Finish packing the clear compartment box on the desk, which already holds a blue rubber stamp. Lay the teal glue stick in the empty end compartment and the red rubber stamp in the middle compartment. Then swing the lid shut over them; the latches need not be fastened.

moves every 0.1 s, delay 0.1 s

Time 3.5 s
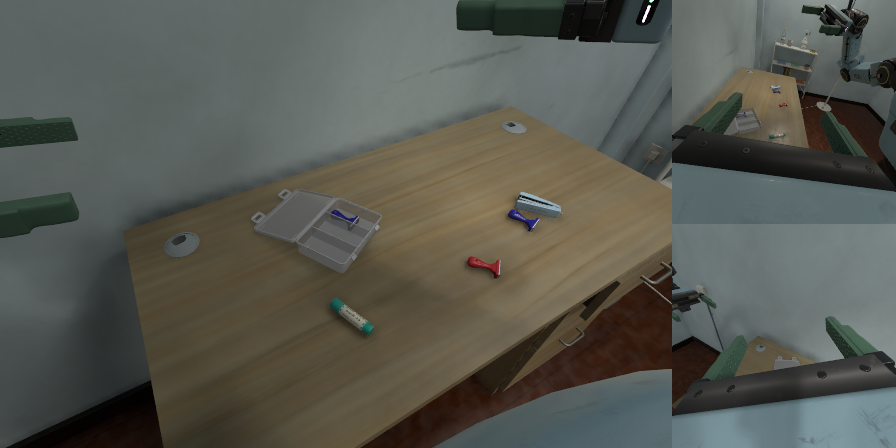C544 R532516343418515555549468581110e625560288 L446544315588515545545501411110e383574228

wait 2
R499501501
R498503501499500500500
R498505502497500500500e498502503
R497507503496500501500e496503504
R495508505496499501500e497503504
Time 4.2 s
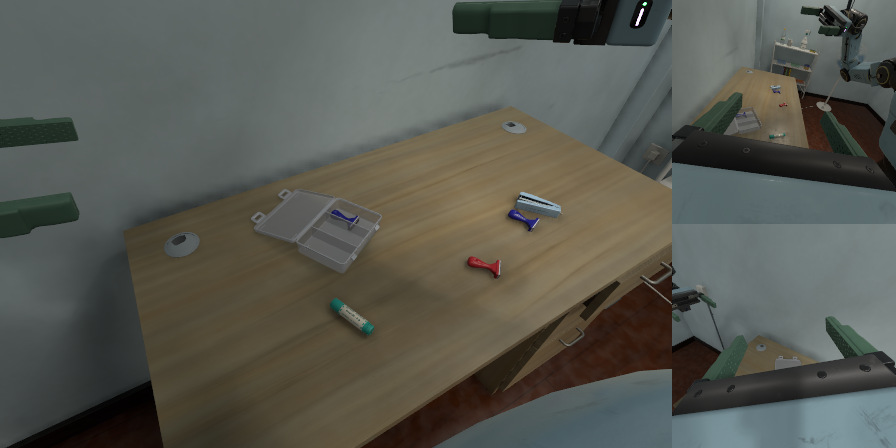C544 R531518344418516554548470582110e624560288 L446544315588515545545501411110e383574228

R493510505495499501500e497503505
R492512505494500501500e496504506
R491515506493500500500e495504508
R490516506492499500500e495504508
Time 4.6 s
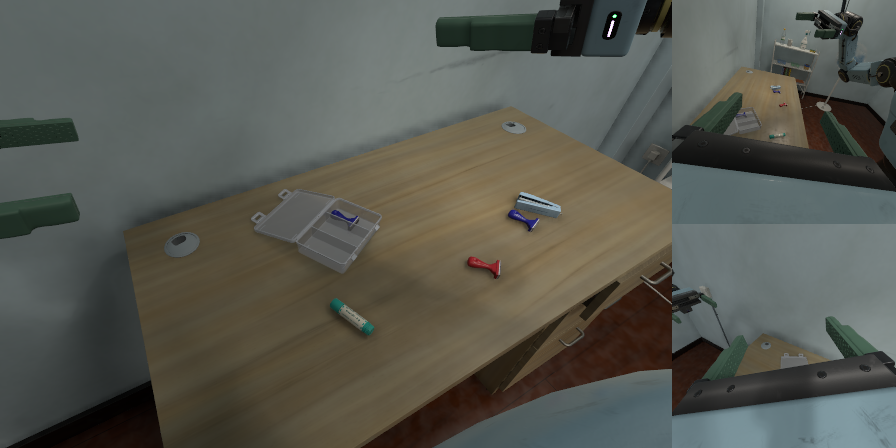C544 R529522346417518553548477584110e623562290 L446545315588515545545501411110e383574228

R489518507492499500500e495505508
R487520506491499500500e494505509
R485522505490499500500e493505510
R484523504490499499500e492505511
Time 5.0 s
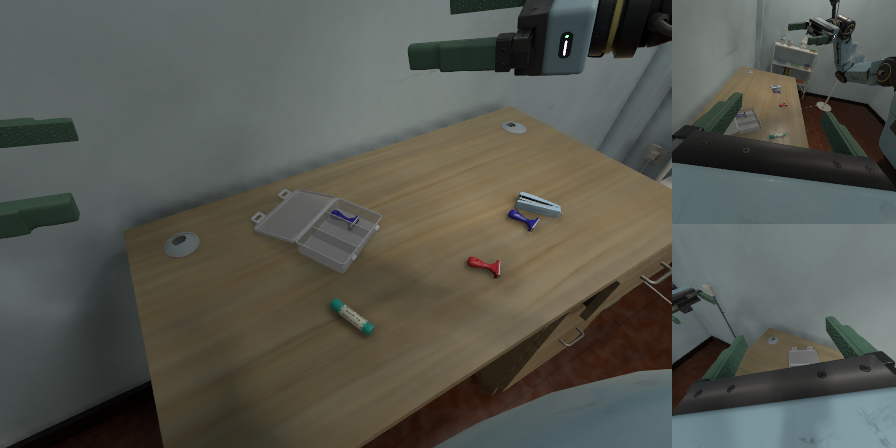C544 R524530348416525549547488587110e620564294 L446545315588515545545501411110e383574228

R483525504490499499500e491505511
R481527503490499499500e491504511
R480528502490499498500e491503512
R480529500489498497500e490503513
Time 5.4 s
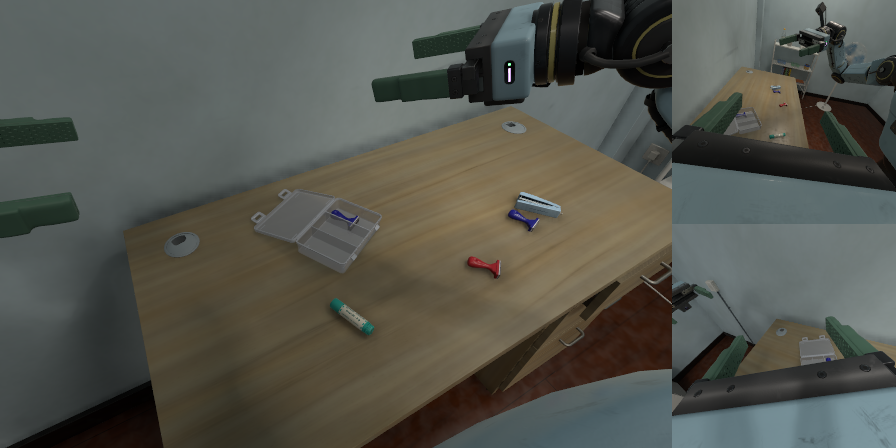C544 R516541350416533543546501589110e617566299 L446544315588515545545501411110e383574228

R480530498489498496500e490502513
R479532497490499495500e489502513
R480533496490499495500e489501513
R481534495490499494500e489500513
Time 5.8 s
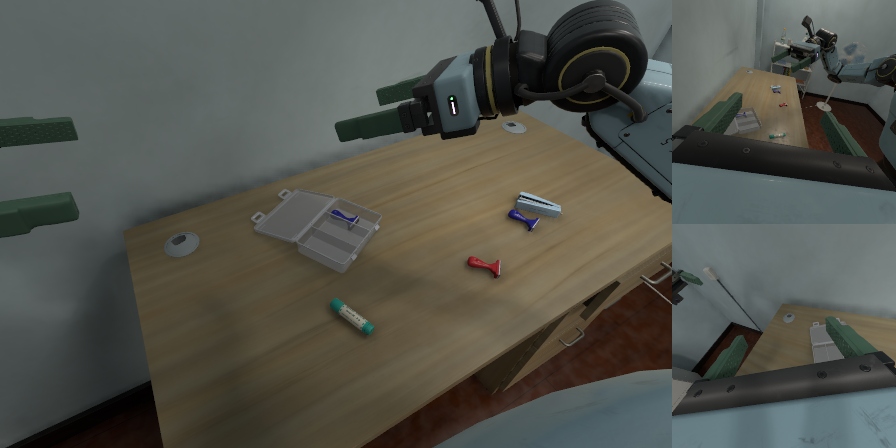C544 R508552349417542536544511589110e612567305 L446544315588515545545501411110e383574228

R482534493491500493500e489499513
R483535492491500493500e489498513
R485535491492500492500e490497513
R487535491492500491500e490496513
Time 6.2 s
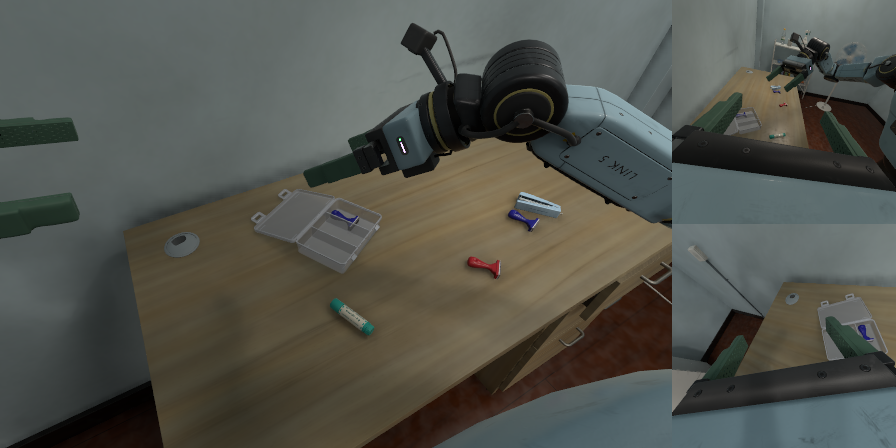C544 R500567347421554528545519587110e608567310 L446545314588515545545501411110e383574228

R489535490493500491500e490495512
R492536490494500491500e491495511
R495535491495501490500e492494511
R498534492496501490500e492493510
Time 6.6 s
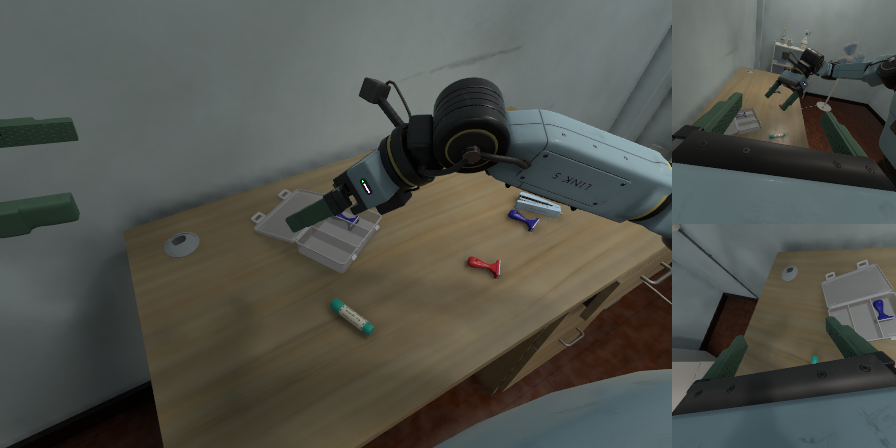C544 R494584342430568521548523585110e603565315 L446544315588515545545501411110e383574228

R500533492496501490500e492492510
R503532492496502490500e493494509
R505530493497502490500e493494508
R507528494499502490500e493493508
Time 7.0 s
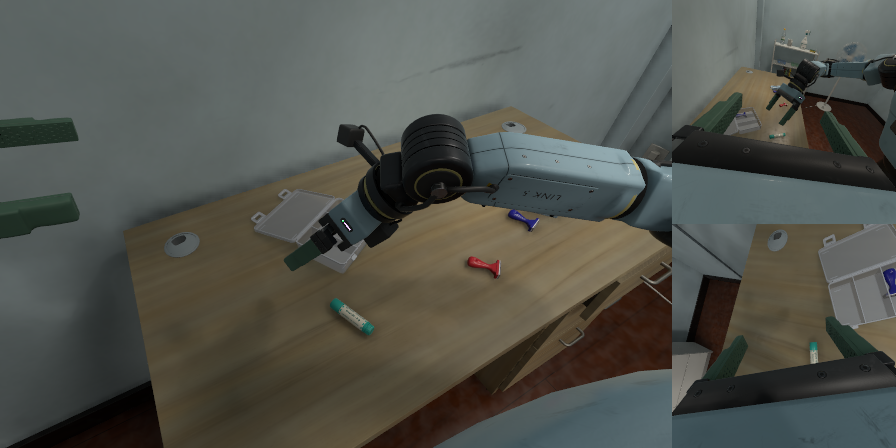C544 R494599339442579518553520582110e600562320 L446545315588515545545501411110e383574228

R509527496499502490500e495491508
R511525497499502491500e496493506
R511523497500502492500e496494505
R512521497500502492500e496494505
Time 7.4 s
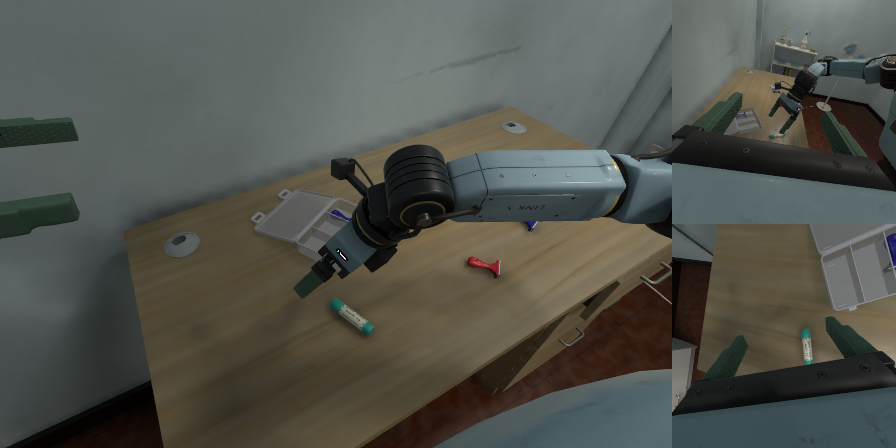C544 R497610337454587518558514580110e598559323 L446545314588515545545501411110e383574228

R512518499500502492500e496494505
R512516500500501493500e497494504
R511514500500501494500e498494503
R510512500501502495500e498495503
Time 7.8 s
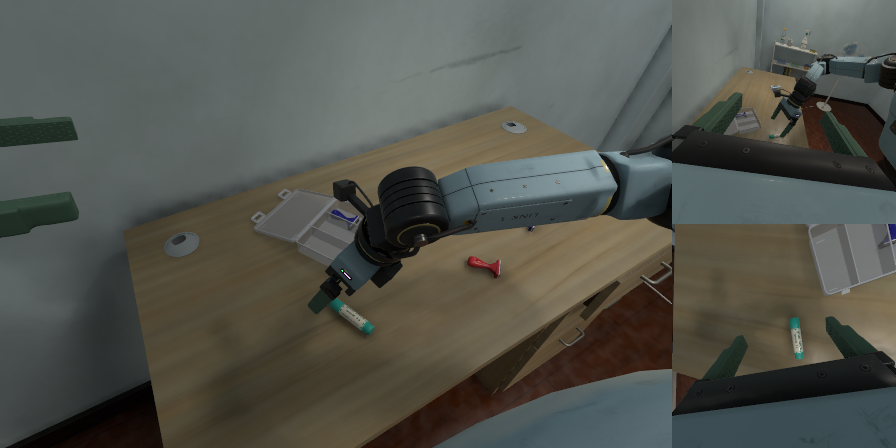C544 R503619336465592519561507579110e596556325 L446544314588515545545501411110e383574228

R509510500501502495500e498496503
R508508500501501496500e499497502
R506506501500501497500e500498501
R504505500500500498500e499498501
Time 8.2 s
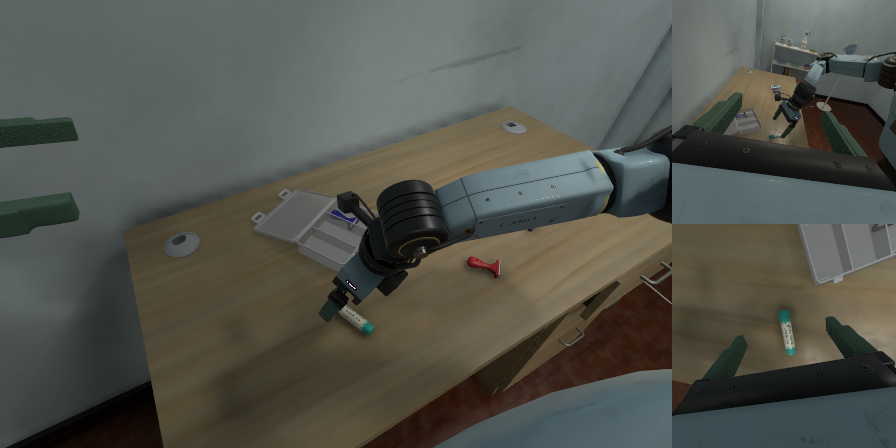C544 R506623336471593521563502578110e595555326 L446544314588515545545501411110e383574228

R503503499
hold
hold
hold
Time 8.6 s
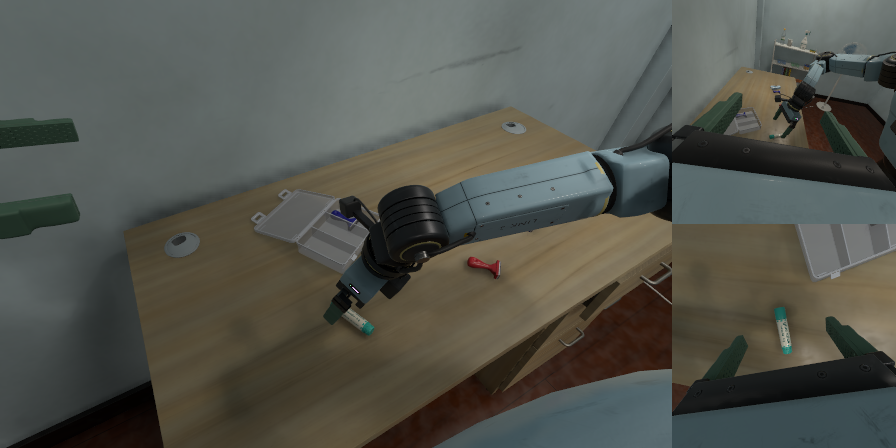C544 R508625336473594522563500577110e595554326 L446545314588515545545501411110e383574227

R499505499500501500460
R499510498500501500460
R499514498500501500460
R499516498500501500460
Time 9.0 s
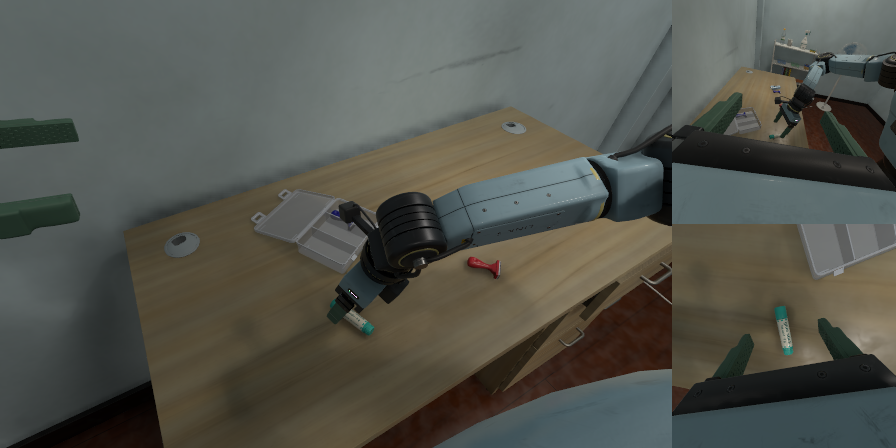C544 R508628336474594522564500577083e595555326 L446545314588515545545501411110e383574227

R500517498500501500462
R500517498
R500516499
R499514500
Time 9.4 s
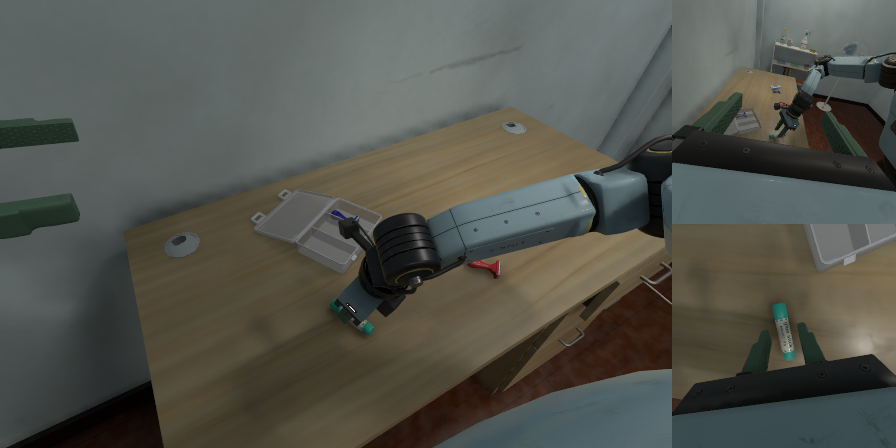C544 R508635335474594522565500576038e593559326 L446545314588515545545501411110e383574228

R500511500
R501508500
R500504500
hold
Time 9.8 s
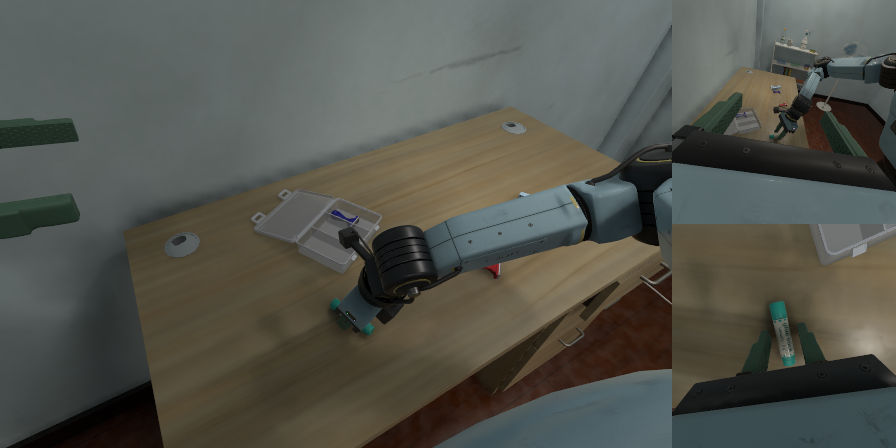C544 R508639335474594522565500576038e592561325 L446545314588515545545501411110e383574227

hold
R500500500500500500477
hold
hold
hold
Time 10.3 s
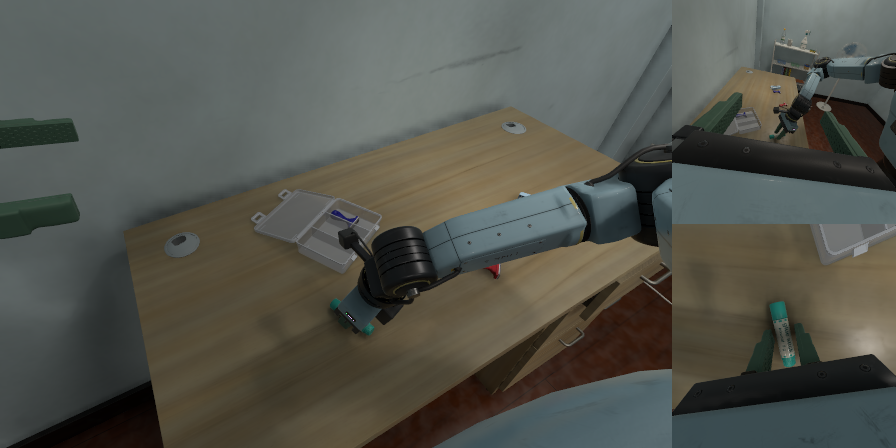C544 R508639335474594522565500576023e592562325 L446545314588515545545501411110e383574227

hold
hold
R500496500
R500490500
R500481500
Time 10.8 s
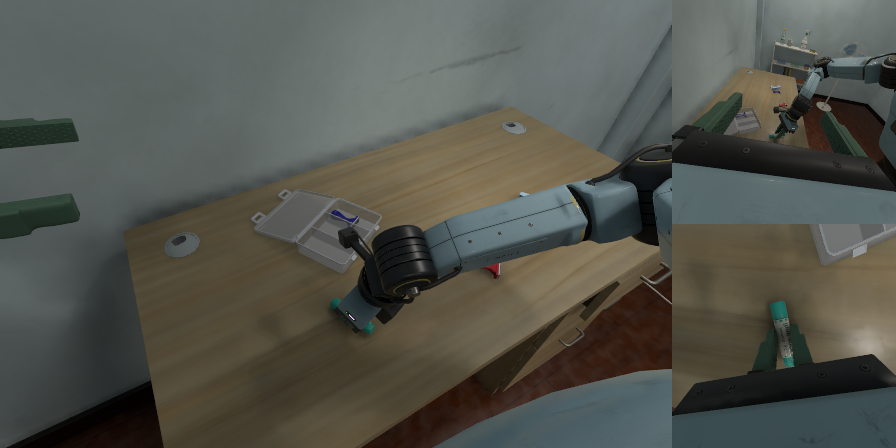C544 R508639335474594522565500576019e592561325 L446545314588515545545501411110e383574227

R500473502
R497466511500498500500e503482505
R493465522500496500500e498480508
R489478535500495500500
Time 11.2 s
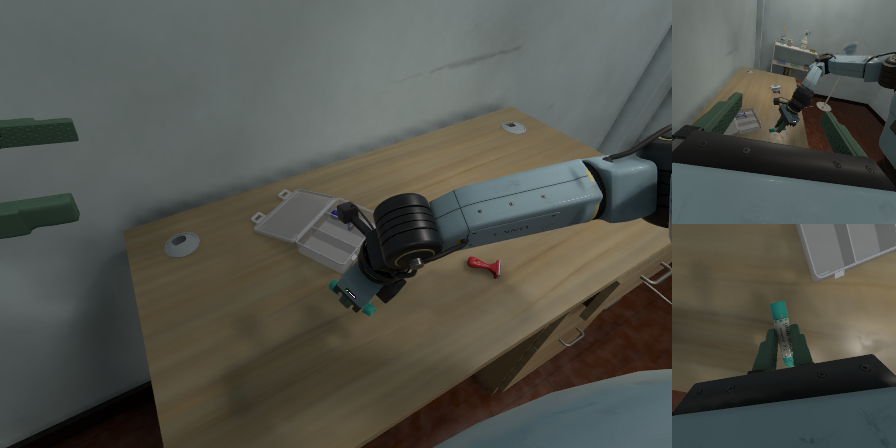C544 R507626338473594522563500577019e594556326 L446544315588515545545501411110e383574228

R487494544500494500500
R486502548500493500500
R486504548500494500500
R487506545501495501500
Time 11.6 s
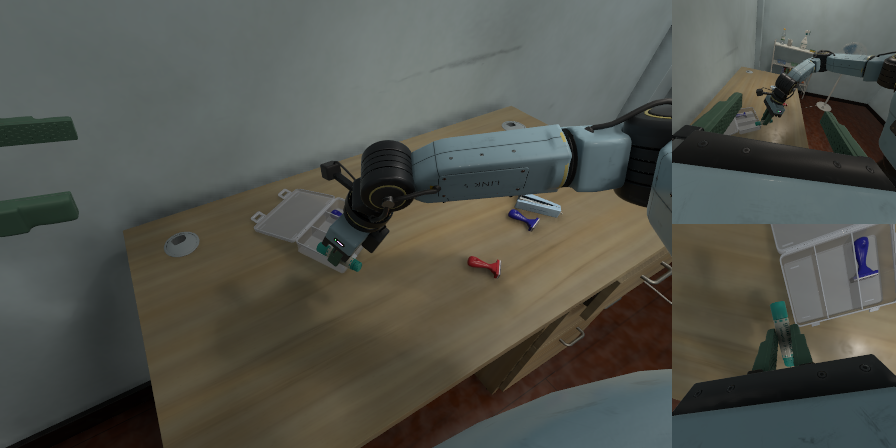C544 R502623354472594519557500582019e589553330 L446544314588515545545501411110e383574228

R488508540501497501500
R492509528
R496508516
R499505507
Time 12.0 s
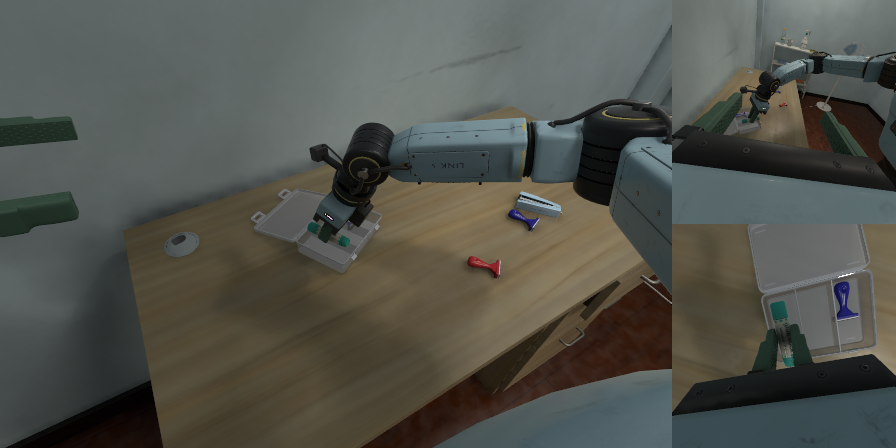C544 R497626371471594518553500585019e580555333 L446544314588515545545501411110e383574228

R499502503
hold
R500500500500499500500
hold
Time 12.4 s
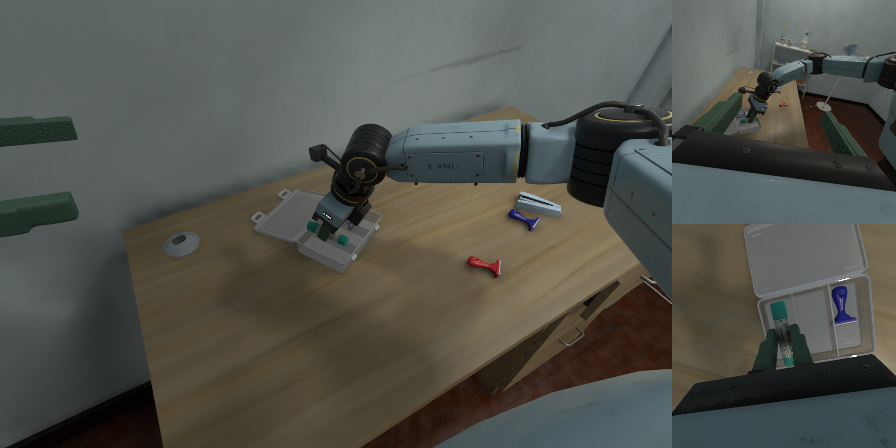C544 R497627373471594518553500585019e579556334 L446544314588515545545501411110e383574228

hold
R499504498e498498501
R497508496
R497510497
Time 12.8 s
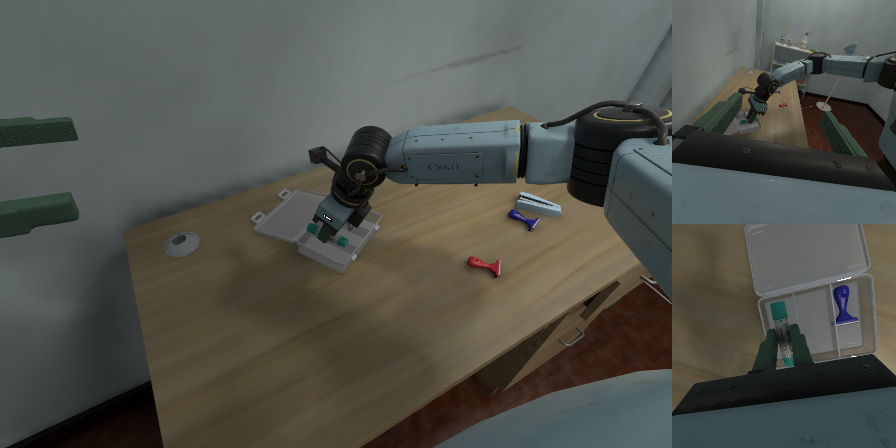C544 R496629372471594518552500585019e579555334 L446545314588515545545501411110e383574228

R499512498
R500514500
R500515500
R500514500
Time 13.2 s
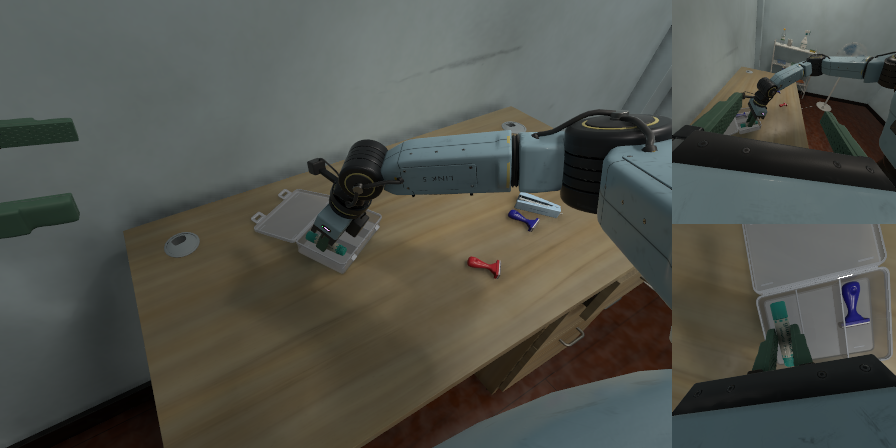C544 R496633372471594518552500585019e577558334 L446545314588515545545501411110e383574228

R500511500
R500508500
R500505500500500500510
R500502500500500500507
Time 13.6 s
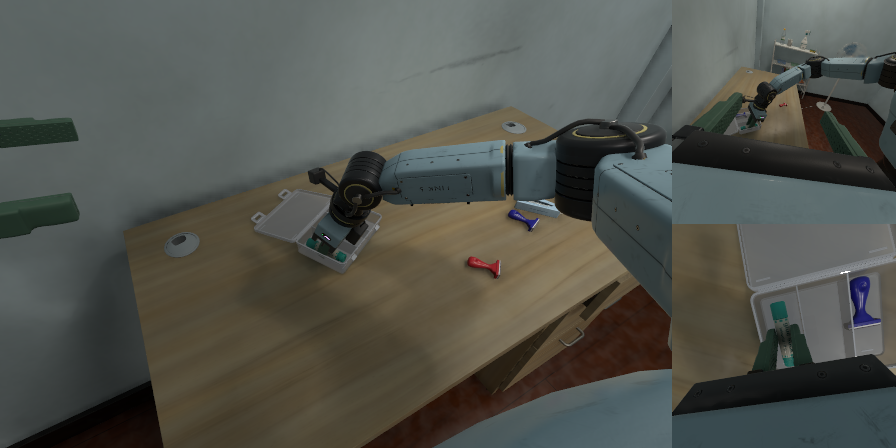C544 R496638372471594518552500585021e576560333 L446545314588515545545501411110e383574228

hold
hold
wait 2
R500495500
R500489500
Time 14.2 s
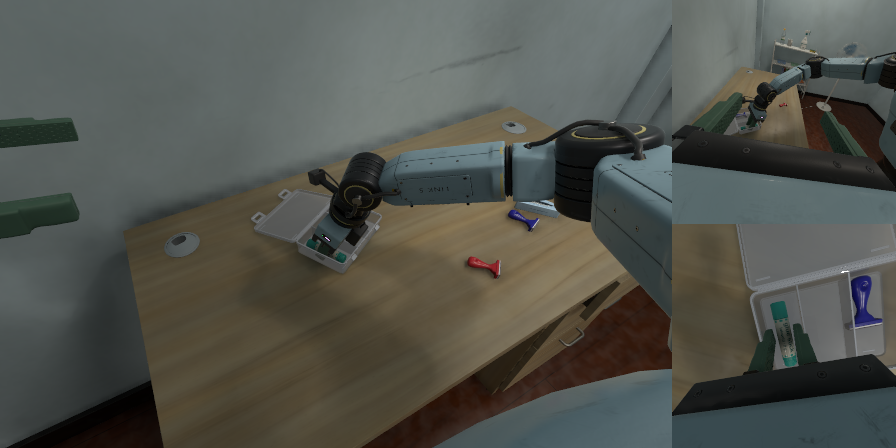C544 R496639372471594518552500585026e576560333 L446545314588515545545501411110e383574228

R500479500
R502470499
R511462499501499502500
R522461498502498504511
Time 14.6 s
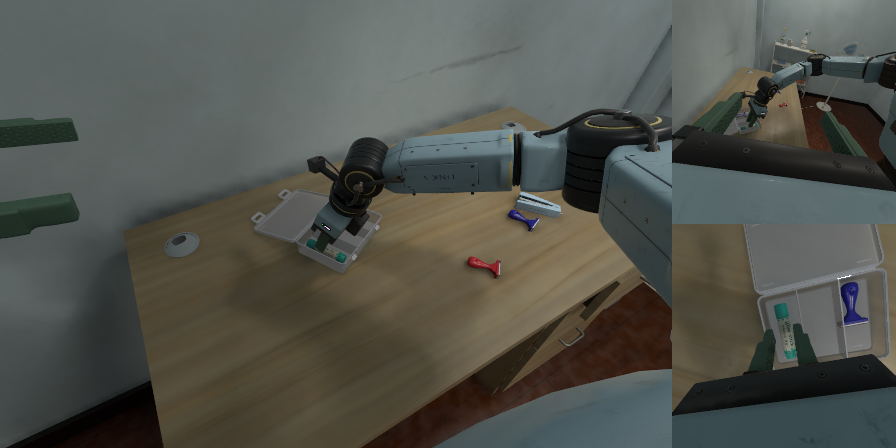C544 R496630372471594518552500585026e578556333 L446545314588515545545501411110e383574228

R537473497503497506500
R546487497503496507500
R550497496503496507500
R551500496504496507500
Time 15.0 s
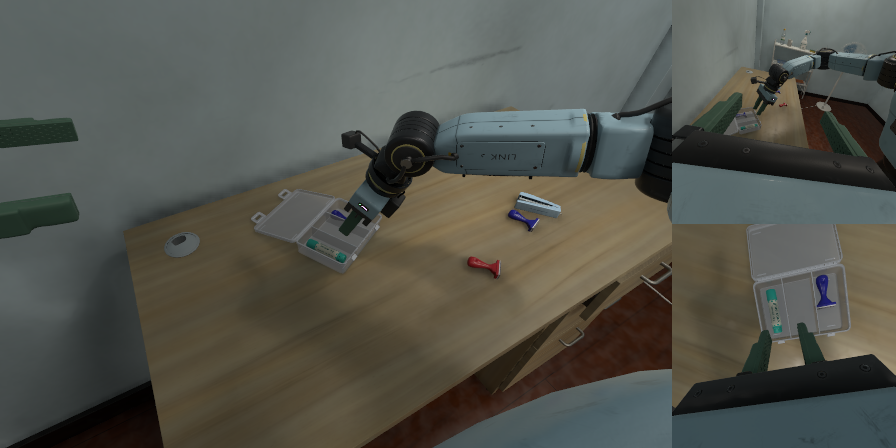C544 R510618371462590520548501587037e596550327 L446545314588515545545501411110e383574228

R551500496504496508500
R551500496504496508500
R550501496504497508500
R551502495503496507500
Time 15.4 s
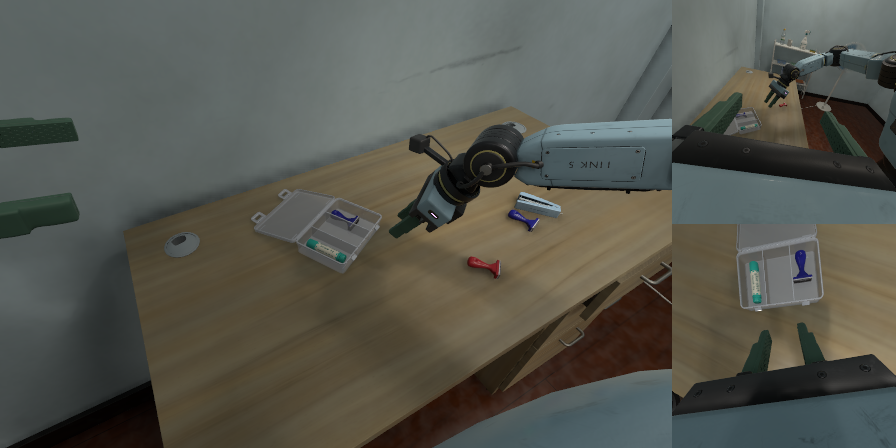C544 R532618368451584523543501590037e613543313 L446545314588515545545501411110e383574228

R551501496503496507500
R551501496504496508500
R552503496504496507500
R550505496504496507500
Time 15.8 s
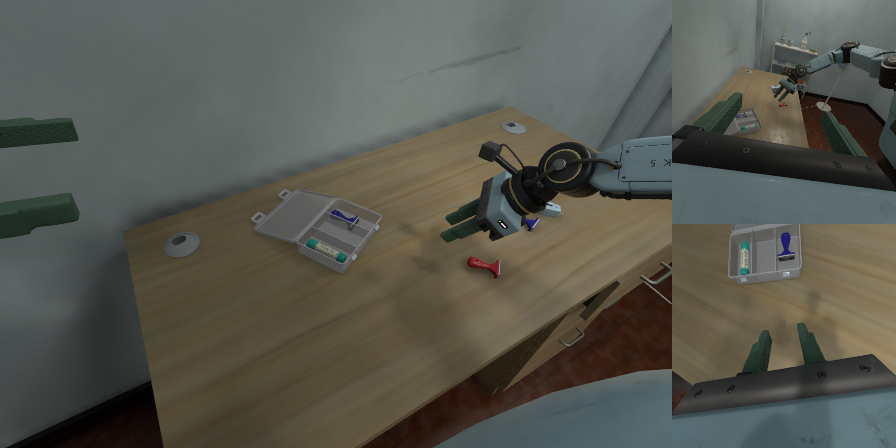C544 R554619366441577524538501592037e623536301 L446545314588515545545501411110e383574228

R544512496503497506500
R537518497
R524518498501499501500
R512514499
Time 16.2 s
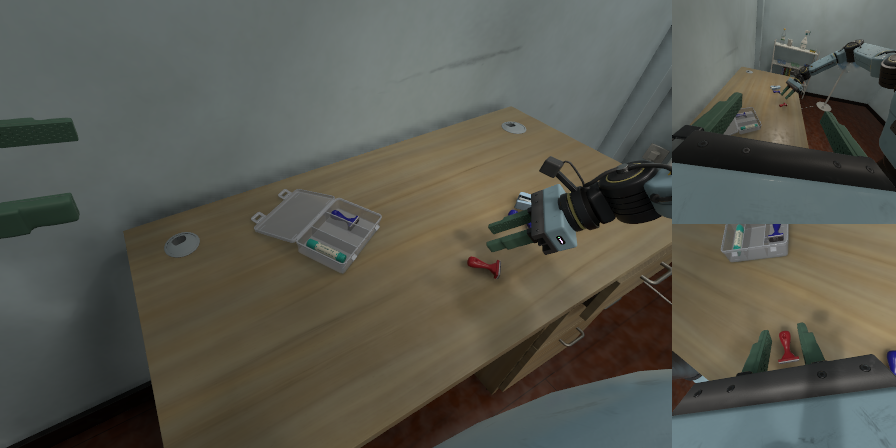C544 R574624364434571524535501594037e625534298 L446545314588515545545501411110e383574228

R504508500
R501504500
hold
hold
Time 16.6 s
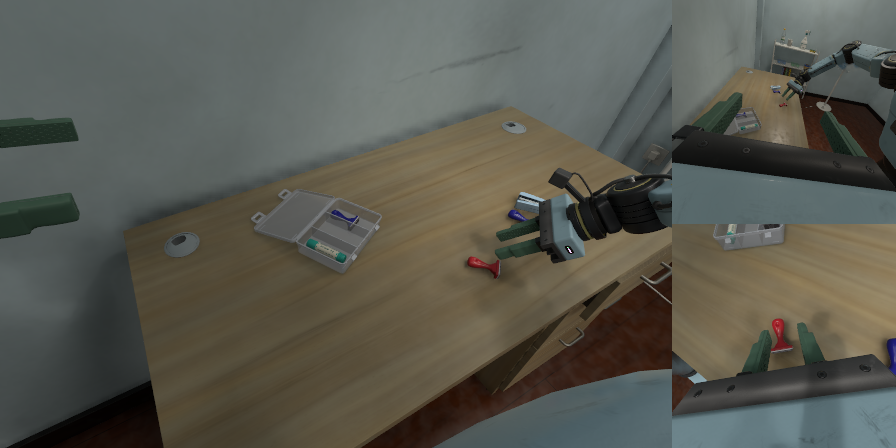C544 R577628364434571524534500594037e624536299 L446545314588515545545501411110e383574228

hold
R497503498500501500497
R495507496
R492514495500501500497
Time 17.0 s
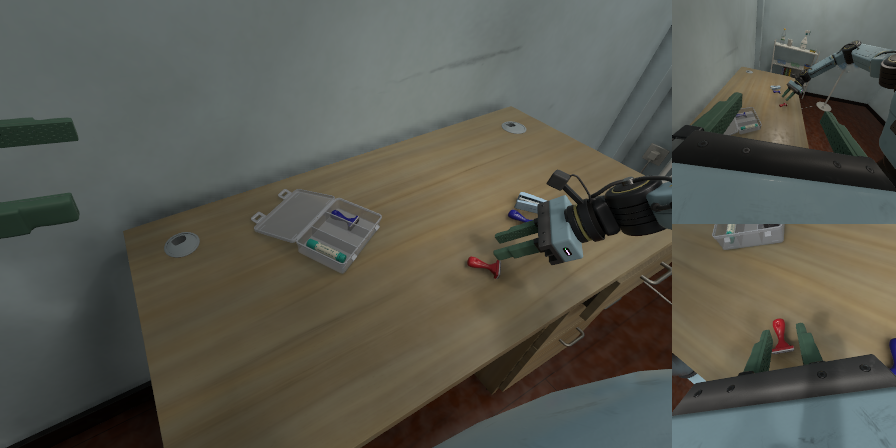C544 R576629364434571525535500594034e624536299 L446545314588515545545501411110e383574228

R491520495
R493520497500500500497
R497515500
R499510500500500500497
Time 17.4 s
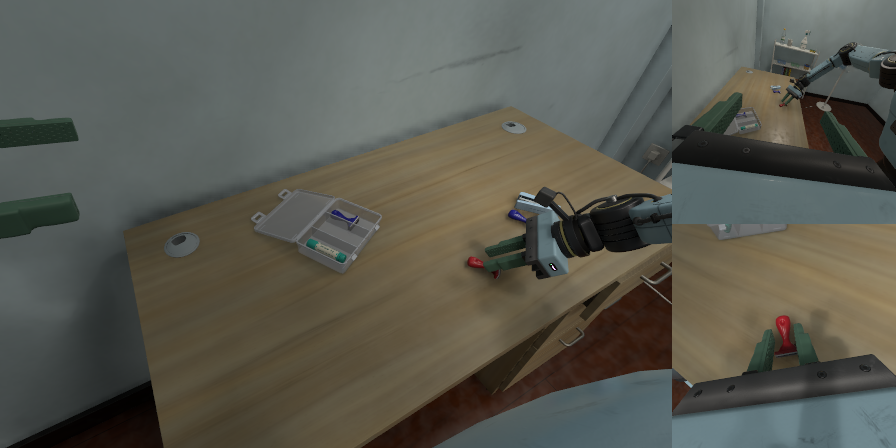C544 R573636362434571525536500593028e622539302 L446545314588515545545501411110e383574227

R500507499
R500504500500500500497
hold
R500500500
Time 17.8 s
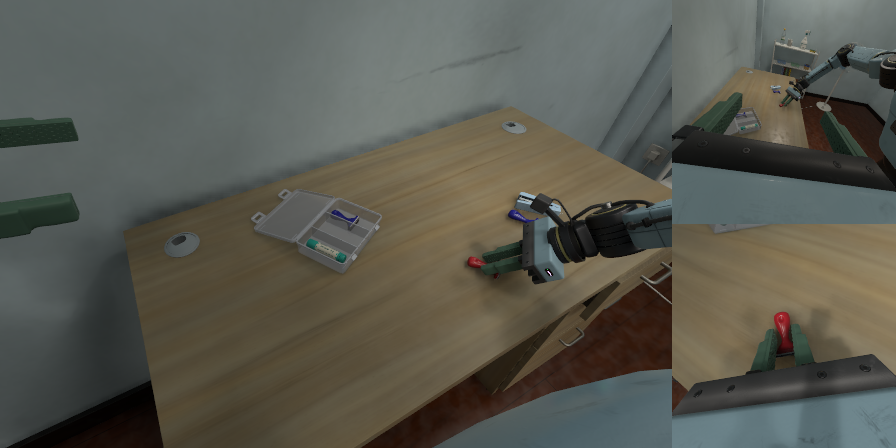C544 R573639362434571525536500593022e621541304 L446545314588515545545501411110e383574228

R500500500500500500497
hold
R500500500500500500497
hold
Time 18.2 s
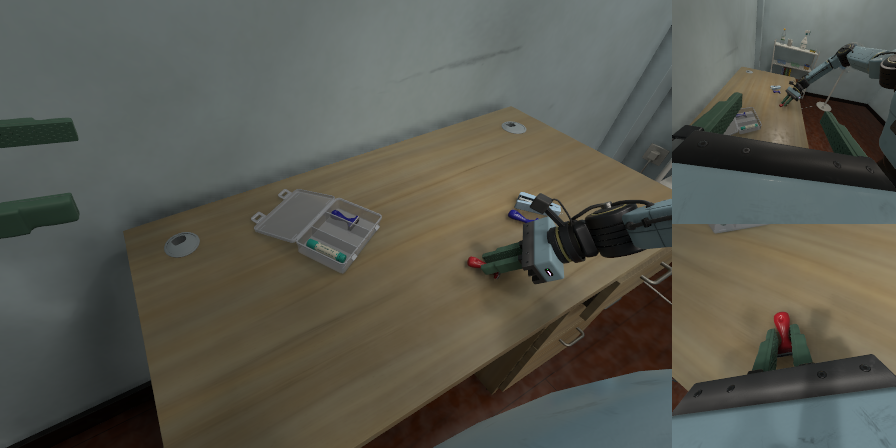C544 R573639362434571525536500593019e621541304 L446545314588515545545501411110e383574228

R500500500500500500497
hold
R501500500500500500497
hold
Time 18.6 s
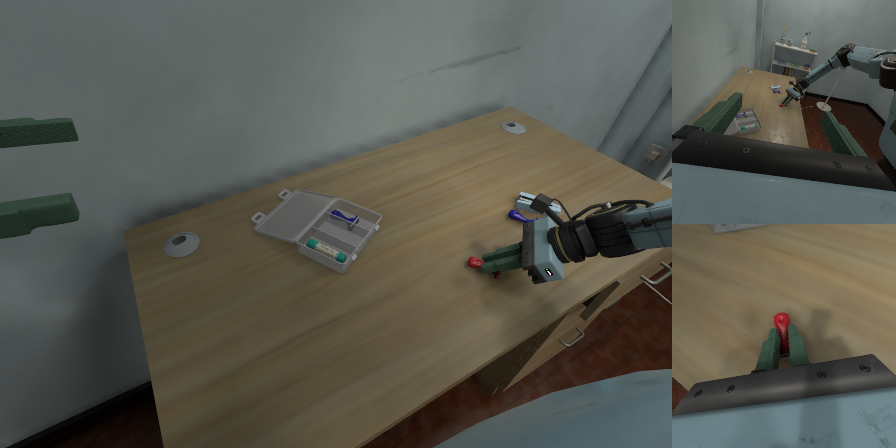C544 R573639362434571525536500593014e621541304 L446545314588515545545501411110e383574228

hold
hold
R500496500
R500490500
R499479500
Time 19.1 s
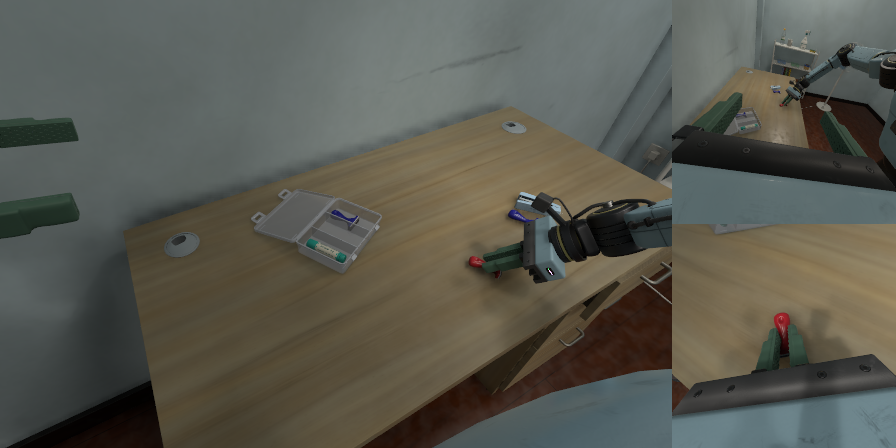C544 R574638362434571525536500593013e621540303 L446545314588515545545501411110e383574227

R497471500
R490464503500501500500
R479462506500502500500
R466474510500503500500
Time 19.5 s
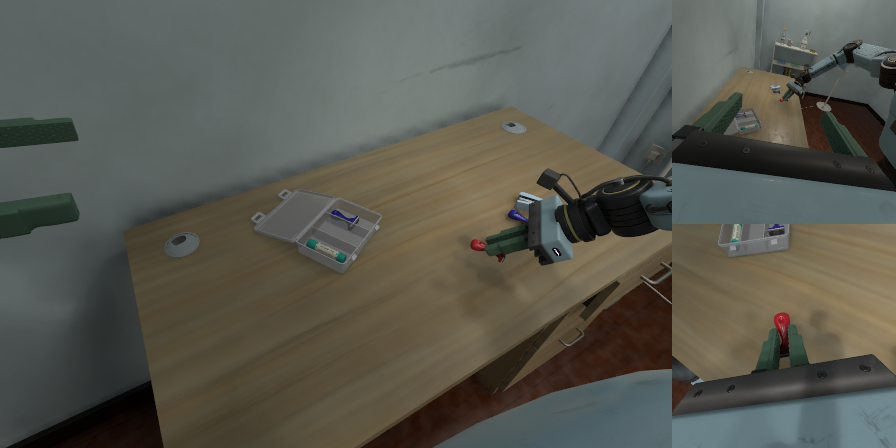C544 R570625363434571526537500593013e624535298 L446545315588515545545501411110e383574228

R456490513500504500500
R450499514499504501500
R450501515500504501500
R450502514500504501500
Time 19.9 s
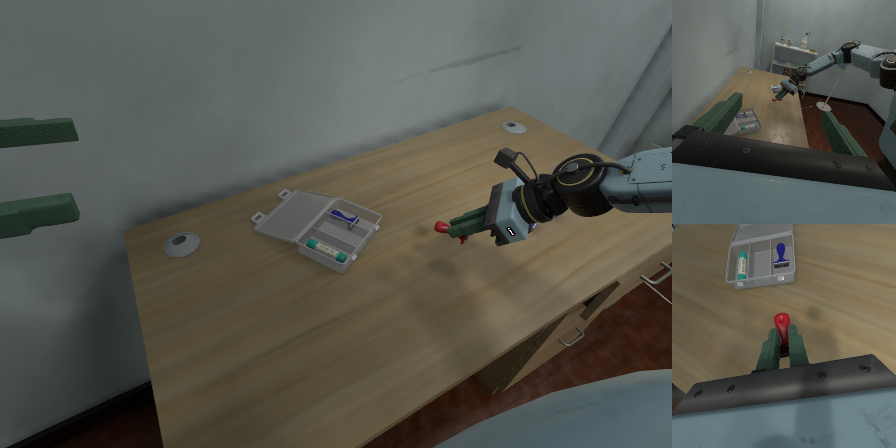C544 R551620369436571529542500591013e622536302 L446545314588515545545501411110e383574227

R450502514500504500500
R450502515500505500500
R451503515500505500500
R452503514499504500500
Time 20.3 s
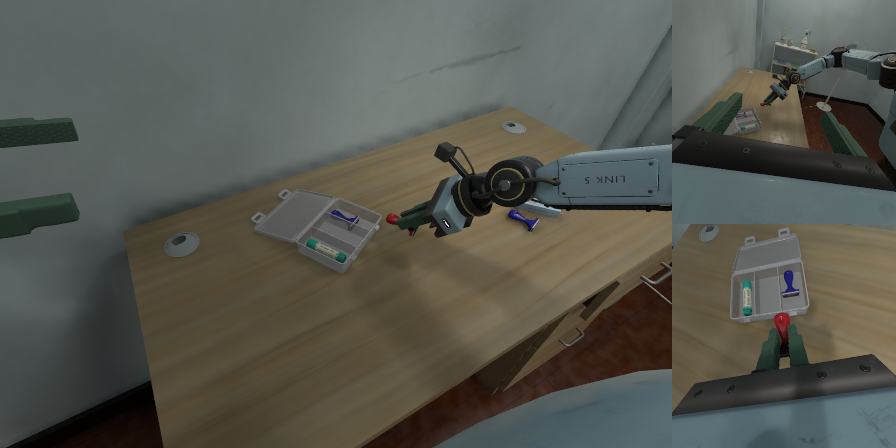C544 R530621375437570533547500588013e614545312 L446545314588515545545501411110e383574227

R452504514499504500500e469516525
R455507514500504500500e467517523
R461510512e468518519
R473511508e477513512
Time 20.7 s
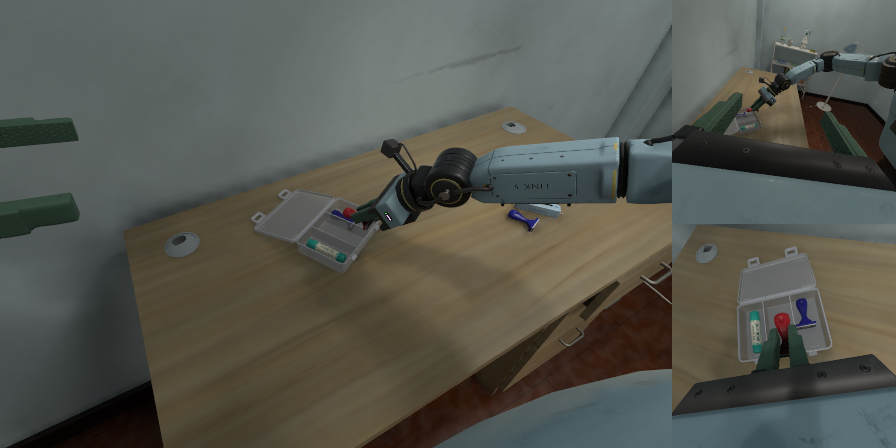C544 R509624381439571536551500586013e601553322 L446545314588515545545501411110e383574228

R486509504
R494505502
R498503501
R500501501
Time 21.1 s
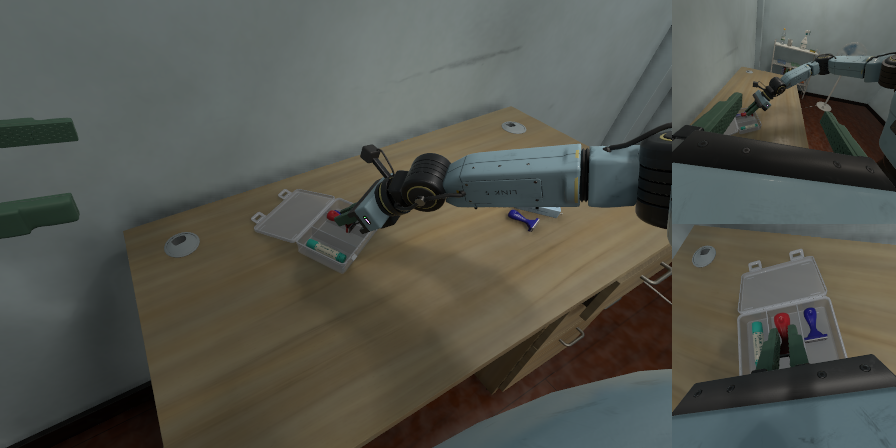C544 R503627383439571536551500586013e594557326 L446545314588515545545501411110e383574228

hold
hold
R501504499500501500500
R501508498
R500511498
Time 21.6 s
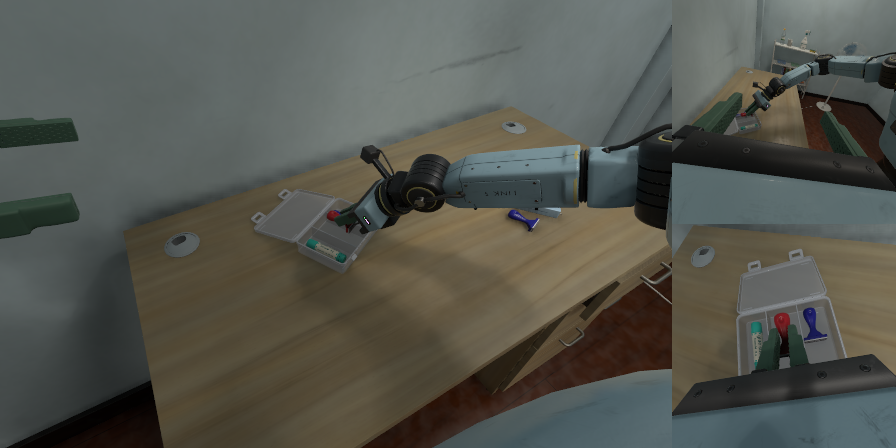C544 R503628383440571537552500585013e594557326 L446545314588515545545501411110e383574228

R500513499
R500515500500501500500
R500515500
R500513500
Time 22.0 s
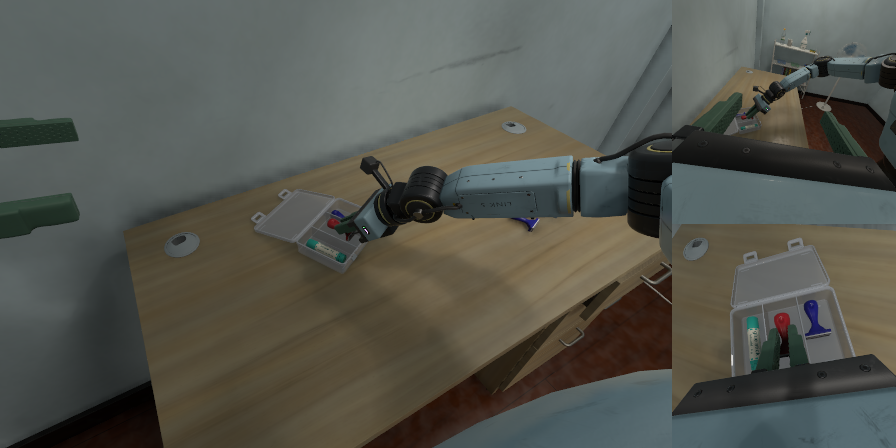C544 R503633382440571537553500585013e593560326 L446545314588515545545501411110e383574228

R500511500
R500508500
R500505500500500500504
R501503500
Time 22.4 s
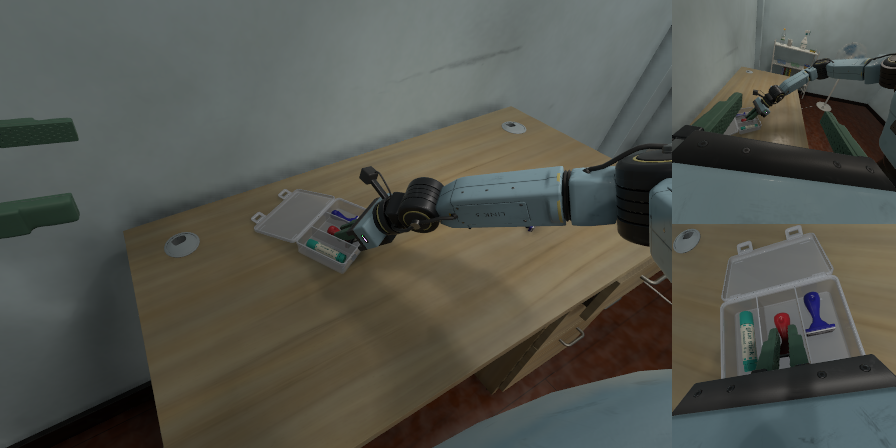C544 R503638382440571537553500585013e591563325 L446545314588515545545501411110e383574228

hold
hold
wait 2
R500496500
R500490500
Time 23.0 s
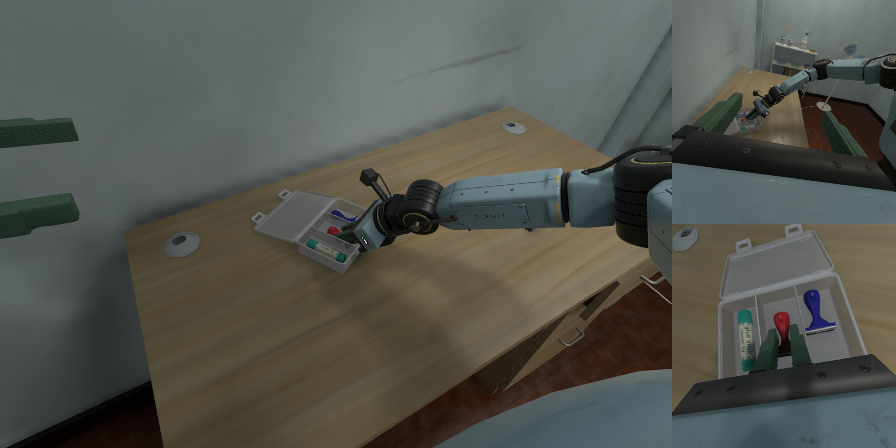C544 R503639382440571537553500585017e591563325 L446545314588515545545501411110e383574228

R500479501
R497471501
R486466504500499501500
R474468507501499502525e488492510
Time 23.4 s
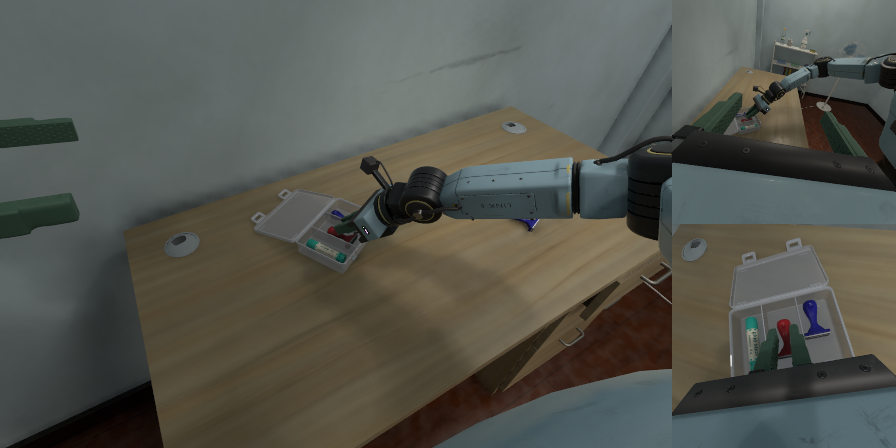C544 R503631382440571538553500585017e593560325 L446545314588515545545501411110e383574228

R461480511502500502500e474501514
R453494515501501502500
R450502516501500503500
R450503516502500503500
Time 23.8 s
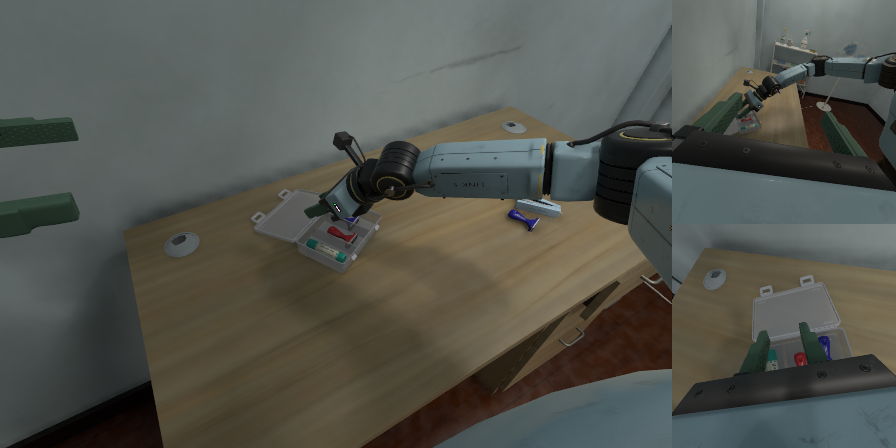C544 R491622386438569539553500585042e583560331 L446544315588515545545501411110e383574228

R451507515502500503500
R453512515502500503500
R460520513
R468526510501501502500
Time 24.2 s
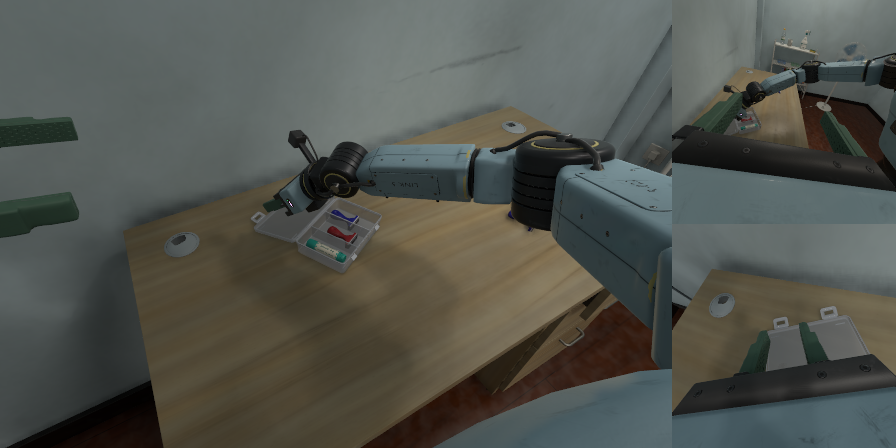C544 R469624393435565540552500585042e563565334 L446544315588515545545501411110e383574228

R481523507
R492517503
R498510502
R499505501
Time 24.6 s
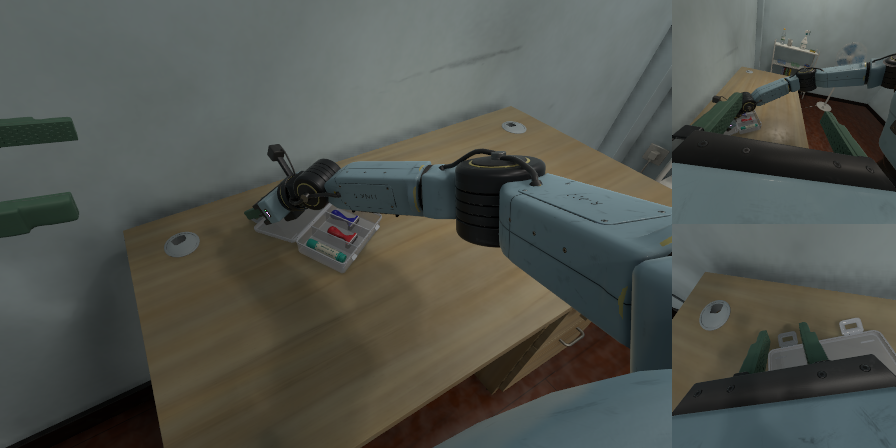C544 R457633397434563541553500585042e548570332 L446544314588515545545501411110e383574228

hold
hold
hold
R501501500500499500497
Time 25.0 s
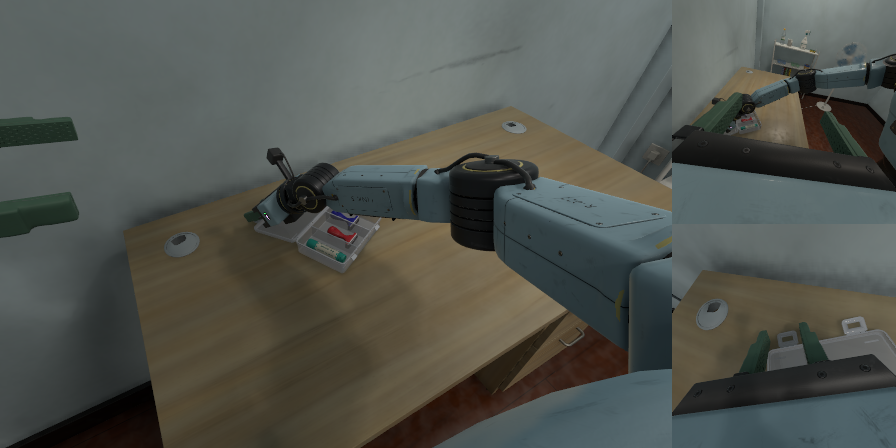C544 R457635397434563541553500585042e547570332 L446544314588515545545501411110e383574228

R501503500500498500496e499498500
R501504500
R501503500501498500500
R502505499
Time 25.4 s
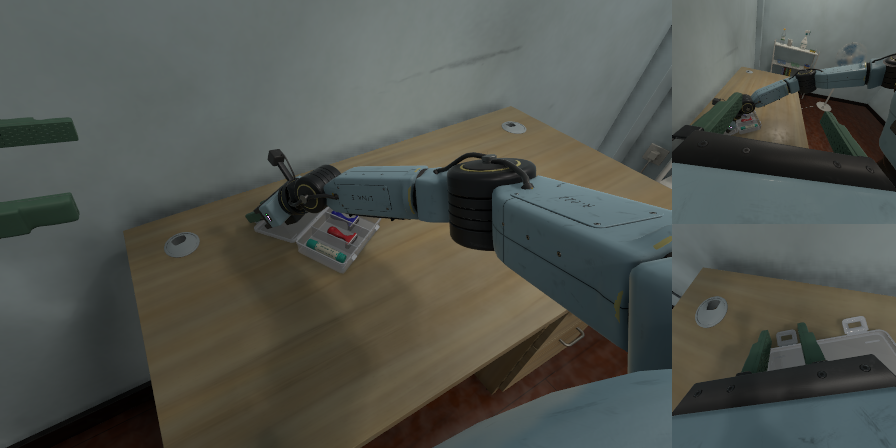C544 R457636397433563540551500586038e547570332 L446545314588515545545501411110e383574228

R501505500500499500500
R500505500
R500506500
R500506500
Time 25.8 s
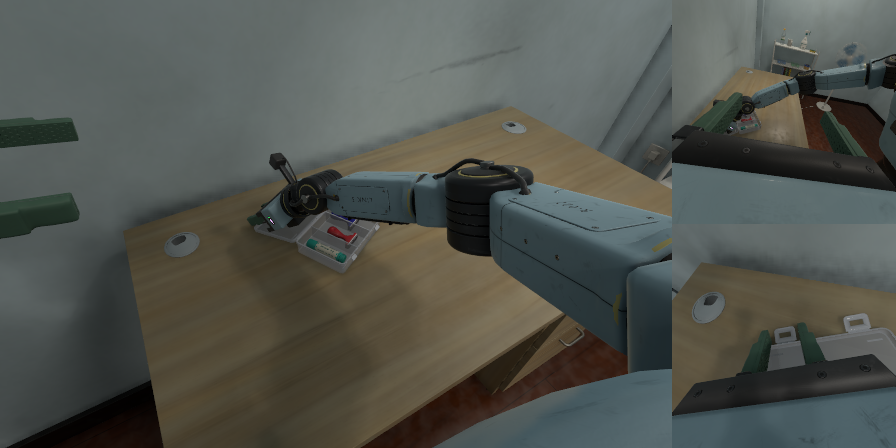C544 R457638397433563539550500587038e546572331 L446545314588515545545501411110e383574228

R500506500
R500500500
hold
hold
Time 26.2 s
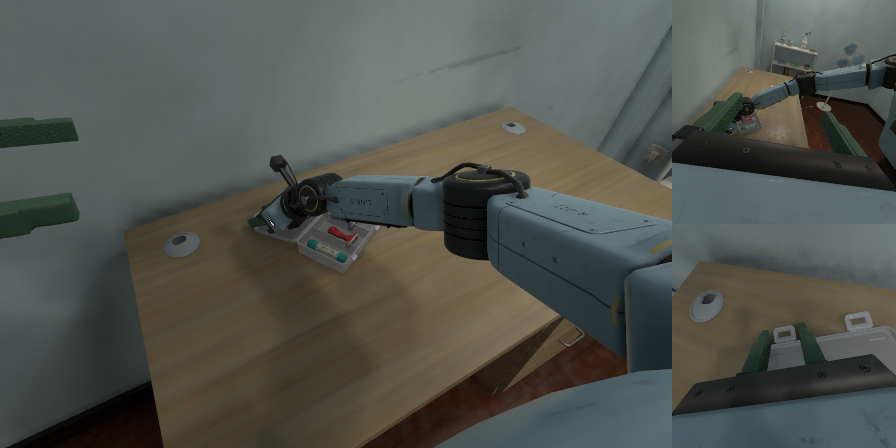C544 R457639397432563539550500587038e545573330 L446545314588515545545501411110e383574228

hold
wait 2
R500499500
R500499500500500500497
R500499500
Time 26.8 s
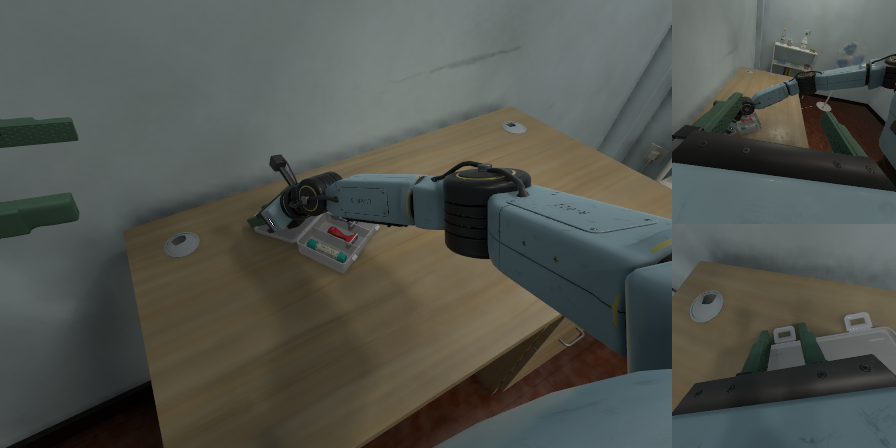C544 R457638397433563539550500587037e545573331 L446545314588515545545501411110e383574228

R500500500500500500497
hold
R500500500500500500497
hold
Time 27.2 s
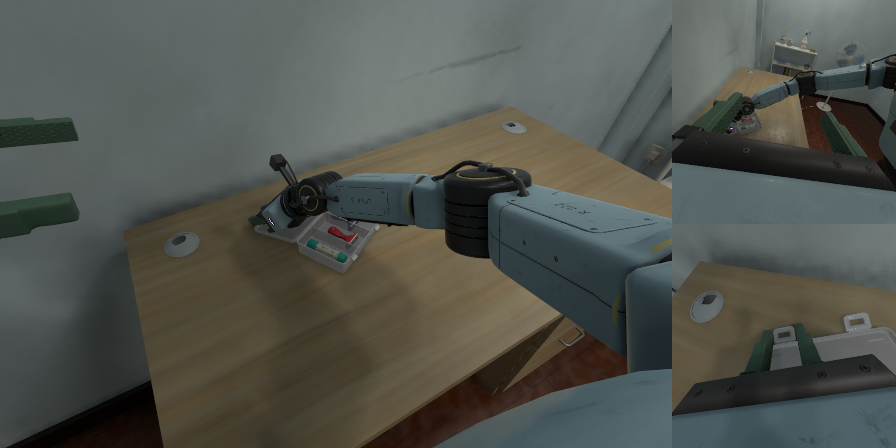C544 R457638397433563539550500587032e546572331 L446545314588515545545501411110e383574228

hold
hold
hold
hold
R499494500501500502500
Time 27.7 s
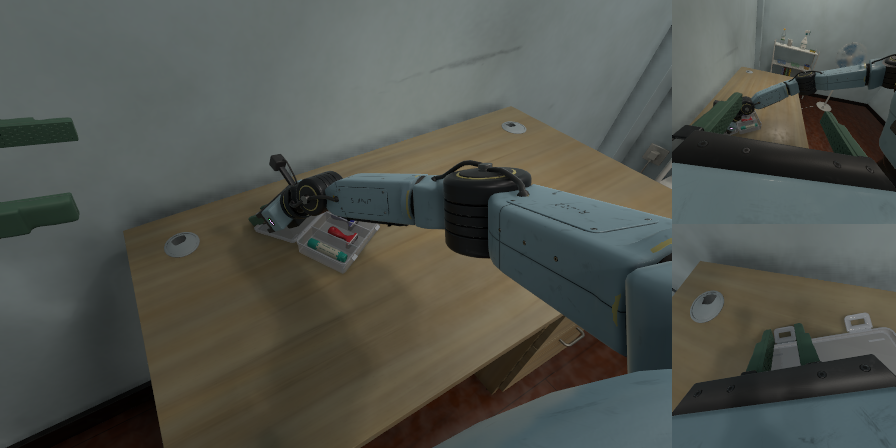C544 R457638397433563539550500587030e546572331 L446545314588515545545501411110e383574228

R499487500502500505500
R499478501505500508500
R501470501507500511500
R504463498508500514500
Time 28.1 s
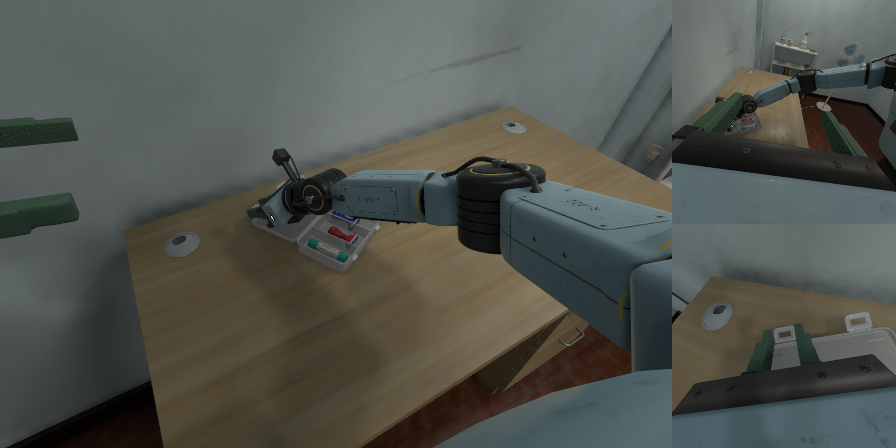C544 R457631397427555542550500587030e550571332 L446545314588515545545501411110e383574228

R508460495509500516500
R513460492509500516500
R518462490509500516500
R523465488510500516500
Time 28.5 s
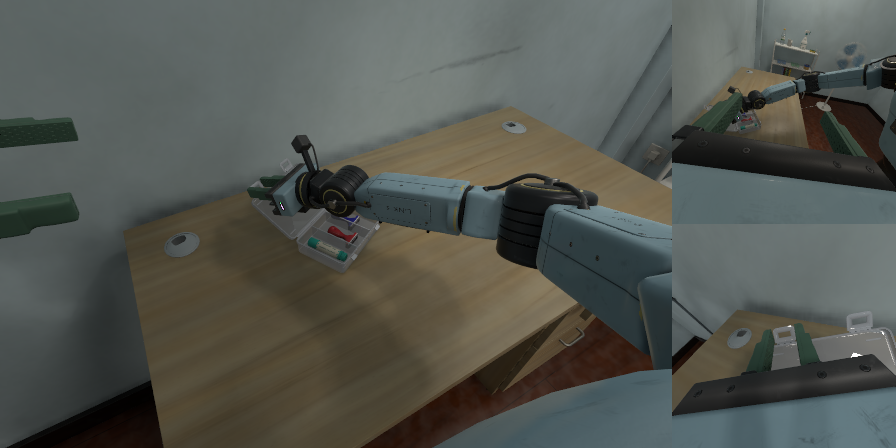C544 R461615395418531547550500587030e563576328 L446545314588515545545501411110e383574228

R527469485510500516500
R530474483510500517500e534509481
R532479481510500516500e532506482
R534486479508500513500
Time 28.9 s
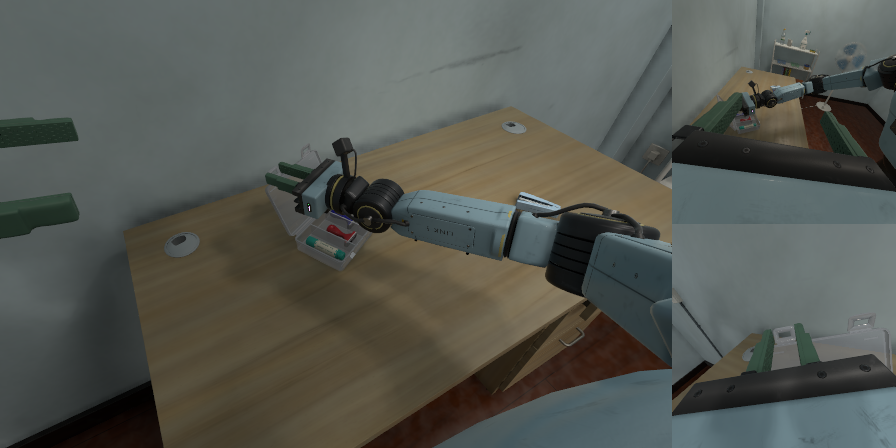C544 R473602388413504550550500587030e578581321 L446545314588515545545501411110e383574228

R536490480506500510500
R537496480502500503500
R537502480498500497500
R535508479495500491500
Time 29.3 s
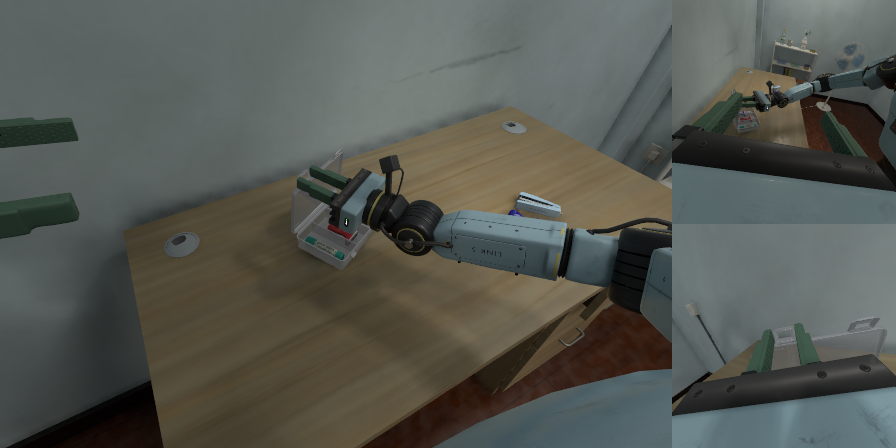C544 R488599379414493550550500586030e593580313 L446545314588515545545501411110e383574227

R533513480493500487500
R531519481491499485500
R530525482491499484500
R526531484491500485500
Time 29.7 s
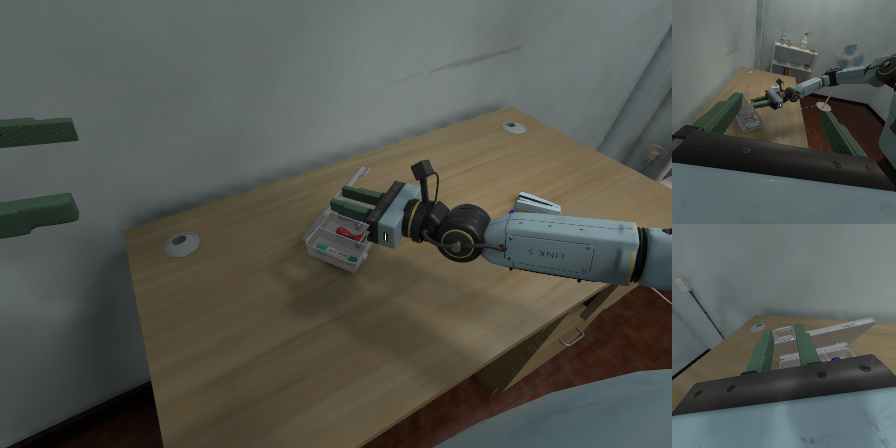C544 R503605371414515549550500587030e608572306 L446545314588515545545501411110e383574228

R522534486491500485500
R517535490492500486500
R513532494494500488500e500509491
R508527497495500491500e498505498
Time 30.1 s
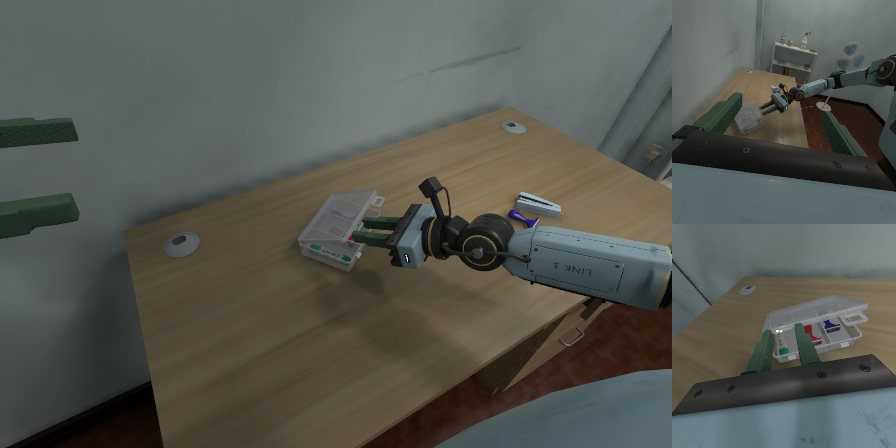C544 R512620365420539546550500587030e612575297 L446545315588515545545501411110e383574228

R504521498496500494500
R502516499498500497500
R502512500
R501510500
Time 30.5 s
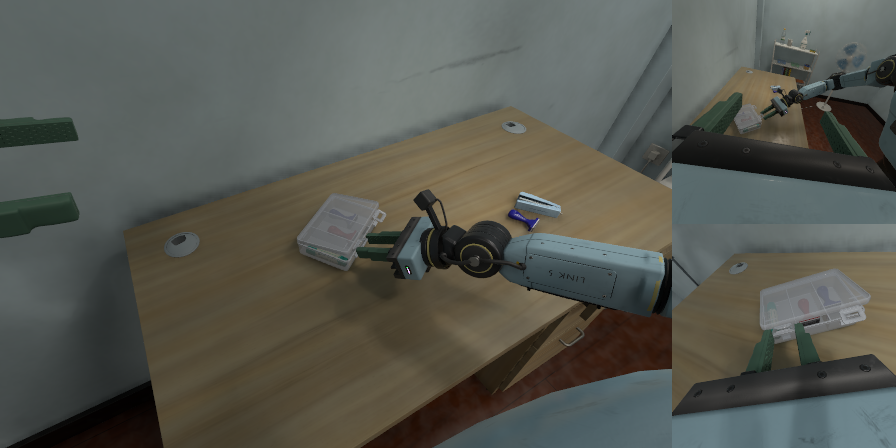C544 R514628364423547544550500587030e611576297 L446544315588515545545501411110e383574228

R501507500
R500505500
R500504500
hold
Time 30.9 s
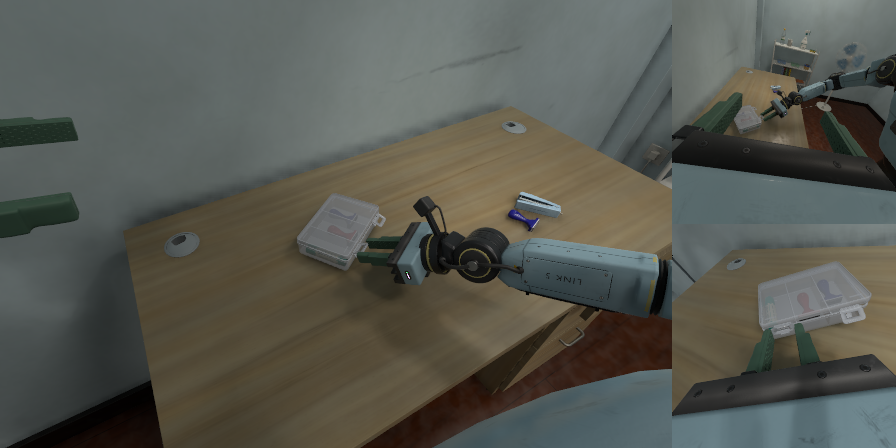C544 R514631364423547544550500587030e611576298 L446544314588515545545501411110e383574228

R500501500
hold
hold
R500500500500500499520
hold
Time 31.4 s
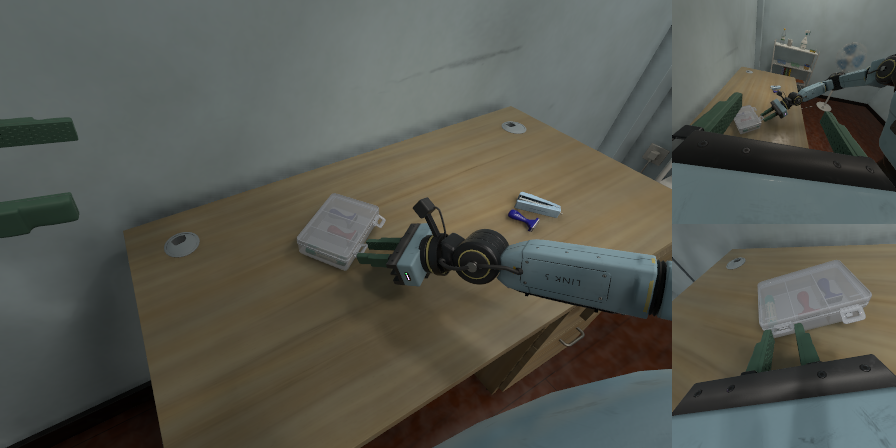C544 R514631364423547544550500587030e611577298 L446544314588515545545501411110e383574228

R500500500500500500500
hold
R503499499
R507496496
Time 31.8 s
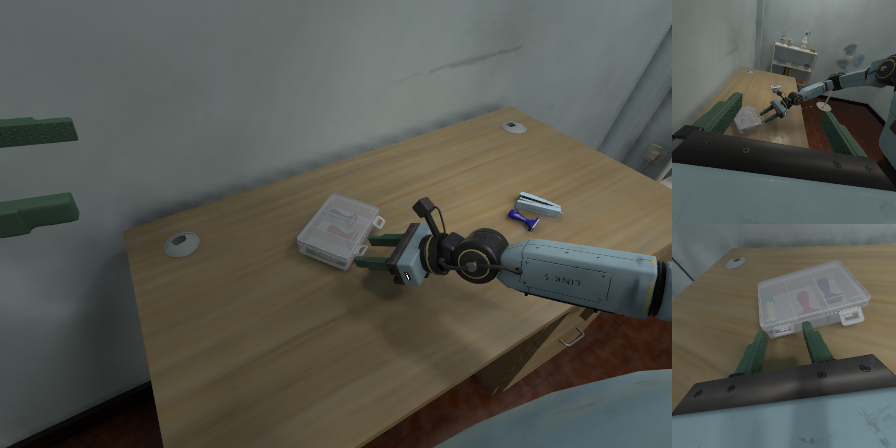C544 R514631364423547544550500587050e611577298 L446544314588515545545501411110e383574228

R513489492499500499500
R520481488498500496500
R522474487497500494500
R521469487496500493500
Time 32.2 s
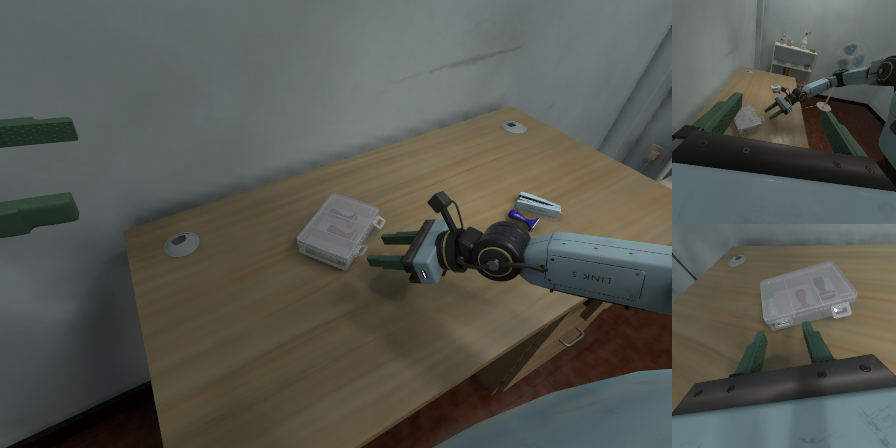C544 R521625360426551543550500587050e616571295 L446544314588515545545501411110e383574228

R516472490496500493500
R510481493497499496500
R504490497
R501496499500500499500
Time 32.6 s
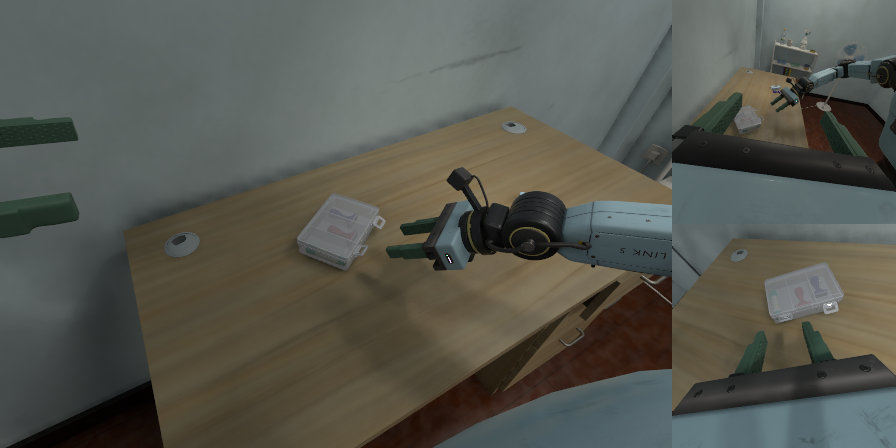C544 R527616357430558541550500587050e623558294 L446544315588515545545501411110e383574228

Re500498501
hold
hold
R500500500
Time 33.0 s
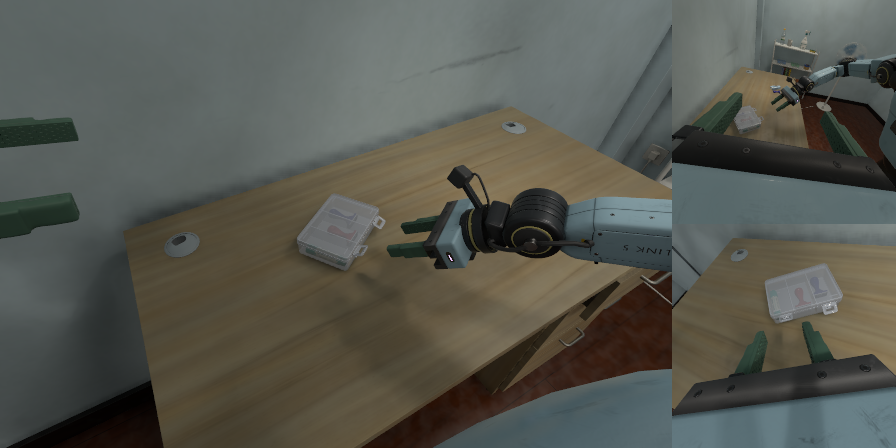C544 R527615357430559541550500587050e623556295 L446545314588515545545501411110e383574228

hold
hold
hold
hold
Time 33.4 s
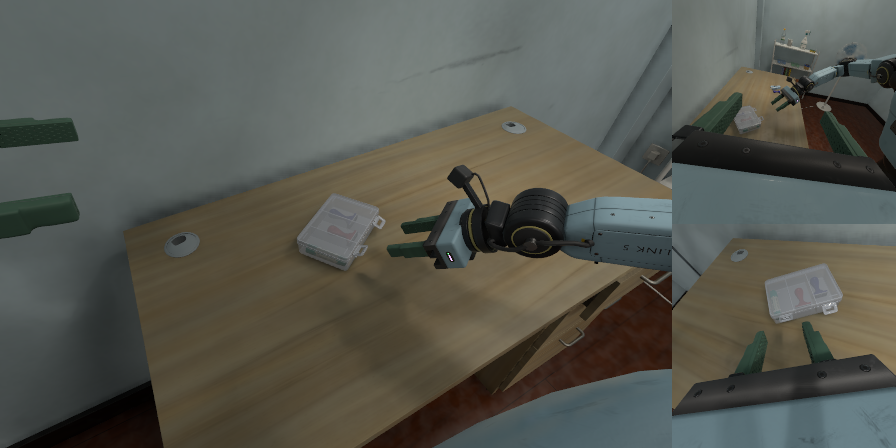C544 R527615357430559541550500587050e623556295 L446545314588515545545501411110e383574228

hold
hold
hold
hold
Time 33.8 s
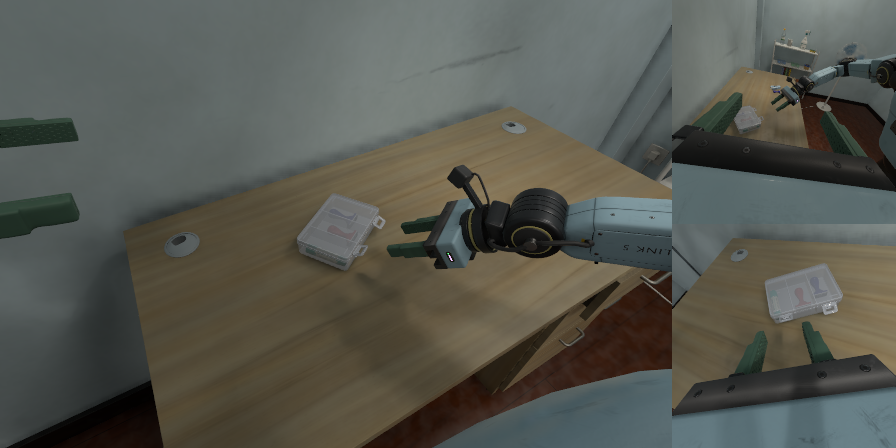C544 R527615357430559541550500587050e623556295 L446545314588515545545501411110e383574228

done
